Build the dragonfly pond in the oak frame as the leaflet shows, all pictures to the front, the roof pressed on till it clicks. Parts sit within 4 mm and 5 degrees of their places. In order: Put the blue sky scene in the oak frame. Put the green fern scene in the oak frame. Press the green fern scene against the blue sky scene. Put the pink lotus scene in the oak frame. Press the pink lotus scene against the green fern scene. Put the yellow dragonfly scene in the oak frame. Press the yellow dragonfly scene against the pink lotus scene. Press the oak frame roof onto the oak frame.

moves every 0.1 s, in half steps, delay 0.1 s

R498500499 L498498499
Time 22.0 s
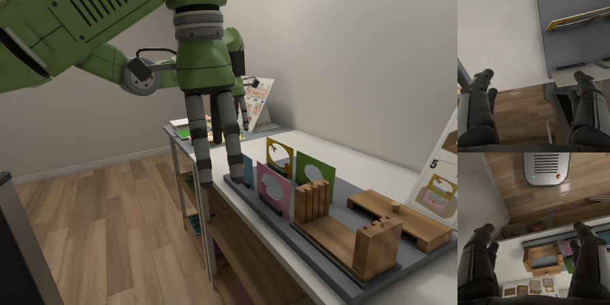C521 R493537336500600500481500598126t518426647i518574647m482574647r482426647e428502306 L504561468500600500519500402126t518574647i518426647m482426647r482574647e441514426

B504501504
B513505516
B526509530
B536513542
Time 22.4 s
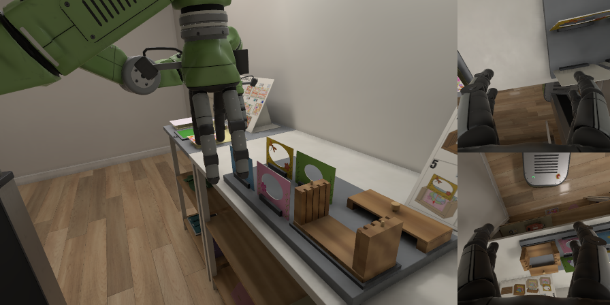C521 R496537340501600500477500597126t518426647i518574647m482574647r482426647e431502308 L502560473500600500522500403126t518574647i518426647m482426647r482574647e442514428

B542516549
R509502508 B543517551
B540515547
B533512538
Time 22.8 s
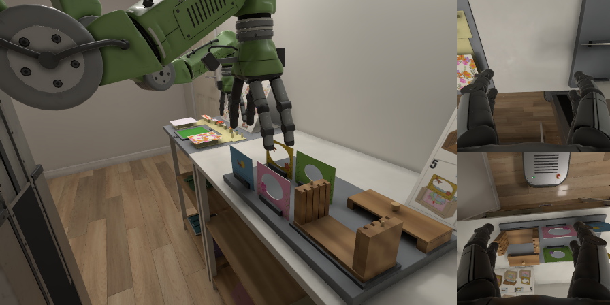C521 R513537363500600500465500594126t518426647i518574647m482574647r482426647e452502324 L501561495500600500535500406126t518574647i518426647m482426647r482574647e446514443

B521508526
B508503511
hold
hold
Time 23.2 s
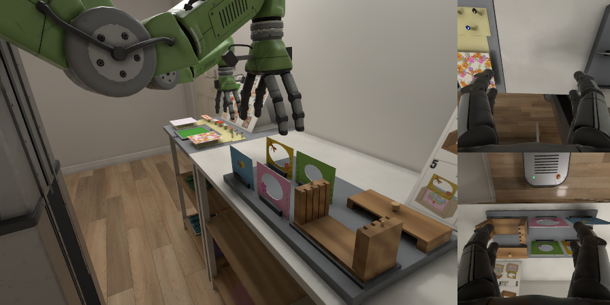C521 R519537379500600499458501591126t518426647i518574647m482574647r482426647e462502333 L497561510500600499542500409126t518574647i518426647m482426647r482574647e446514452

hold
hold
hold
hold
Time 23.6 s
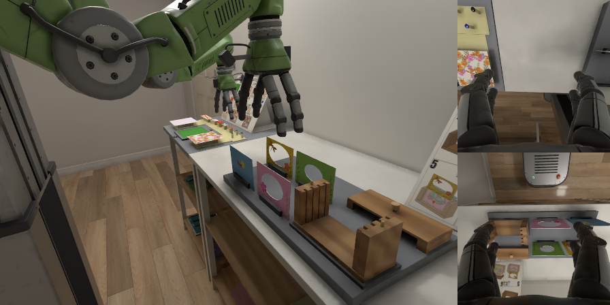C521 R519537377500600500458500591126t518426647i518574647m482574647r482426647e463502333 L497561508500600500542500409126t518574647i518426647m482426647r482574647e447514452

hold
hold
hold
R495504506500490500500t500503500i500498500m500498500r500502500
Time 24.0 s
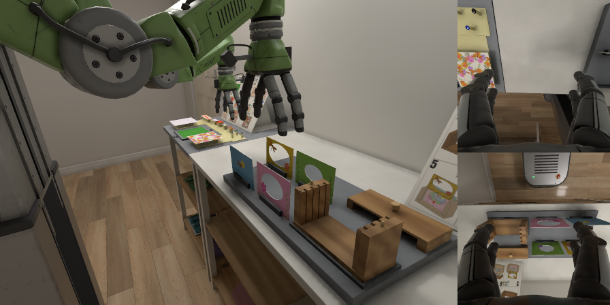C521 R519537378500600500458500591126t518426647i518574647m482574647r482426647e463502333 L497561509500600500542500409126t518574647i518426647m482426647r482574647e447514452

R493512523500480500500t500508500i500492500m500492500r500508500
R492518538502472501500t500512500i500488500m500488500r500512500
R489520543502466501500t500511500i500489500m500489500r500511500
R487522544500464500500t500508500i500489500m500489500r500511500
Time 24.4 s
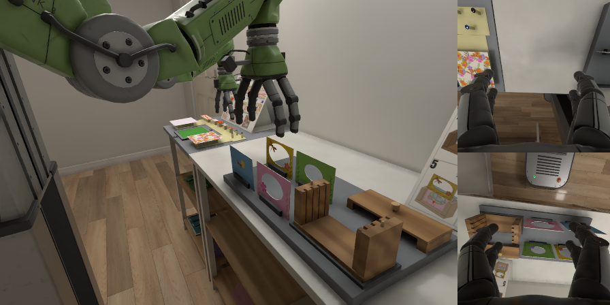C521 R518540384499600500443500582112t518436647i518564647m482564647r482436647e464504335 L497561509500600500542500409126t518574647i518426647m482426647r482574647e447514452

R485522542500464500500t500506500i500489500m500489500r500511500
R485520542502464501500t500504500i500489500m500489500r500511500
R487520544503462500500t500505500i500489500m500489500r500511500e511506517
R487522544504462501500t500507500i500489500m500489500r500511500e509502518
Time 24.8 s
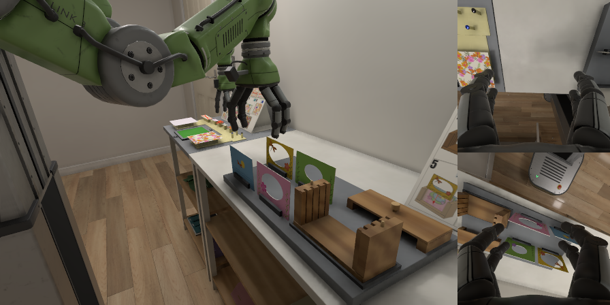C521 R515545394499600499423500563091t518444647i518551647m482551647r482449647e467506339 L497561509500600500542500409126t518574647i518426647m482426647r482574647e447514452

R487522544503464503500t500508500i500489500m500489500r500511500
R488522542502464501500t500509500i500489500m500489500r500511500
R489520543503462500500t500509500i500488500m500488500r500512500
R488520542503462500500t500509500i500488500m500488500r500512500
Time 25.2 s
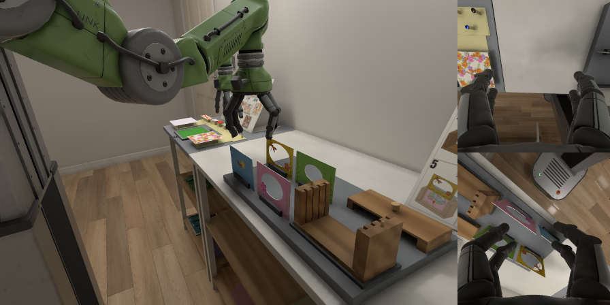C521 R513550403498600499409498542071t518452647i518540647m482540647r482460647e470507344 L497561509500600500542500409126t518574647i518426647m482426647r482574647e447514452

R487518537503464500500t500508500i500488500m500488500r500512500
R489516532503464500500t500511500i500487500m500487500r500513500
R490514531502464501500t500512499i500487499m500487499r500513499
R491514529502466501500t500512499i500494499m500494499r500506499
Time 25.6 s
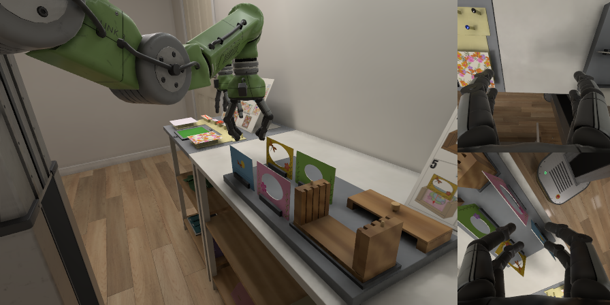C521 R510555413498600499401498511042t518466647i518524647m482524647r482476647e472508349 L497561509500600500542500409126t518574647i518426647m482426647r482574647e447514452

R490516531503468500500t500513500i500494500m500494500r500506500
R488522542503468500500t500512500
R485526552502466501500t500502499i500494498m500494498r500506498
R485526555502464501500t500512495i500479491m500479491r500521491
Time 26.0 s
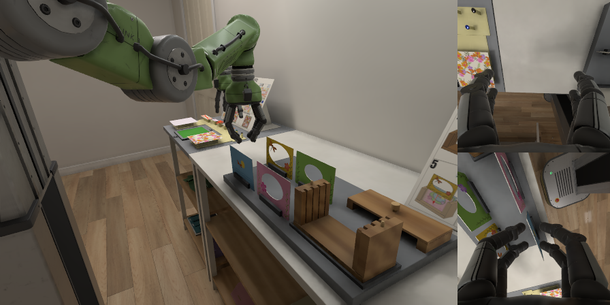C521 R508559422497600499401497486020t518481647i518517647m482517647r482483647e473508354 L497561509500600500542500409126t518574647i518426647m482426647r482574647e447514452

R486524551503464500500t500501500i500499500m500499500r500501500
R488520539503470500500t500510498i500490497m500490497r500510497
R490514528503476500500t500496503i500511505m500509504r500491504
R494506513t500499501
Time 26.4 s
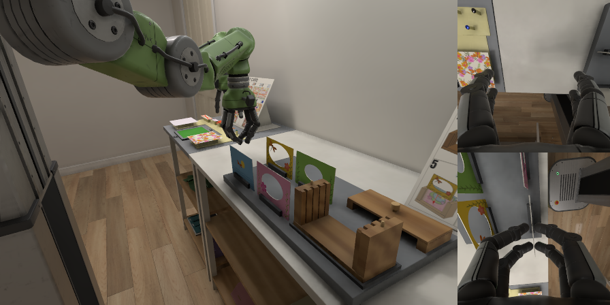C521 R505565433497600498408496462004t518487645i518507644m482507644r482493644e475508363 L497561509500600500542500409126t518574647i518426647m482426647r482574647e447514452

Rt500496502i500509503
Rt500499501
R500498497500500500500
hold
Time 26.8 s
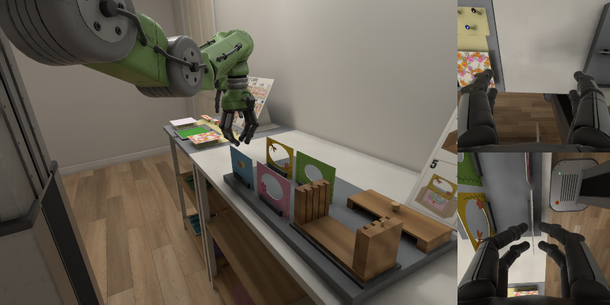C521 R505565434497600499409497459016t518484647i518516647m482515647r482485647e476508364 L497561509500600500542500409126t518574647i518426647m482426647r482574647e447514452

hold
hold
hold
R500498494
R498498493
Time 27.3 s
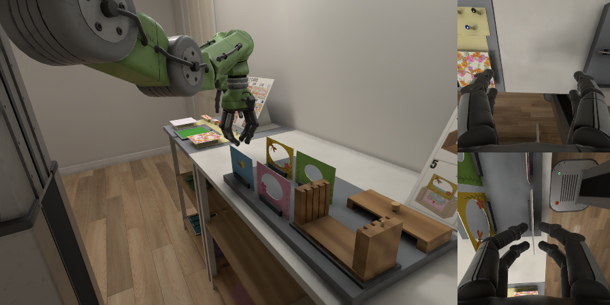C521 R505565434497600498409497459016t518484647i518516647m482515647r482485647e476508365 L497561509500600500542500409126t518574647i518426647m482426647r482574647e447514452

hold
hold
hold
R502512501
R505526504502498501500
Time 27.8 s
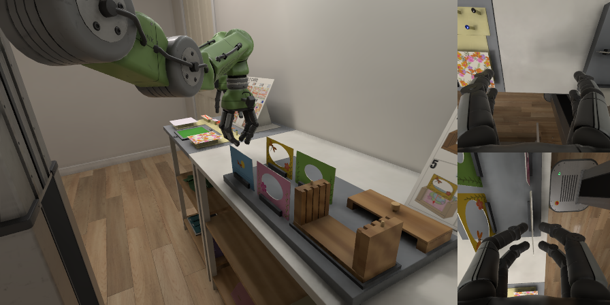C521 R505565434497600498409497459016t518484647i518516647m482515647r482485647e476508364 L497561509500600500542500409126t518574647i518426647m482426647r482574647e447514452

R504534501
R501536498500500500500t500504500i500497500m500497500r500503500
R500532497t500506500i500494500m500495500r500505500
R500524497t500506500m500495500r500505500
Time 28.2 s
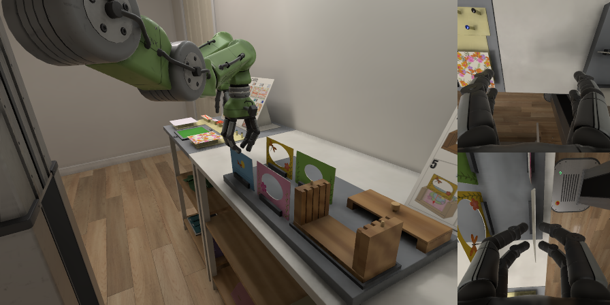C521 R506572435496600498409496458015t518484647i518516647m482515647r482485647e476510365 L497561509500600500542500409126t518574647i518426647m482426647r482574647e447514452

R500510497t500506500i500494500m500495500r500505500
Rt500506500i500494500m500495500r500505500
Rt500506500i500494500m500495500r500505500
Rt500501499i500498499m500498499r500502499
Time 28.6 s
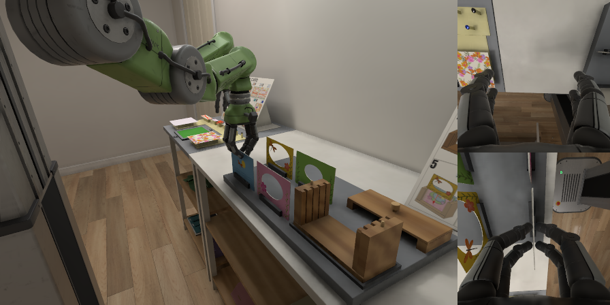C521 R506575435496600498409496459000t518492647i518509647m482509647r482491647e476512365 L497561509500600500542500409126t518574647i518426647m482426647r482574647e447514452

Rt500513493i500481490m500482491r500518491
Rt500524484i500466476m500467477r500533477
Rt500532477i500457464m500458466r500541466
R500496497t500530478i500458466m500459467r500540468
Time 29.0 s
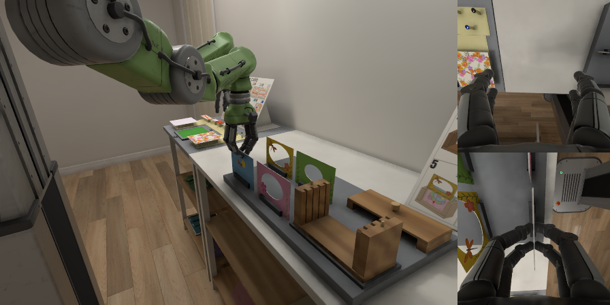C521 R506575435496600498409496459000t518495646i518506646m482506646r482494646e476512365 L497561509500600500542500409126t518574647i518426647m482426647r482574647e447514452

R500474497t500529479m500460468
R501448498501500498500
R501422498r500539469
R503404497503500497500
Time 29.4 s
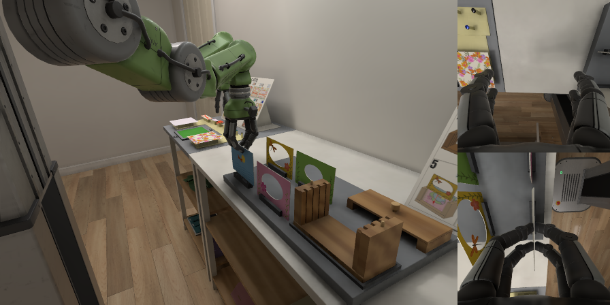C521 R506570435497600499409497458000t518496645i518506646m482506645r482495645e476510365 L497561509500600500542500409126t518574647i518426647m482426647r482574647e447514452

R511396491501500496500
R519404474500500497500
R537434447
R552468423
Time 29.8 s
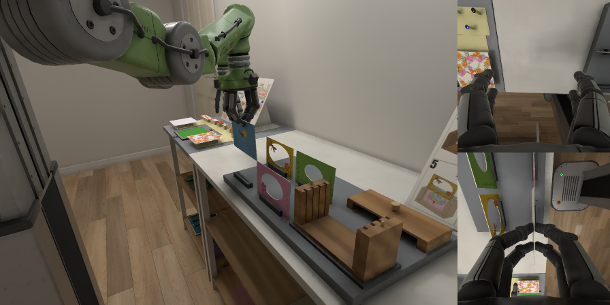C521 R509549433500600501409500458000t518496645i518506646m482506645r482495645e476502364 L497561509500600500542500409126t518574647i518426647m482426647r482574647e447514452

R559490411
R562498408
R562502405
R560502407
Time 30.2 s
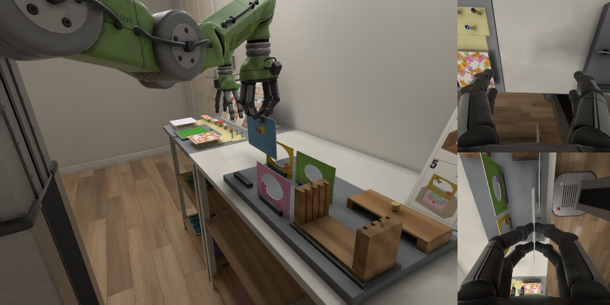C521 R521545415499600501409500459000t518496645i518506646m482506645r482495645e477501354 L497561509500600500542500409126t518574647i518426647m482426647r482574647e447514452

R560502407 L498498499
R560500407
R560500407
R560502407497500500500e517508483
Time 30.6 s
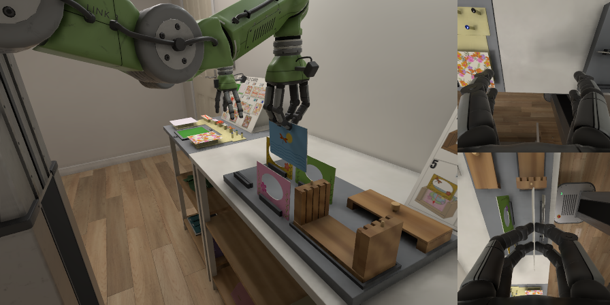C521 R534545395499600501409500458000t518496645i518506646m482506645r482495645e478500346 L497561509500600500542500409126t518574647i518426647m482426647r482574647e447514452

R560502407e520508486
R562502408e524498487
R561504413497500500500e530490489
R556508419497500503500e535492490
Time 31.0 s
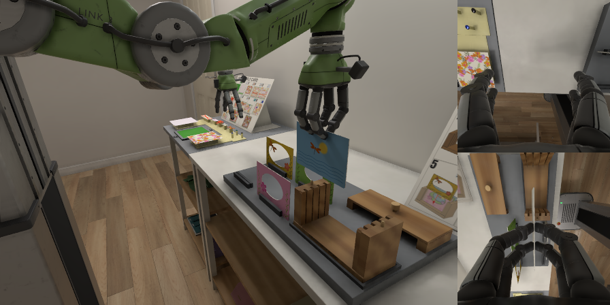C521 R548545376498600501409499459000t518496645i518506646m482506645r482495645e481501342 L497561509500600500542500409126t518574647i518426647m482426647r482574647e447514452

R546506437497500503500
R532506456
R515502479t500529480i500458465r500538470
R504498493498500499500
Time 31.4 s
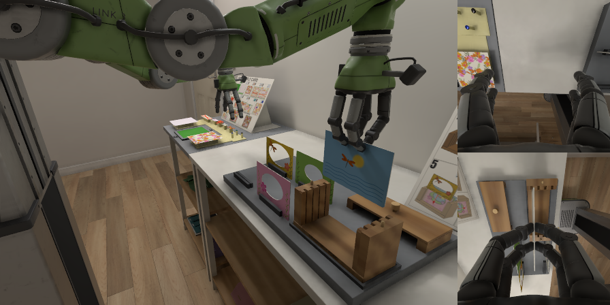C521 R558547362496600499409496458000t518496645i518506646m482506645r482495645e488499340 L498561509500600500542500409126t518574647i518426647m482426647r482574647e447514452

hold
hold
hold
R498500499
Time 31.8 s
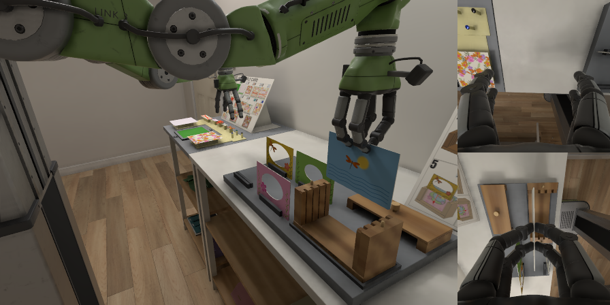C521 R558547361496600499409496459000t518496645i518506646m482506645r482495645e488499340 L497561509500600500542500409126t518574647i518426647m482426647r482574647e447514452

hold
R499500502
hold
hold
hold
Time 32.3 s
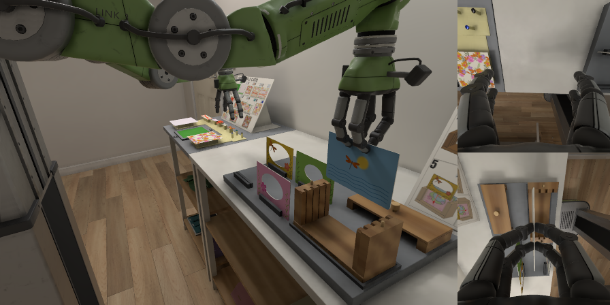C521 R558547361496600499409496458000t518496645i518506646m482506645r482495645e488499340 L497561509500600500542500409126t518574647i518426647m482426647r482574647e447514452

R495508496
R493518496500498500500
R493524496
R497528497
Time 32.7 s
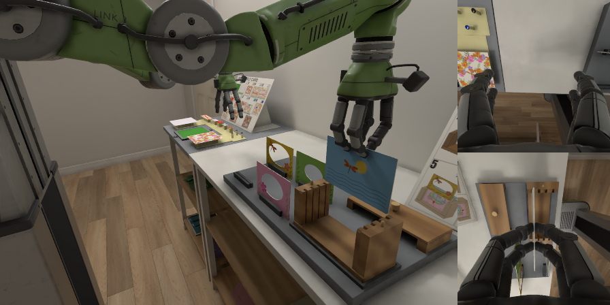C521 R558550361496600499409496458000t518496645i518506646m482506645r482495645e487500340 L497561509500600500542500409126t518574647i518426647m482426647r482574647e447514452

R498540499
R498552499500500497500
R497564497501500496500
R497570497502500494500
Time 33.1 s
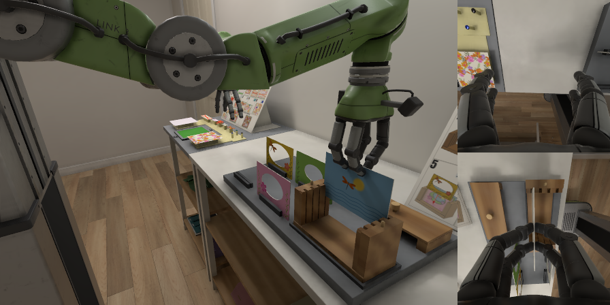C521 R558560361497600498410496458000t518496645i518506646m482506645r482495645e486505340 L497561509500600500542500409126t518574647i518426647m482426647r482574647e447514452

R497560497502500494500
R498544499t500523486i500466476m500468478r500531480
R498522499503500497500t500508496i500487494m500488494r500512495
R498506499t500499500i500500501m500500501r500499500
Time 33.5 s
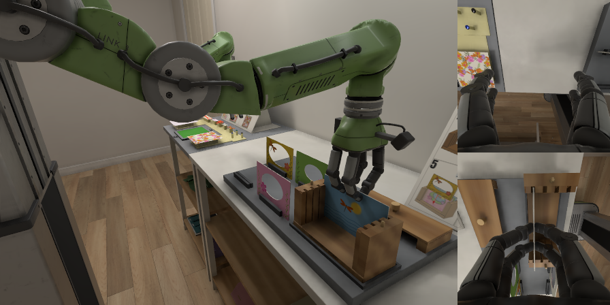C521 R558572361499600499409499458000t518495645i518506646m482506645r482495645e484512339 L497561509500600500542500409126t518574647i518426647m482426647r482574647e447514452

Rt500499500i500501500m500501500
Rt500499500i500501500m500501500r500499500
Rt500499499i500501499m500501499r500500499
hold
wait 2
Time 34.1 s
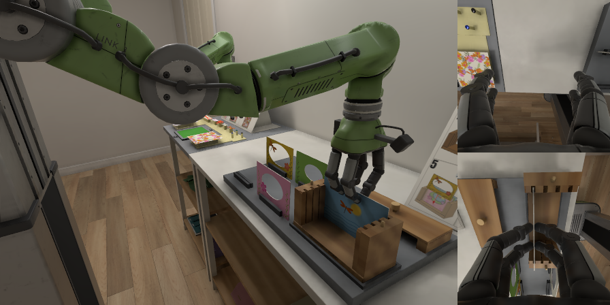C521 R558572361500600500409500458001t518492645i518509646m482508645r482492645e483512339 L497561509500600500542500409126t518574647i518426647m482426647r482574647e447514452

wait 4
R498498499
hold
hold
R497476497t500497500i500504500m500503500r500497500
R497454500t500494501i500506501m500506501r500493501
R497442513t500493501i500506501m500506501r500492501
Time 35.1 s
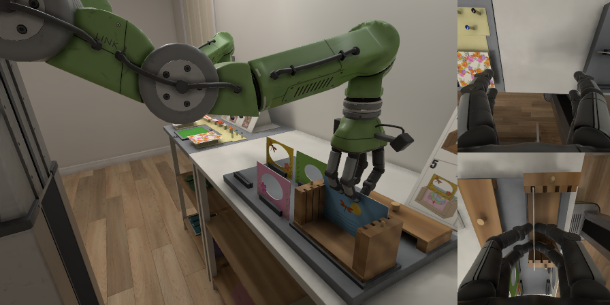C521 R558570361500600500409500458002t518492645i518509646m482509645r482492645e483512339 L497561509500600500542500409126t518574647i518426647m482426647r482574647e447514452

R494442532499500502500t500495501m500505501
R494462560497500503500r500497501
R493488586499502504500
R491502597i500501500
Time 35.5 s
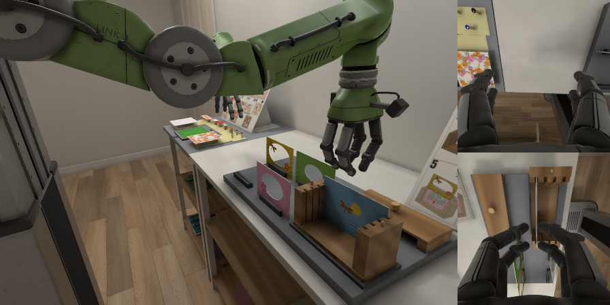C521 R557559368500600499409499458014t518485646i518515647m482515646r482484646e486507341 L497561509500600500542500409126t518574647i518426647m482426647r482574647e447514452

R490504599500500503500
R491506597500500503500
R490510596500502503500
R489516590
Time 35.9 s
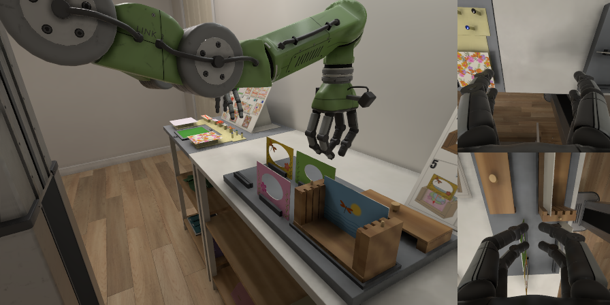C521 R555560390497600498409496458015t518484646i518516647m482515646r482484647e492506351 L498561509500600500542500409126t518574647i518426647m482426647r482574647e447514452

R490520580
R494518560
R495514540
R496508517
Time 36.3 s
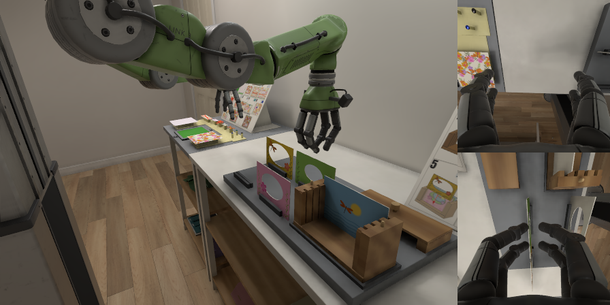C521 R554564408496600497409495459015t518484646i518516647m482515646r482484647e496505361 L497561509500600500542500409126t518574647i518426647m482426647r482574647e447514452

R497502503
hold
hold
hold
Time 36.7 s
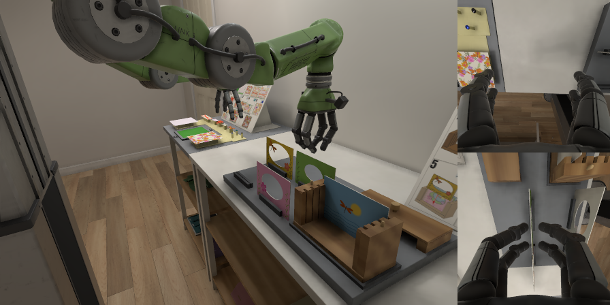C521 R553565411496600498409496459015t518484646i518516647m482515646r482484647e497506362 L497561509500600500542500409126t518574647i518426647m482426647r482574647e447514452

hold
R501500496
hold
hold
hold
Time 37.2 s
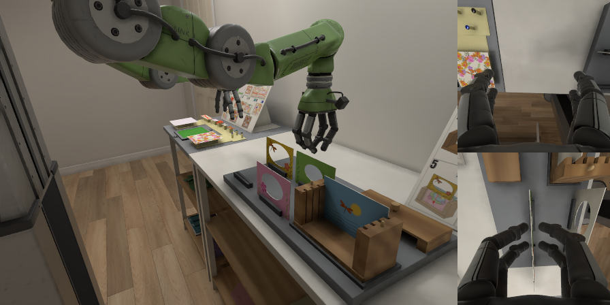C521 R554565411496600498409496459015t518484646i518516647m482515646r482484647e497506362 L497561509500600500542500409126t518574647i518426647m482426647r482574647e447514452

R500518497
R498538499t500502500i500497500m500498500r500503500
R498544499500498500500t500504500i500495500m500496500r500505500
R498536499i500495500r500505500
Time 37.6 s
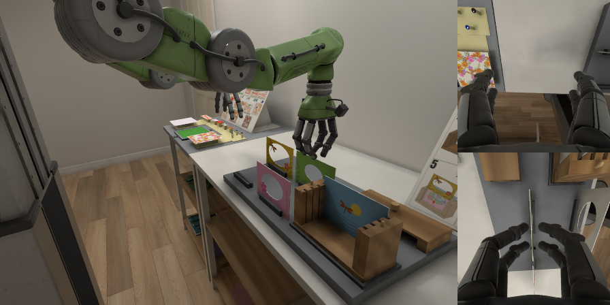C521 R554571411496600498409496459013t518485646i518515647m482515646r482485647e497507362 L497561509500600500542500409126t518574647i518426647m482426647r482574647e447514452

R498522499t500504500i500495500m500495500r500505500
Rt500504500i500495500m500495500r500505500
R498498496t500504500i500495500r500505500
Rt500504500i500495500m500495500r500505500
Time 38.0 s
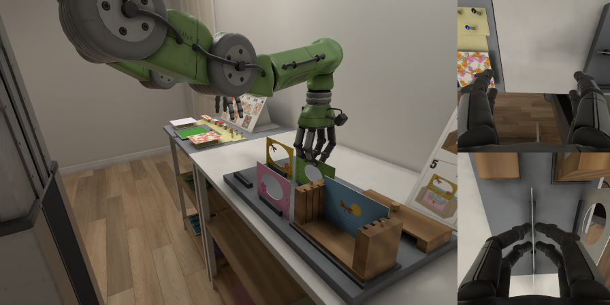C521 R554575411496600498409496458002t518491646i518509647m482509646r482491647e497509362 L497561509500600500542500409126t518574647i518426647m482426647r482574647e447514452

Rt500504500i500496500m500495500r500505500
Rt500501500i500497499m500499500r500503499
Rt500512494i500480489m500482490r500520489
R500496497t500523485i500464475m500466476r500535475
R500474497501500498500t500531478i500456463m500458465r500543464
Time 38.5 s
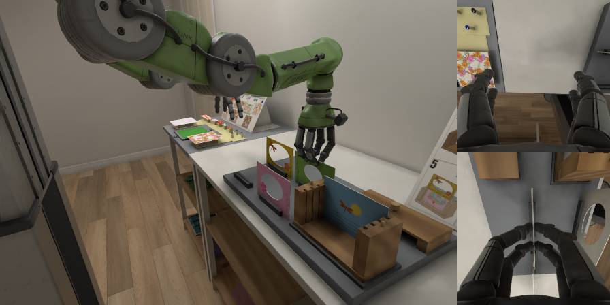C521 R554575411496600498409496458000t518494646i518506647m482506646r482494647e497509362 L497561509500600500542500409126t518574647i518426647m482426647r482574647e447514452

R497448497t500529479i500457464r500542465
R494422495501500498500t500528480i500458465m500459467r500541466
R494402495501500496500
R494396485r500541467e497456495
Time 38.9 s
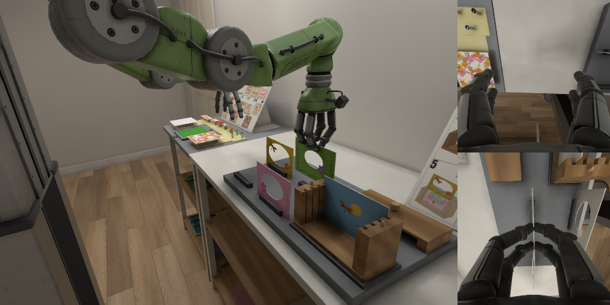C521 R554562410498600499409498458000t518495645i518505646m482505645r482495646e496507361 L497561509500600500542500409126t518574647i518426647m482426647r482574647e447514452

R495400472501500498500e496454489
R497426442
R495456412
R494480395499500502500
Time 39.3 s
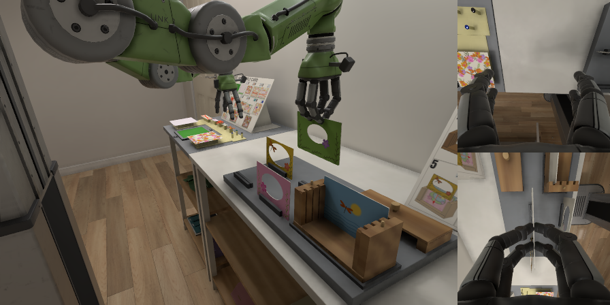C521 R553544402501600501409501458000t518495645i518505646m482505645r482495646e493499357 L497561509500600500542500409126t518574647i518426647m482426647r482574647e447513452

R495494388
R495500385
R496502390
R500508395497500503500e480508465
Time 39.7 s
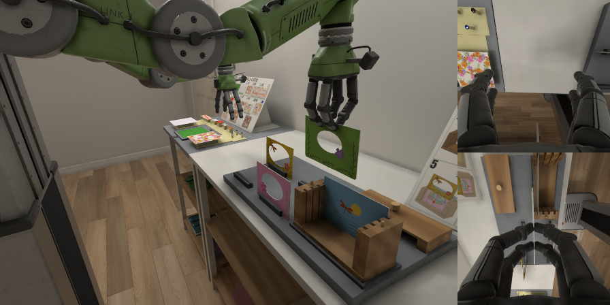C521 R552542378501600501409501458000t518495645i518505646m482505645r482495646e485499345 L497561509500600500542500409126t518574647i518426647m482426647r482574647e447513452

R505514405496500505500
R512520429495500506500
R515522455
R509514476497500503500
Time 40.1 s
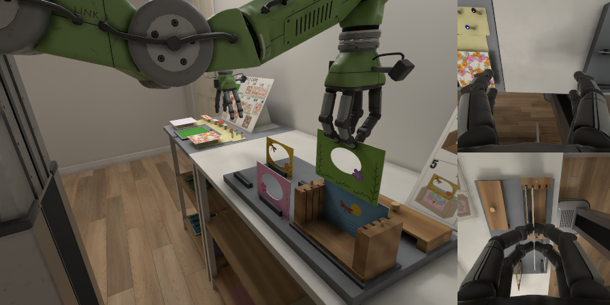C521 R553545361497600500409497458000t518495645i518505646m482505645r482495646e483500339 L497561509500600500542500409126t518574647i518426647m482426647r482574647e447514452

hold
hold
R496500499498500499500
hold
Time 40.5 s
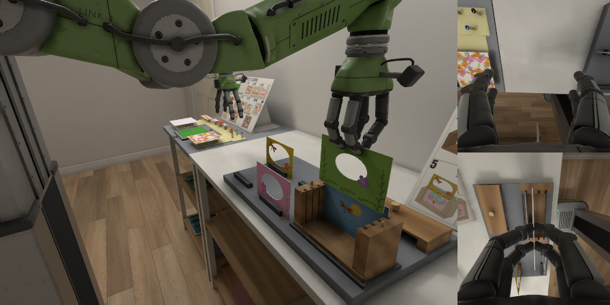C521 R554547359496600499409496458000t518495645i518505646m482505645r482495646e484501339 L498561509500600500542500409126t518574647i518426647m482426647r482574647e447514452

hold
R497506500
R494516500
R494524500498502499500
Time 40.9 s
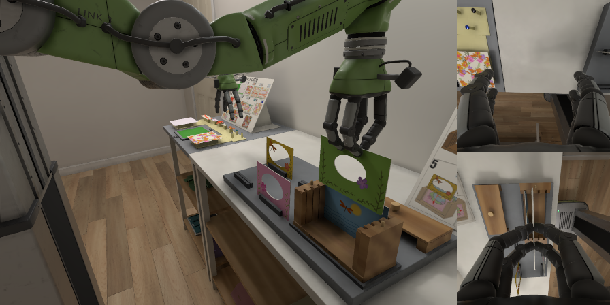C521 R554548359497600498409496458000t518495645i518505646m482505645r482495646e484501339 L497561509500600500542500409126t518574647i518426647m482426647r482574647e447514452

R496530499500502497500
R497540497503500497500
R495552496504500495500
R495564496507500485500
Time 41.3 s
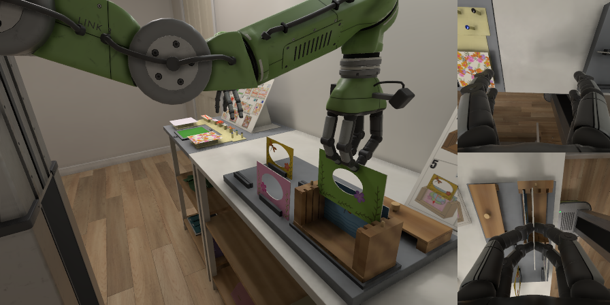C521 R553556359498600499409498459000t518495645i518505646m482505645r482495646e482506338 L497561509500600500542500409126t518574647i518426647m482426647r482574647e447514452

R495570496509500476500
R494560498511500478500
R494542498510500482500t500522487i500466476m500467478r500533478
R497522497t500508496i500487494m500488494r500513494
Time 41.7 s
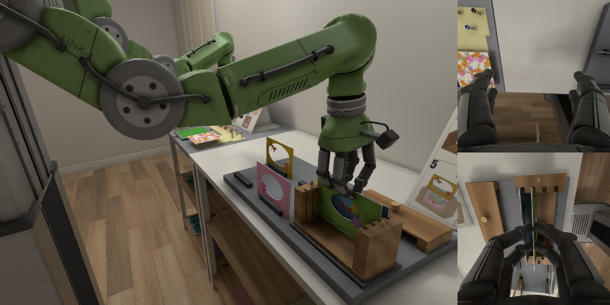C521 R553569359512599505410513459000t518495645i518505646m482505645r482495646e473515335 L497561509500600500542500409126t518574647i518426647m482426647r482574647e447514452

R497508497t500500499i500501500m500501500r500501500
Rt500499499i500501500m500501500r500499499
Rt500499499i500502500m500502500r500499499
hold
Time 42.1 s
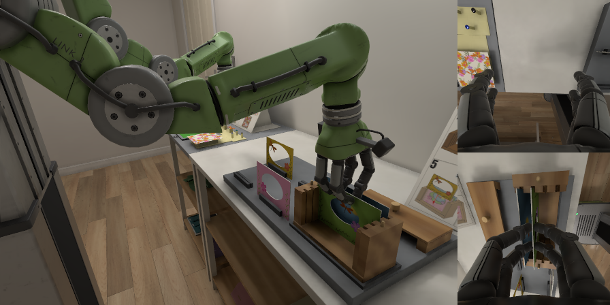C521 R553571359515599507410516460000t518491645i518507646m482507646r482493646e470517334 L497561509500600500542500409126t518574647i518426647m482426647r482574647e447514452

Ri500501500r500499500
hold
R498502499
Rt500501500
hold
R498498499t500499500i500503500m500503500r500495501
R498482499t500494500i500507500m500507500r500489500
R497462500t500492501m500507501r500488501
R489446509497500503500i500506501
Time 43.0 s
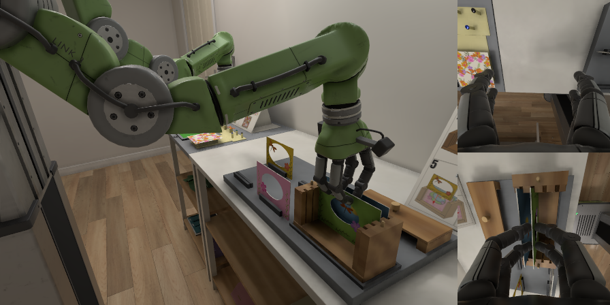C521 R553570359515599507410516459005t518489645i518510646m482510645r482490646e470517334 L497561509500600500542500409126t518574647i518426647m482426647r482574647e447514452

R477444525496500505500t500498501m500503501r500498501
R460464547495500509500r500501500
R446490567494500513500r500502500
R442502574494500516500
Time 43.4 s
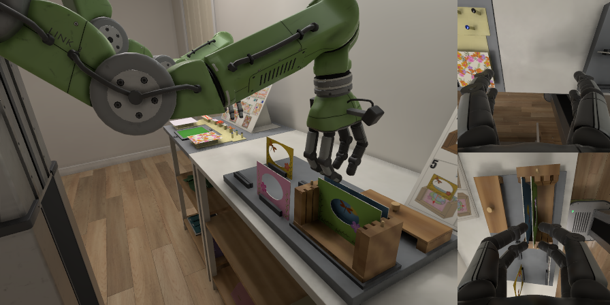C521 R548560365511599504410512459016t518484646i518516647m482515646r482482647e470513335 L497561509500600500542500409126t518574647i518426647m482426647r482574647e447514452

R441504576494500516500r500501500
R441506573494500516500
R441512570496500515500
R443518567498498509500
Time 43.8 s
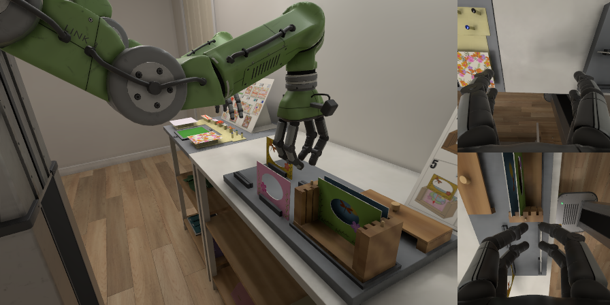C521 R535561381500600499409500459016t518484647i518516647m482516647r482484647e472512339 L497561509500600500542500409126t518574647i518426647m482426647r482574647e447514452

R448520561
R460518545502500501500
R473514529
R487508512
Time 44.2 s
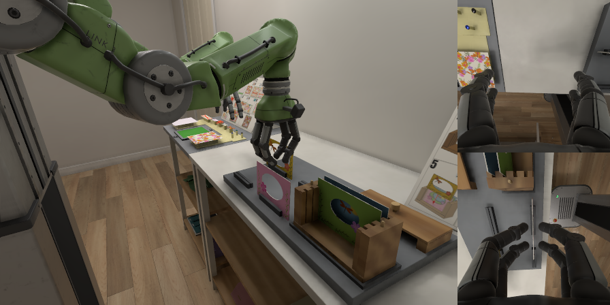C521 R525565394497600497409496458016t518484647i518516647m482516647r482484647e472514343 L497561509500600500542500409126t518574647i518426647m482426647r482574647e447514452

hold
R500498497
hold
R498502499
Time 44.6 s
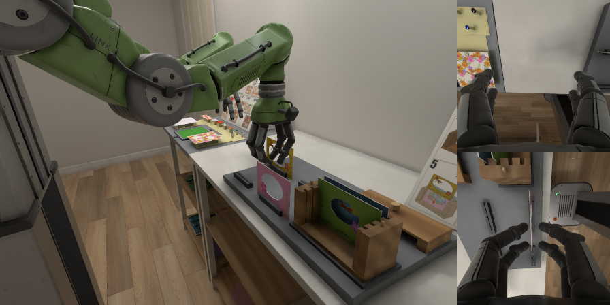C521 R523566397496600497409496459016t518484647i518516647m482516647r482484647e472514343 L497561509500600500542500409126t518574647i518426647m482426647r482574647e447514452

R498518499
R500534500t500503500i500496500m500497500r500503500
R501538498503500500500t500505500i500494500m500495500r500505500
R500534497t500505500r500505500
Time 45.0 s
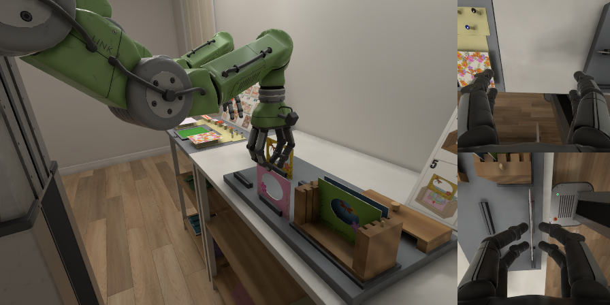C521 R523570397496600497409495458015t518485647i518516647m482515647r482484647e472516343 L497561509500600500542500409126t518574647i518426647m482426647r482574647e447514452

R500520497t500505500i500494500m500495500r500505500
Rt500505500i500494500m500495500r500505500
Rt500505500i500494500m500495500r500505500
Rt500505500m500495500r500505500
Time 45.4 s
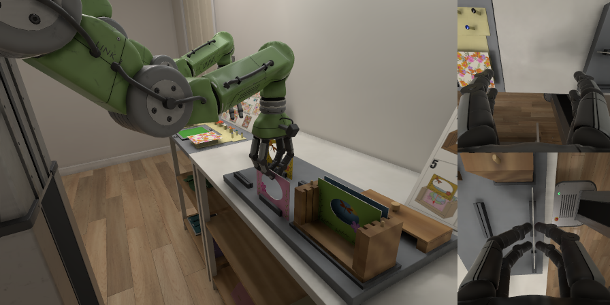C521 R523575397496600498409496458001t518491647i518508647m482509647r482490647e472518343 L497561509500600500542500409126t518574647i518426647m482426647r482574647e447514452

Rt500506497i500490495m500492496r500508496
Rt500518490i500472483m500475485r500525485
Rt500528480i500459467m500461470r500538470
R498496499t500531478i500456464m500459467r500541467
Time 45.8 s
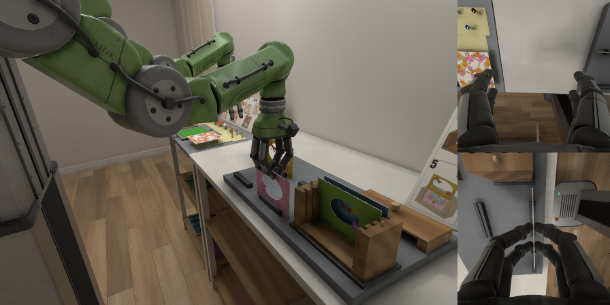C521 R523575397496600499409496458000t518494646i518506647m482506646r482494646e472518343 L497561509500600500542500409126t518574647i518426647m482426647r482574647e447514452

R498476499i500457464r500540468
R498454496501502498500
R498430496t500529479r500539469e500468500
R500412497500500497500
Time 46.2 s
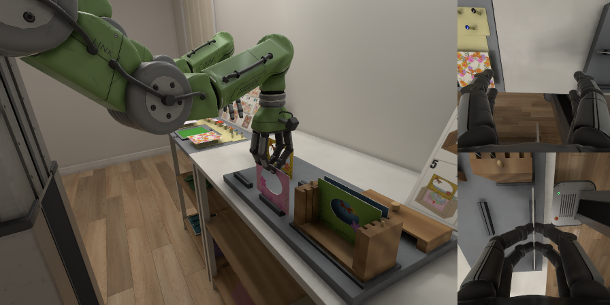C521 R523570397497600499409497459000t518495645i518505646m482505645r482495645e471516342 L497561509500600500542500409126t518574647i518426647m482426647r482574647e447514452

R504404493501498496500
R509408484
R526432459500500500500
R543460434
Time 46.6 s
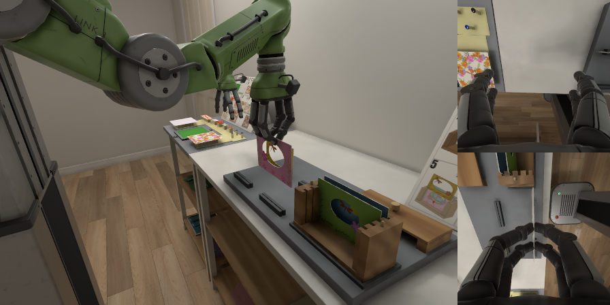C521 R524550395500600500409500459000t518495645i518505646m482505645r482495645e472507342 L497561509500600500542500409126t518574647i518426647m482426647r482574647e447513452

R551482420
R555496416
R557500414
R554502415497500500500e519500493
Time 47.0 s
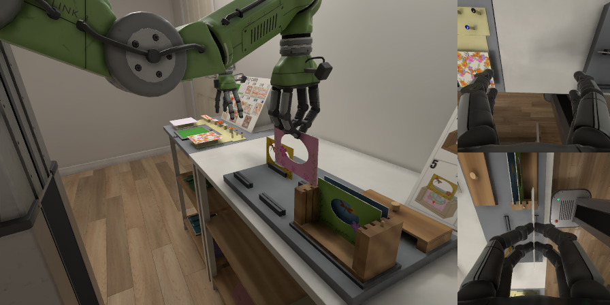C521 R535545380499600501409499459000t518495645i518505646m482505645r482495645e473503339 L497561509500600500542500409126t518574647i518426647m482426647r482574647e447513452

R551504420497500500500
R548508428497500503500
R538506443497500503500
R526504459
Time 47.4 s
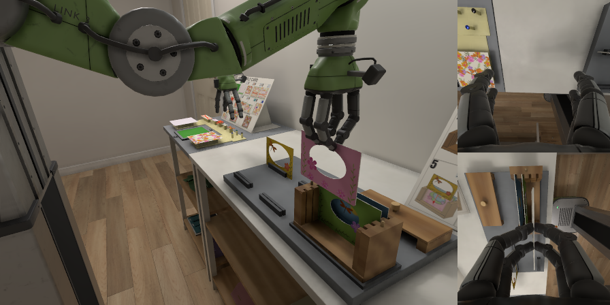C521 R546546363497600500409497459000t518495645i518505646m482505645r482495645e477502338 L497561509500600500542500409126t518574647i518426647m482426647r482574647e447514452

R512502479497500500500
hold
hold
hold
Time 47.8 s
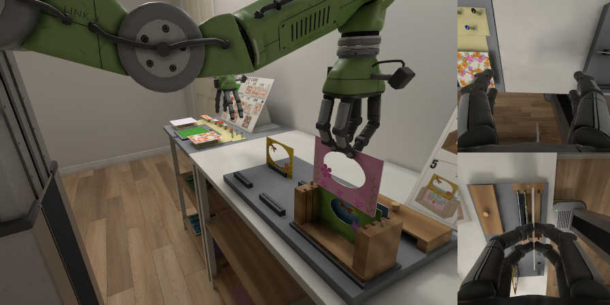C521 R550547357496600499409496459000t518495645i518505646m482505645r482495645e480502337 L497561509500600500542500409126t518574647i518426647m482426647r482574647e447514452

hold
hold
R498500499
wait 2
R496508499501498498500
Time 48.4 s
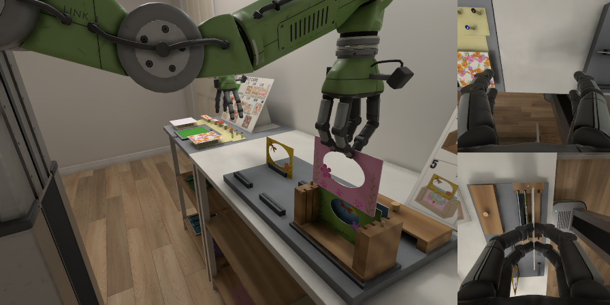C521 R550547357496600498409496459000t518495645i518505646m482505645r482495645e480502338 L497561509500600500542500409126t518574647i518426647m482426647r482574647e447514452

R493516499
R494524498
R497530497
R498540499501500496500
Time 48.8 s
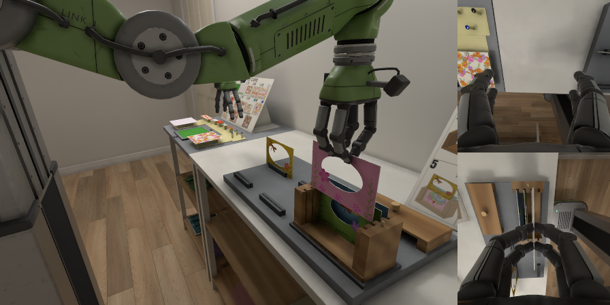C521 R549550358496600499409496458000t518495645i518505646m482505645r482495645e479504337 L497561509500600500542500409126t518574647i518426647m482426647r482574647e447514452

R498554499504500493500
R495564496507500485500i500457463r500539470
R493568496511500478500
R494558498511500478500
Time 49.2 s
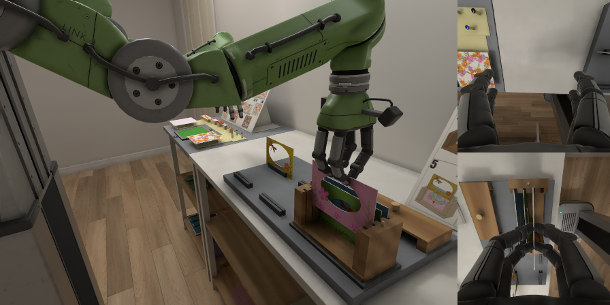C521 R549562357502600501409502458000t518495645i518505646m482505645r482495645e474512336 L498561509500600500542500409126t518574647i518426647m482426647r482574647e447514452

R494542498510500482500t500523485i500465475m500468478r500531479
R496522499t500508496i500487494m500488495r500512495
Rt500500499i500500501m500501501r500501500
Rt500499499i500501500m500501500r500500499
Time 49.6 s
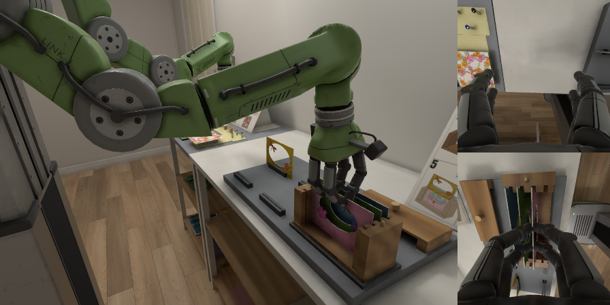C521 R549571357514599507410516458000t519494646i518505646m482505645r482494646e466518333 L497561509500600500542500409126t518574647i518426647m482426647r482574647e447514452

Rt500499500i500502500m500502500r500499499
Rr500499499
Ri500501500m500501500
Rt500500499
R498502499r500498500
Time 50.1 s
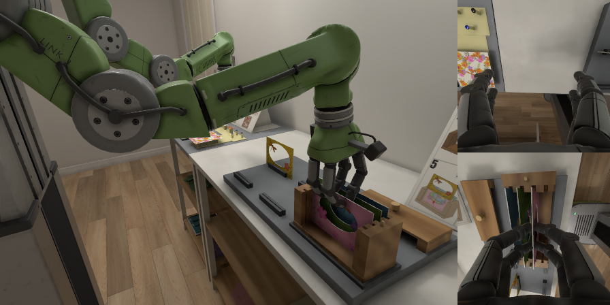C521 R549571357515599508411516458001t519491645i518508646m482508646r482493645e465518333 L497561509500600500542500409126t518574647i518426647m482426647r482574647e447514452

hold
Rt500501500r500498501
R498498499t500498500i500504500m500503500r500495501
R500478497497500500500t500494501i500507500m500507500r500490502
R500454503t500492501i500507500r500488502
R496444523497500503500t500495501m500505501r500493501
R491448548496500505500m500503501r500499501
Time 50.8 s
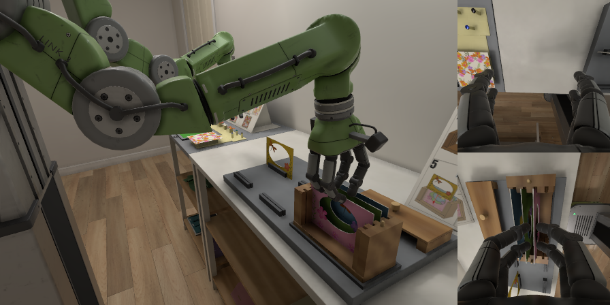C521 R549566358515599507411516458011t519486646i518513646m482513646r482485646e466517333 L498561509500600500542500409126t518574647i518426647m482426647r482574647e447514452

R488470576496500507500r500502500
R487492596496500507500
R485502605498500509500
R485502605498500509500
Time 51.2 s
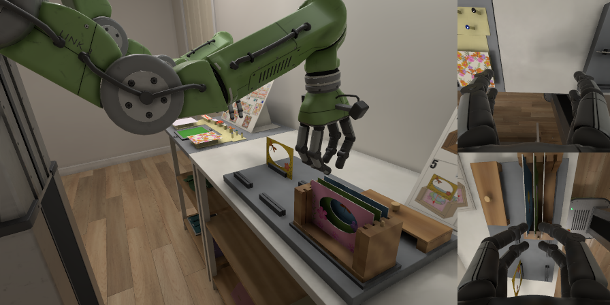C521 R547560373511599503410511458016t519484646i518516646m482515647r482484647e473514338 L497561509500600500542500409126t518574647i518426647m482426647r482574647e447514452

R483502604498502509500
R483502604498502509500
R483502604498500509500
R485500605499500507500
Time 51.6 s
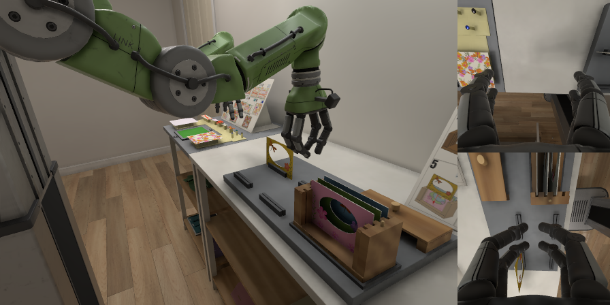C521 R544561397504600500409504459016t519484646i518516646m482515647r482484647e482512349 L498561509500600500542500409126t518574647i518426647m482426647r482574647e447514452

R485502605499500507500
R486504603498500509500
R485508602
R485512602503500503500
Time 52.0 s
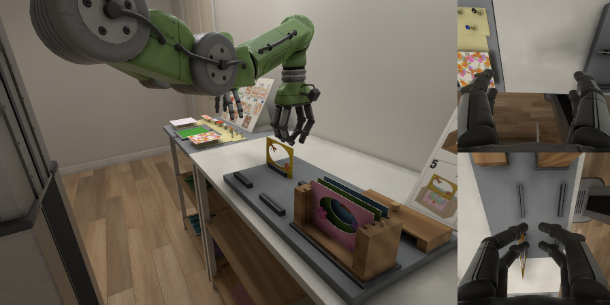C521 R540562420498600497409496458016t519484646i518516646m482515647r482484647e490507365 L497561509500600500542500409126t518574647i518426647m482426647r482574647e447514452

R486516598
R486516591503500500500
R489514569
R494510545
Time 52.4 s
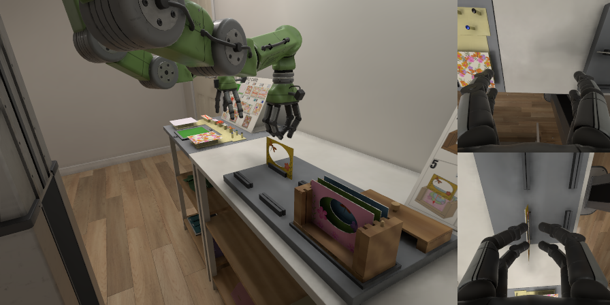C521 R537565442496600496409495458016t519484646i518516646m482515647r482484647e495501381 L497561509500600500542500409126t518574647i518426647m482426647r482574647e447514452

R496504520
hold
hold
hold
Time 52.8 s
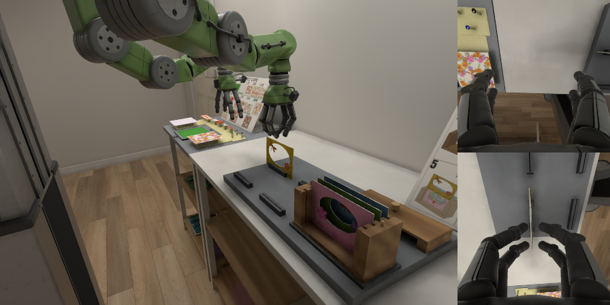C521 R536566449496600497409495459016t519484646i518516646m482515647r482484647e496498386 L497561509500600500542500409126t518574647i518426647m482426647r482574647e447514452

R500500497
hold
R500508497
R501526496
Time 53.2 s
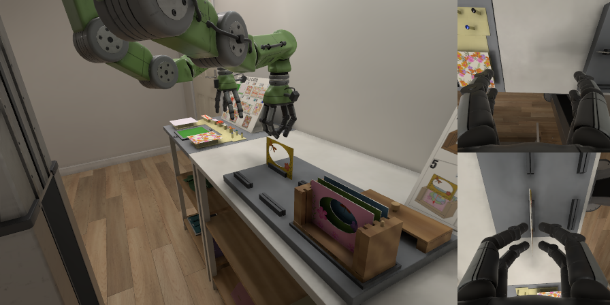C521 R536567449496600498409496458016t519484646i518516646m482515647r482484647e496498385 L497561509500600500542500409126t518574647i518426647m482426647r482574647e447514452

R501536496t500505500i500495500m500495500r500505500
R501536496503502500500
R501524496t500505500m500495500r500505500
R500510494t500505500i500495500m500495500r500505500
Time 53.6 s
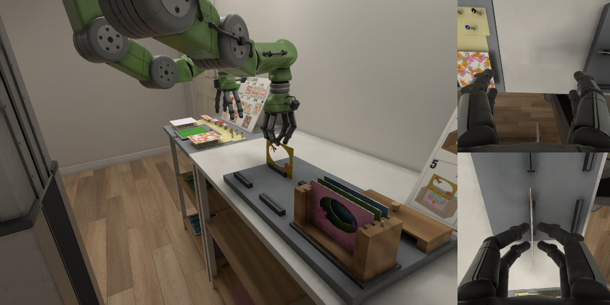C521 R537574449496600498409496459009t519487646i518513647m482513647r482487647e497500386 L497561509500600500542500409126t518574647i518426647m482426647r482574647e447514452

Rt500505500i500495500m500495500r500505500
Rt500505500i500495500m500495500r500505500
R498498499t500502500i500497500m500498500
Rt500512494i500483491m500482491r500518491
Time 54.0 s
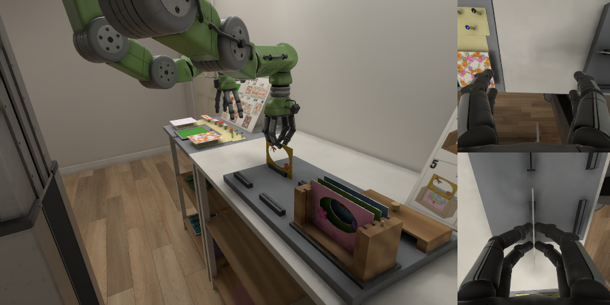C521 R537575448496600499409496459000t519493647i518508647m482508647r482492647e497500385 L497561509500600500542500409126t518574647i518426647m482426647r482574647e447514452

Rt500523485i500467477m500466476r500533477
Rt500531478i500458465m500457464r500542465
R498486496t500529479i500459467m500459466r500541467
R497464495r500540468
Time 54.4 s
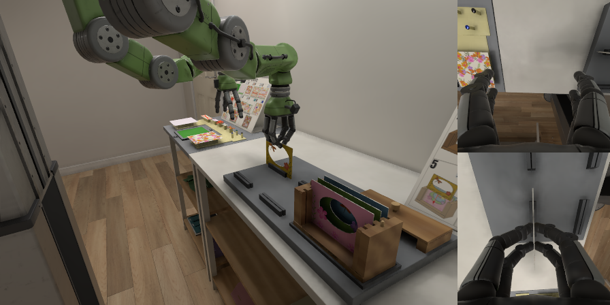C521 R537575449496600499409496459000t519495645i518506645m482506646r482495645e497500386 L497561509500600500542500409126t518574647i518426647m482426647r482574647e447514452

R497436495501500498500
R495414493501500496500
R493402489501500496500
R491400482500500497500e493470489
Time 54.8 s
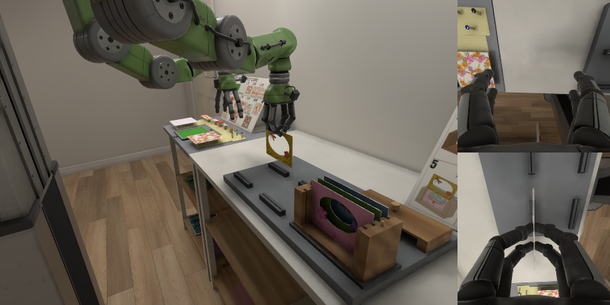C521 R537563448498600500409498459000t519496645i518506645m482505645r482495645e495500383 L497561509500600500542500409126t518574647i518426647m482426647r482574647e447514452

R488418458500500497500e488478474
R481448426
R478478403
R478492395
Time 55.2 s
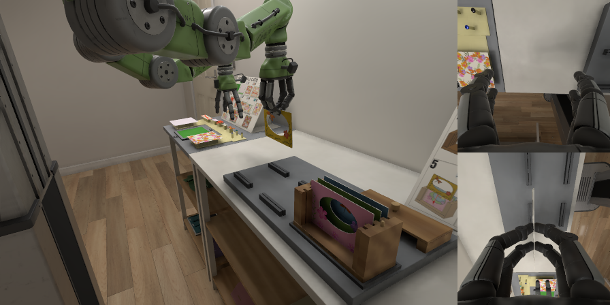C521 R534546440501600501409501459000t519496645i518506645m482505645r482495645e491498376 L497561509500600500542500409126t518574647i518426647m482426647r482574647e447514452

R478498393
R478500395
R481502395
R485502393
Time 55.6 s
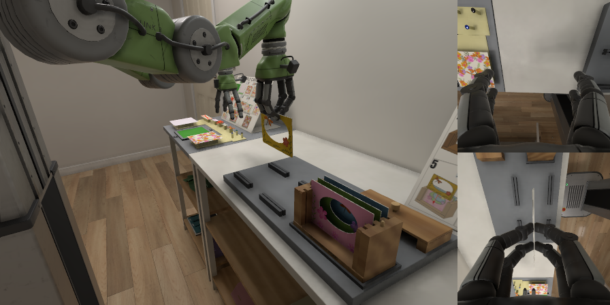C521 R529545417501600501409502459000t519496645i518506645m482505645r482495645e482503358 L497561509500600500542500409126t518574647i518426647m482426647r482574647e447514452

R495502394
R508502394
R522502396497500503500
R534504398
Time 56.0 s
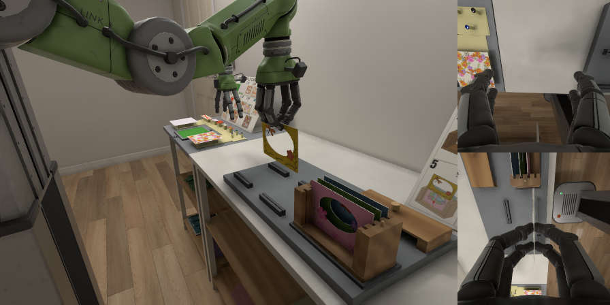C521 R528545395501600501409501459000t519496645i518506645m482505645r482495645e474504343 L497561509500600500542500409126t518574647i518426647m482426647r482574647e447514452

R540504400496500502500
R543502403
R543504406496500502500
R543508408497500503500e516504493
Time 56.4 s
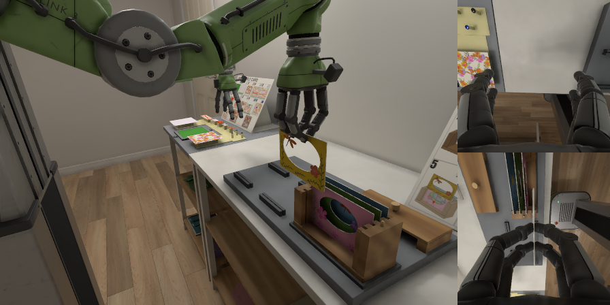C521 R537545373499600501409500459000t519496645i518506645m482505645r482495645e471503338 L497561509500600500542500409126t518574647i518426647m482426647r482574647e447514452

R537508422497500503500e524510497
R529506444497500503500e523504498
R518504466496500502500e516498500
R506502484
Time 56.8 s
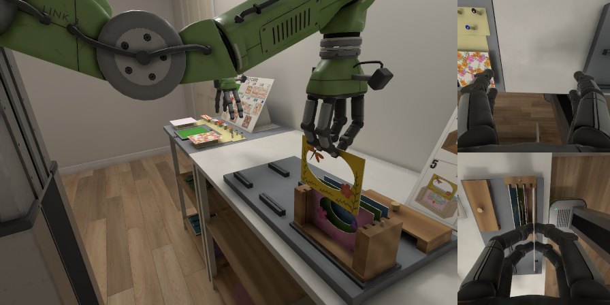C521 R545547357496600500409497459000t519496645i518506645m482505645r482495645e475503336 L497561509500600500542500409126t518574647i518426647m482426647r482574647e447514452

hold
hold
hold
R497508500500498497500
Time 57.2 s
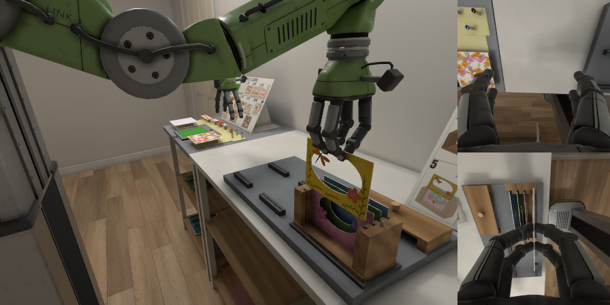C521 R545547355496600498409496459000t519496645i518506645m482505645r482495645e476503336 L497561509500600500542500409126t518574647i518426647m482426647r482574647e447514452

R496518499501496496500
R497524497
R497530497501498498500
R498542499501498496500
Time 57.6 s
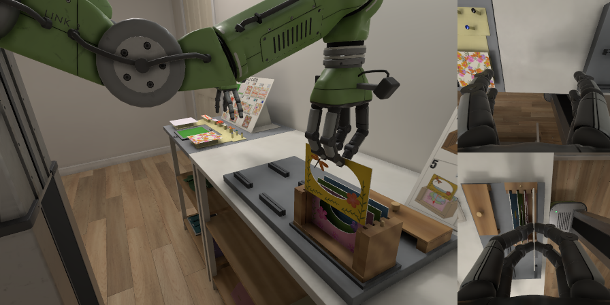C521 R545550356498600498409498458000t519496645i518506645m482505645r482495645e474506336 L497561509500600500542500409126t518574647i518426647m482426647r482574647e447514452

R497554497504500493500
R495564496507500485500
R494566495510500479500
R494556498511500481500
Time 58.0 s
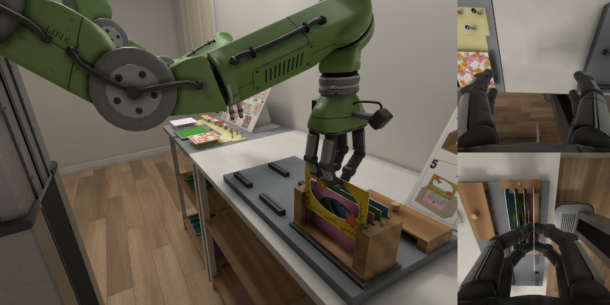C521 R545562355504600501410504457000t519496645i518506645m482505645r482495645e470514334 L497561509500600500542500409126t518574647i518426647m482426647r482574647e447514452

R496540499509500484500t500521487i500467477m500467478r500532478
R497522497t500508496i500487494m500488494r500512494
Rt500500499i500500501m500501500r500501500
Rt500500499i500502500r500500499
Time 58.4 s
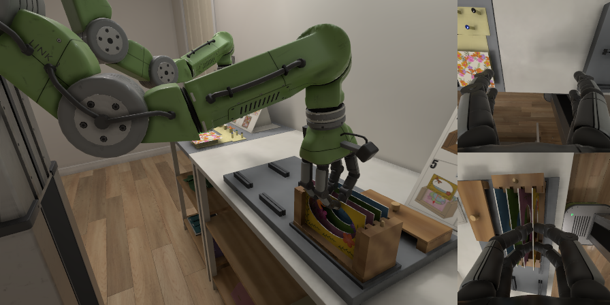C521 R545571355514599506411516458000t519494645i518506645m482505645r482494646e462519332 L497561509500600500542500409126t518574647i518426647m482426647r482574647e447514452

Rt500499499i500502500m500502500r500499499
hold
Rr500499500
R498502499500500500500
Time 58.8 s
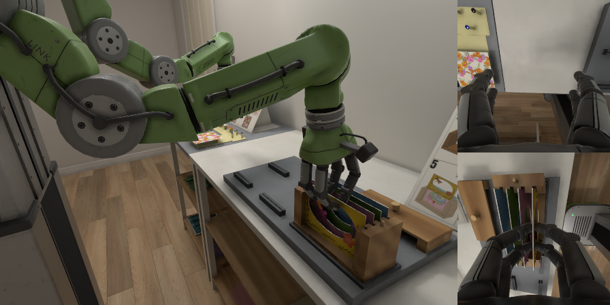C521 R545571355515599507411516458000t519492645i518508646m482508646r482493645e461519332 L497561509500600500542500409126t518574647i518426647m482426647r482574647e447514452

Rr500498501
hold
Rt500501500
R498498499t500498500i500503500m500503500r500494501
R500482497t500489501i500511500m500510501r500485502
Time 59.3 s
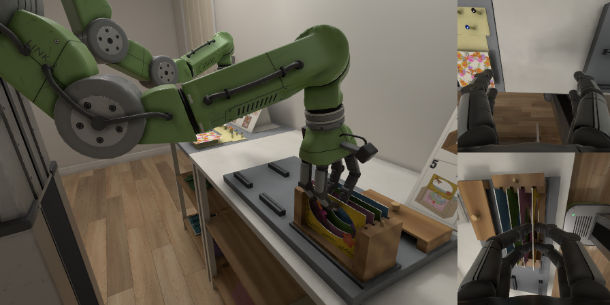C521 R545571355515599507411517458001t519492645i518509646m482508646r482493645e461519332 L497561509500600500542500409126t518574647i518426647m482426647r482574647e447514452

R501460498499500502500t500480501i500517500m500516501r500477501
R509448502t500479501i500519501m500520501r500475500
R517450504499500504500t500481501i500519501m500520501r500481500
R532466511498502506500t500484500i500519500m500520500r500484500
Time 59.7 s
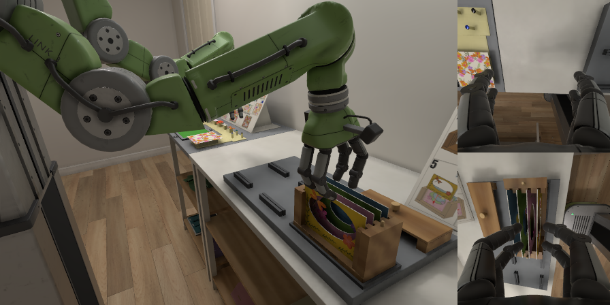C521 R546563356515599506411516458038t519471646i518526646m482525647r482470646e463517333 L497561509500600500542500409126t518574647i518426647m482426647r482574647e447514452

R545484517498502506500t500483500i500519500m500520500r500485500
R550496521498500506500t500483500i500519500m500520499r500483500
R550500521498500506500t500487500i500515500m500515500r500486500
R550500521t500492500
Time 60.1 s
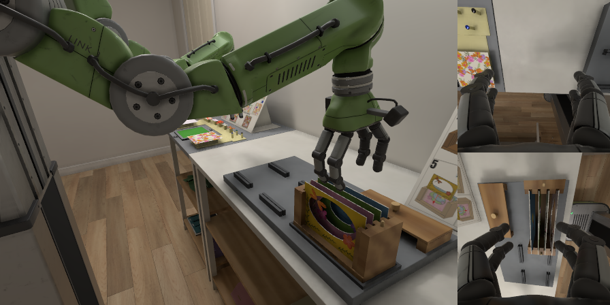C521 R556560360510599504410511458081t519451647i518548647m482548647r482451647e476514336 L497561509500600500542500409126t518574647i518426647m482426647r482574647e447514452

R549498520497500503500m500504500
R549498520497500503500r500499500
R549500520499500504500
R550502521499500504500
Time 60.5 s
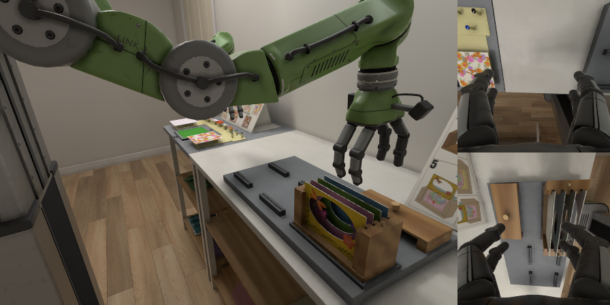C521 R567560365506600502410506458092t519445647i518554647m482554647r482446647e489512341 L497561509500600500542500409126t518574647i518426647m482426647r482574647e447514452

R551500520497502503500
R550500521499502502500
R549502520500500503500
R547510519499500504500
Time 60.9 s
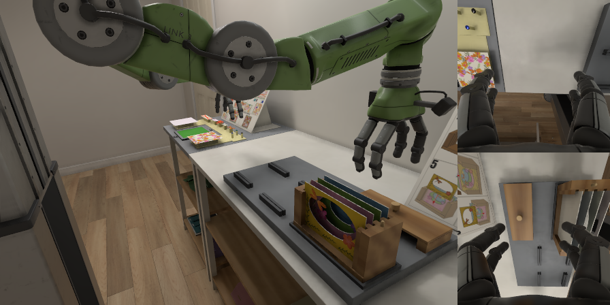C521 R579561370502600501409502458092t519445647i518554647m482554647r482446647e503507345 L498561509500600500542500409126t518574647i518426647m482426647r482574647e447514452

R543518518497500503500
R531530513
R519540508
R509546505501500498500
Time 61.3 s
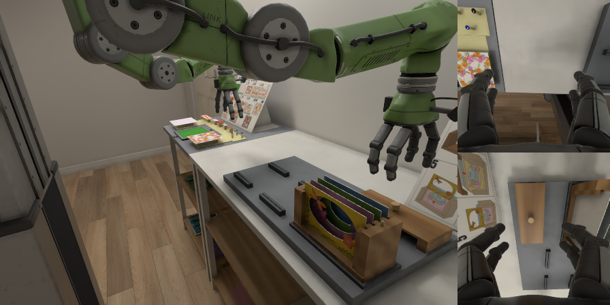C521 R588566373499600499409498458093t519445647i518554647m482554647r482446647e514502349 L498561509500600500542500409126t518574647i518426647m482426647r482574647e447514452

R502548501
R497550497
R497550497
R497544497
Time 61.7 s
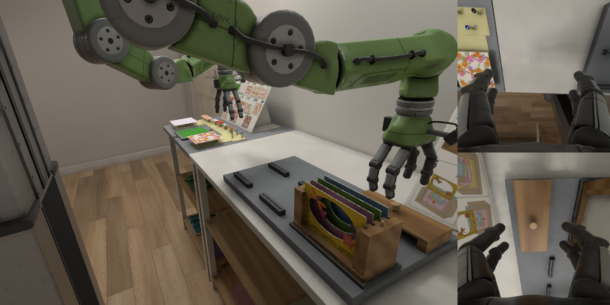C521 R588577374499600499409498458093t519445647i518554647m482554647r482446647e516504350 L497561509500600500542500409126t518574647i518426647m482426647r482574647e447514452

R497538497
R498522499
hold
hold
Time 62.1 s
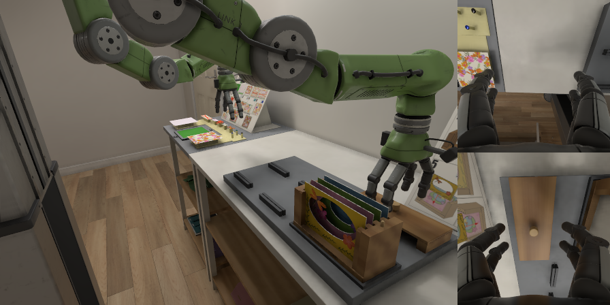C521 R589584374499600500409499458093t519445647i518554647m482554647r482446647e517506350 L498561509500600500542500409126t518574647i518426647m482426647r482574647e447514452

hold
hold
hold
R497518497
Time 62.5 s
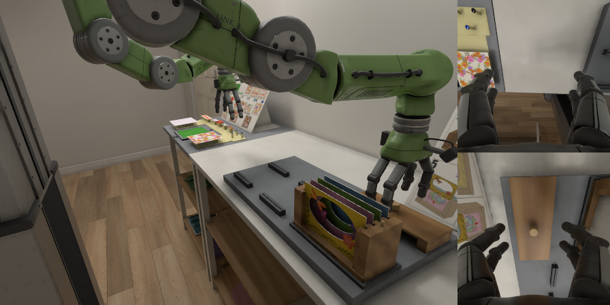C521 R588584374499600500409499458093t519445647i518554647m482554647r482446647e516506350 L497561509500600500542500409126t518574647i518426647m482426647r482574647e447514452

R497536497500502500500t500504500i500497500m500498500r500503500
R497540497t500506500i500495500m500496500r500505500
R498534499501500498500i500495500m500496500
R498520499i500495500m500495500r500505500
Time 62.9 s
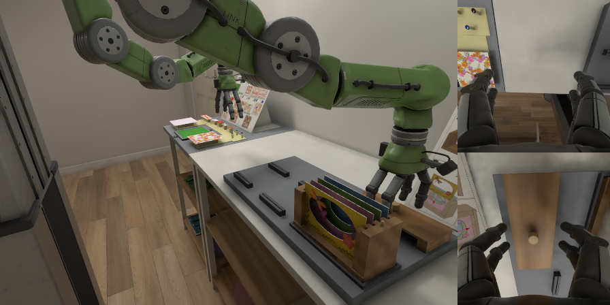C521 R588591373499600500409499459085t519450647i518551646m482552647r482449647e518506351 L497561509500600500542500409126t518574647i518426647m482426647r482574647e447514452

Ri500495500m500495500r500505500
Rt500501500i500495500m500495500r500505500
Rt500502500i500495500m500495500r500505500
Rt500503500i500500501m500495500r500501500
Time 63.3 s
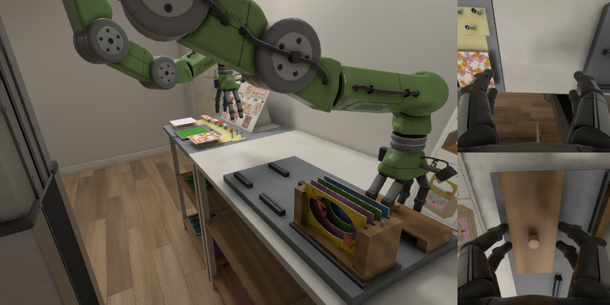C521 R588593373499600500409500459079t519451647i518547646m482547647r482453647e518507351 L497561509500600500542500409126t518574647i518426647m482426647r482574647e447514452

Rt500504500i500501500m500501500
Rt500505500i500490500m500491500r500510500
R497494497t500520498i500468495m500469495r500531495
R496476499t500533493i500450485m500450485r500549486
R498452499t500538491i500447481m500446481r500554481
R498426499m500448482
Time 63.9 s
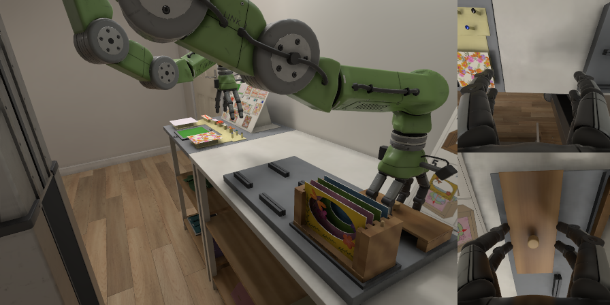C521 R588591373500600500409500459074t519454647i518544647m482544647r482454647e517507350 L498561509500600500542500409126t518574647i518426647m482426647r482574647e447514452

R497408497t500537491
R496400499i500448482
R491402495r500553482
R469414487e478480492
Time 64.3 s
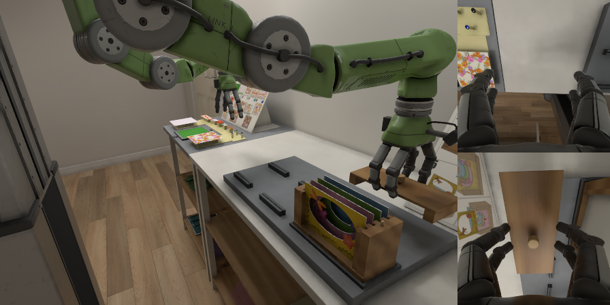C521 R588573373500600500409501459073t519455646i518544647m482544646r482455646e514505349 L497561509500600500542500409126t518574647i518426647m482426647r482574647e447514452

R444430476
R423458467
R410482461
R406494460
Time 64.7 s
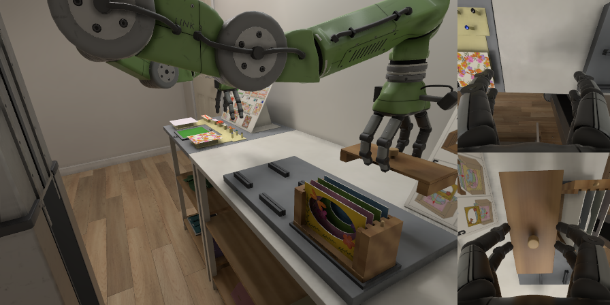C521 R578558369501600500409501459073t519455646i518544647m482544646r482455646e503505345 L498561509500600500542500409126t518574647i518426647m482426647r482574647e447514452

R406500460
R416506463
R429510469
R453520478
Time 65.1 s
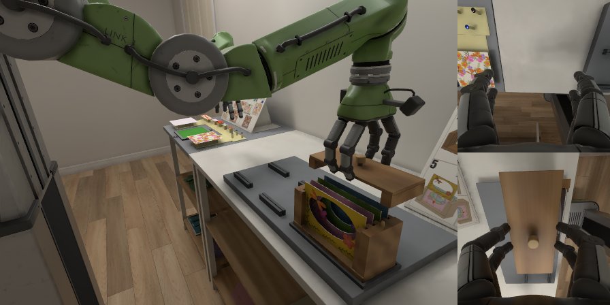C521 R558558361501600501409501459073t519455646i518544647m482544646r482455646e485510339 L497561509500600500542500409126t518574647i518426647m482426647r482574647e447513452

R476528488
R491522495
hold
hold
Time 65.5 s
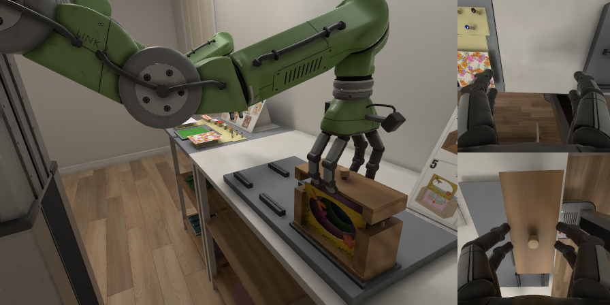C521 R551562358500600500409500459073t519455646i518544647m482544646r482455646e478513337 L497561509500600500542500409126t518574647i518426647m482426647r482574647e447513452

R497498497
hold
hold
hold
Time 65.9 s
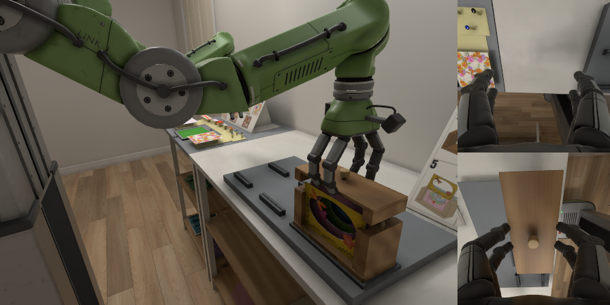C521 R551563358500600500409500459073t519455646i518544647m482544646r482455646e478513337 L497561509500600500542500409126t518574647i518426647m482426647r482574647e447514452

R497498497
hold
R498498499
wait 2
R498506499
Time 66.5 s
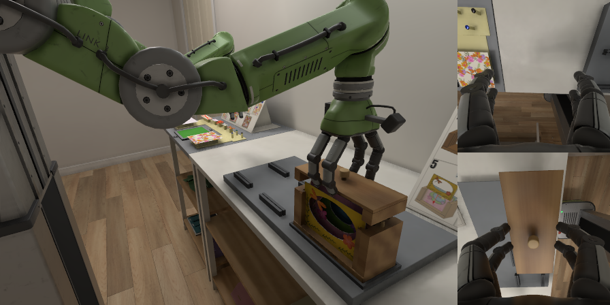C521 R551563358500600500409500459073t519455646i518544647m482544646r482455646e478513337 L497561509500600500542500409126t518574647i518426647m482426647r482574647e447513452

R498512499
R498514499498500499500
R498512499
R498514499
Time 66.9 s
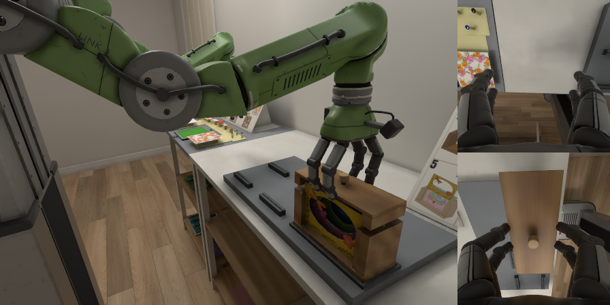C521 R551565358500600499409500459073t519455646i518544647m482544646r482455646e478514337 L497561509500600500542500409126t518574647i518426647m482426647r482574647e447513452

R498512499
R498506499501500498500
hold
hold
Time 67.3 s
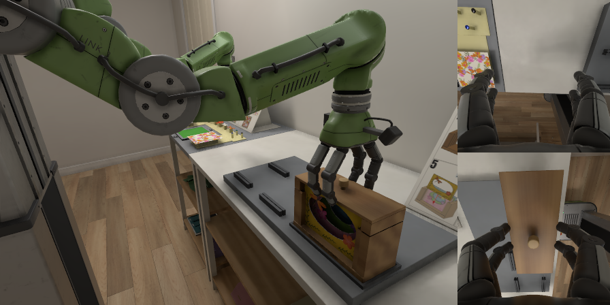C521 R551568358500600499409500459073t519455646i518544647m482544646r482455646e478515337 L497561509500600500542500409126t518574647i518426647m482426647r482574647e447513452

R498506499
R498510499
R498516499
R498522499
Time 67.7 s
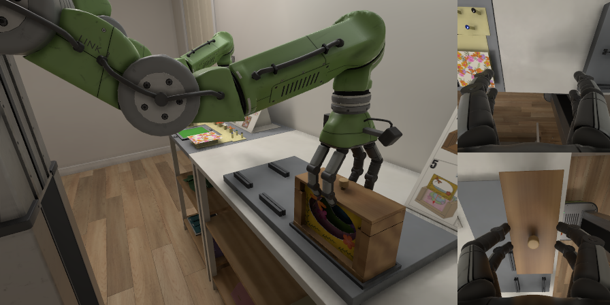C521 R551568358501600500409501459073t519455646i518544646m482544646r482455646e478515337 L497561509500600500542500409126t518574647i518426647m482426647r482574647e447513452

R497526497
R497530497
R498530499
hold
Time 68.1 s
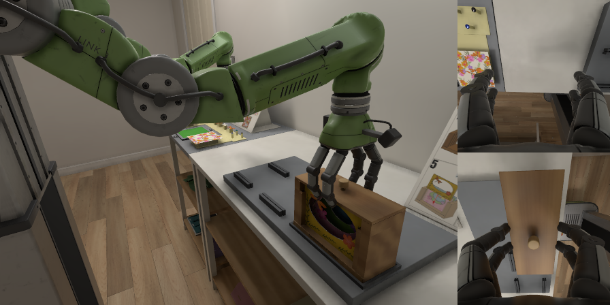C521 R552569358501600500409501459073t519456646i518545646m482545646r482456646e478515337 L497561509500600500542500409126t518574647i518426647m482426647r482574647e447513452

hold
R497516497
R497506497
R497496497
R496488499
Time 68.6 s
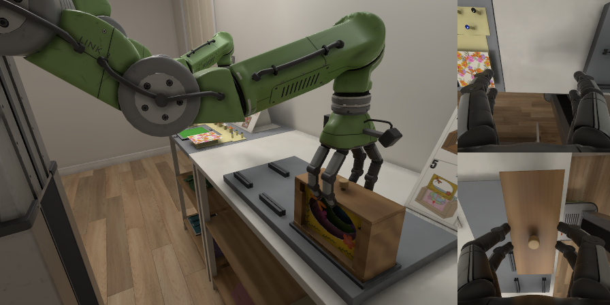C521 R552568358501600500409500459073t519456646i518545646m482545646r482456646e478515337 L497561509500600500542500409126t518574647i518426647m482426647r482574647e447514452

R497486500
hold
hold
hold
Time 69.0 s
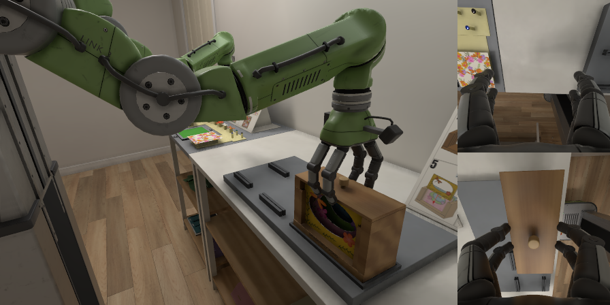C521 R551567358500600499409500459073t519456646i518545646m482545646r482456646e477515337 L498561509500600500542500409126t518574647i518426647m482426647r482574647e447514452

R498496499
hold
hold
R498502499
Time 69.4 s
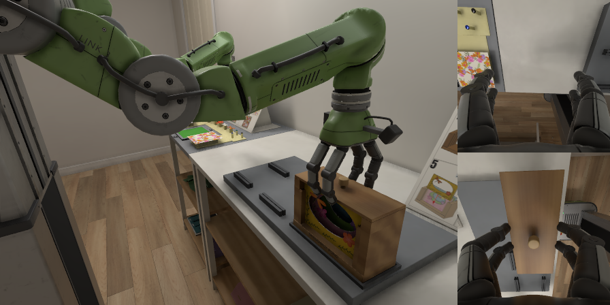C521 R551567358500600499409500459073t519456646i518545646m482545646r482456646e477515337 L498561509500600500542500409126t518574647i518426647m482426647r482574647e447513452

R497508497t500527495i500458489m500459490r500541490
Rt500509499i500485499m500485499r500515499
Rt500499500i500500501m500500501r500499500
R498502499t500499500i500501500m500501500r500499500
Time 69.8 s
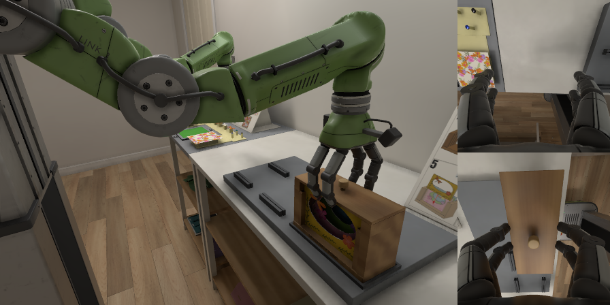C521 R551568358501600500409501459074t519455646i518545647m482545647r482455646e477515337 L497561509500600500542500409126t518574647i518426647m482426647r482574647e447513452

Rt500499500i500502500m500502500r500499500
Rt500499500i500502500m500502500r500499500
Rt500495500i500505500m500505500r500495500
Rt500494500i500505500m500505500r500494500
Rt500496501i500503500m500503500r500496501
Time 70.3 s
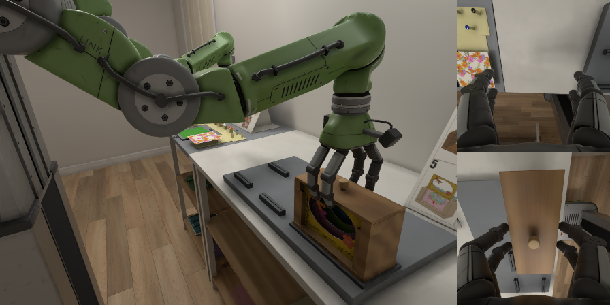C521 R551568358500600500409500459081t519452646i518549647m482549647r482452646e477515337 L497561509500600500542500409126t518574647i518426647m482426647r482574647e447513452

hold
R498496499t500501500
R498482499r500501500
R498464499
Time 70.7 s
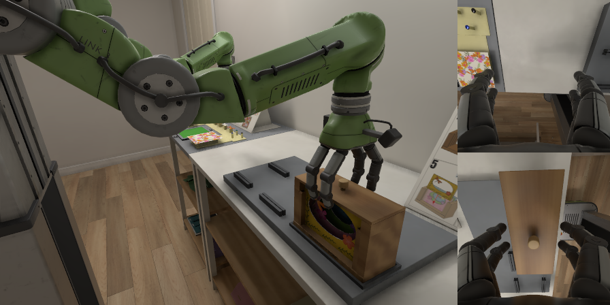C521 R551568358501600500409500459088t519448647i518552647m482552647r482448647e477515337 L497561509500600500542500409126t518574647i518426647m482426647r482574647e447513452

R498446499
R498434499
R498432499
R498438499
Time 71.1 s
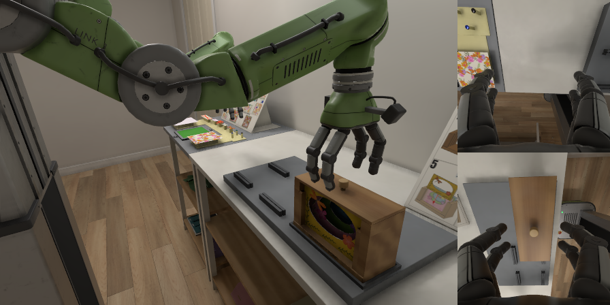C521 R551557358501600500409501459087t519449646i518552647m482552647r482449647e478511337 L497561509500600500542500409126t518574647i518426647m482426647r482574647e447513452

R498450499
R498466499
R498482499
hold
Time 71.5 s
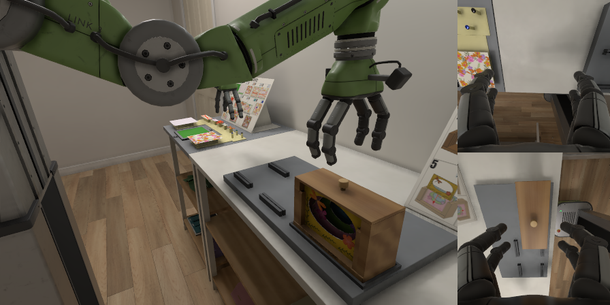C521 R551547358501600500409501459087t519449646i518552647m482552647r482449647e479505337 L497561509500600500542500409126t518574647i518426647m482426647r482574647e447513452

hold
hold
hold
hold
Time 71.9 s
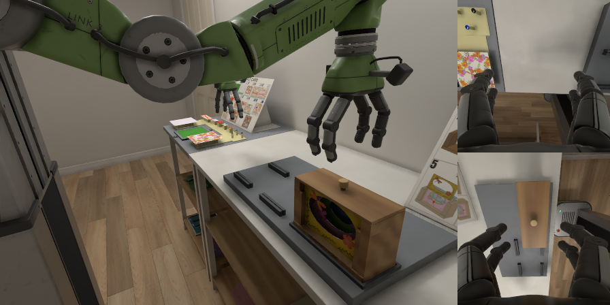C521 R551546358501600500409500459087t519449646i518552647m482552647r482449647e480505338 L497561509500600500542500409126t518574647i518426647m482426647r482574647e447513452

hold
hold
hold
hold
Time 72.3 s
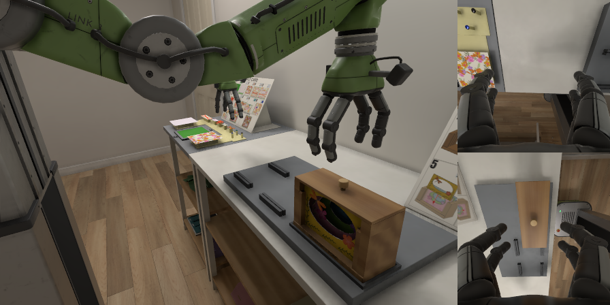C521 R551546358501600500409500459087t519449646i518552647m482552647r482449647e480505338 L497561509500600500542500409126t518574647i518426647m482426647r482574647e447513452

done
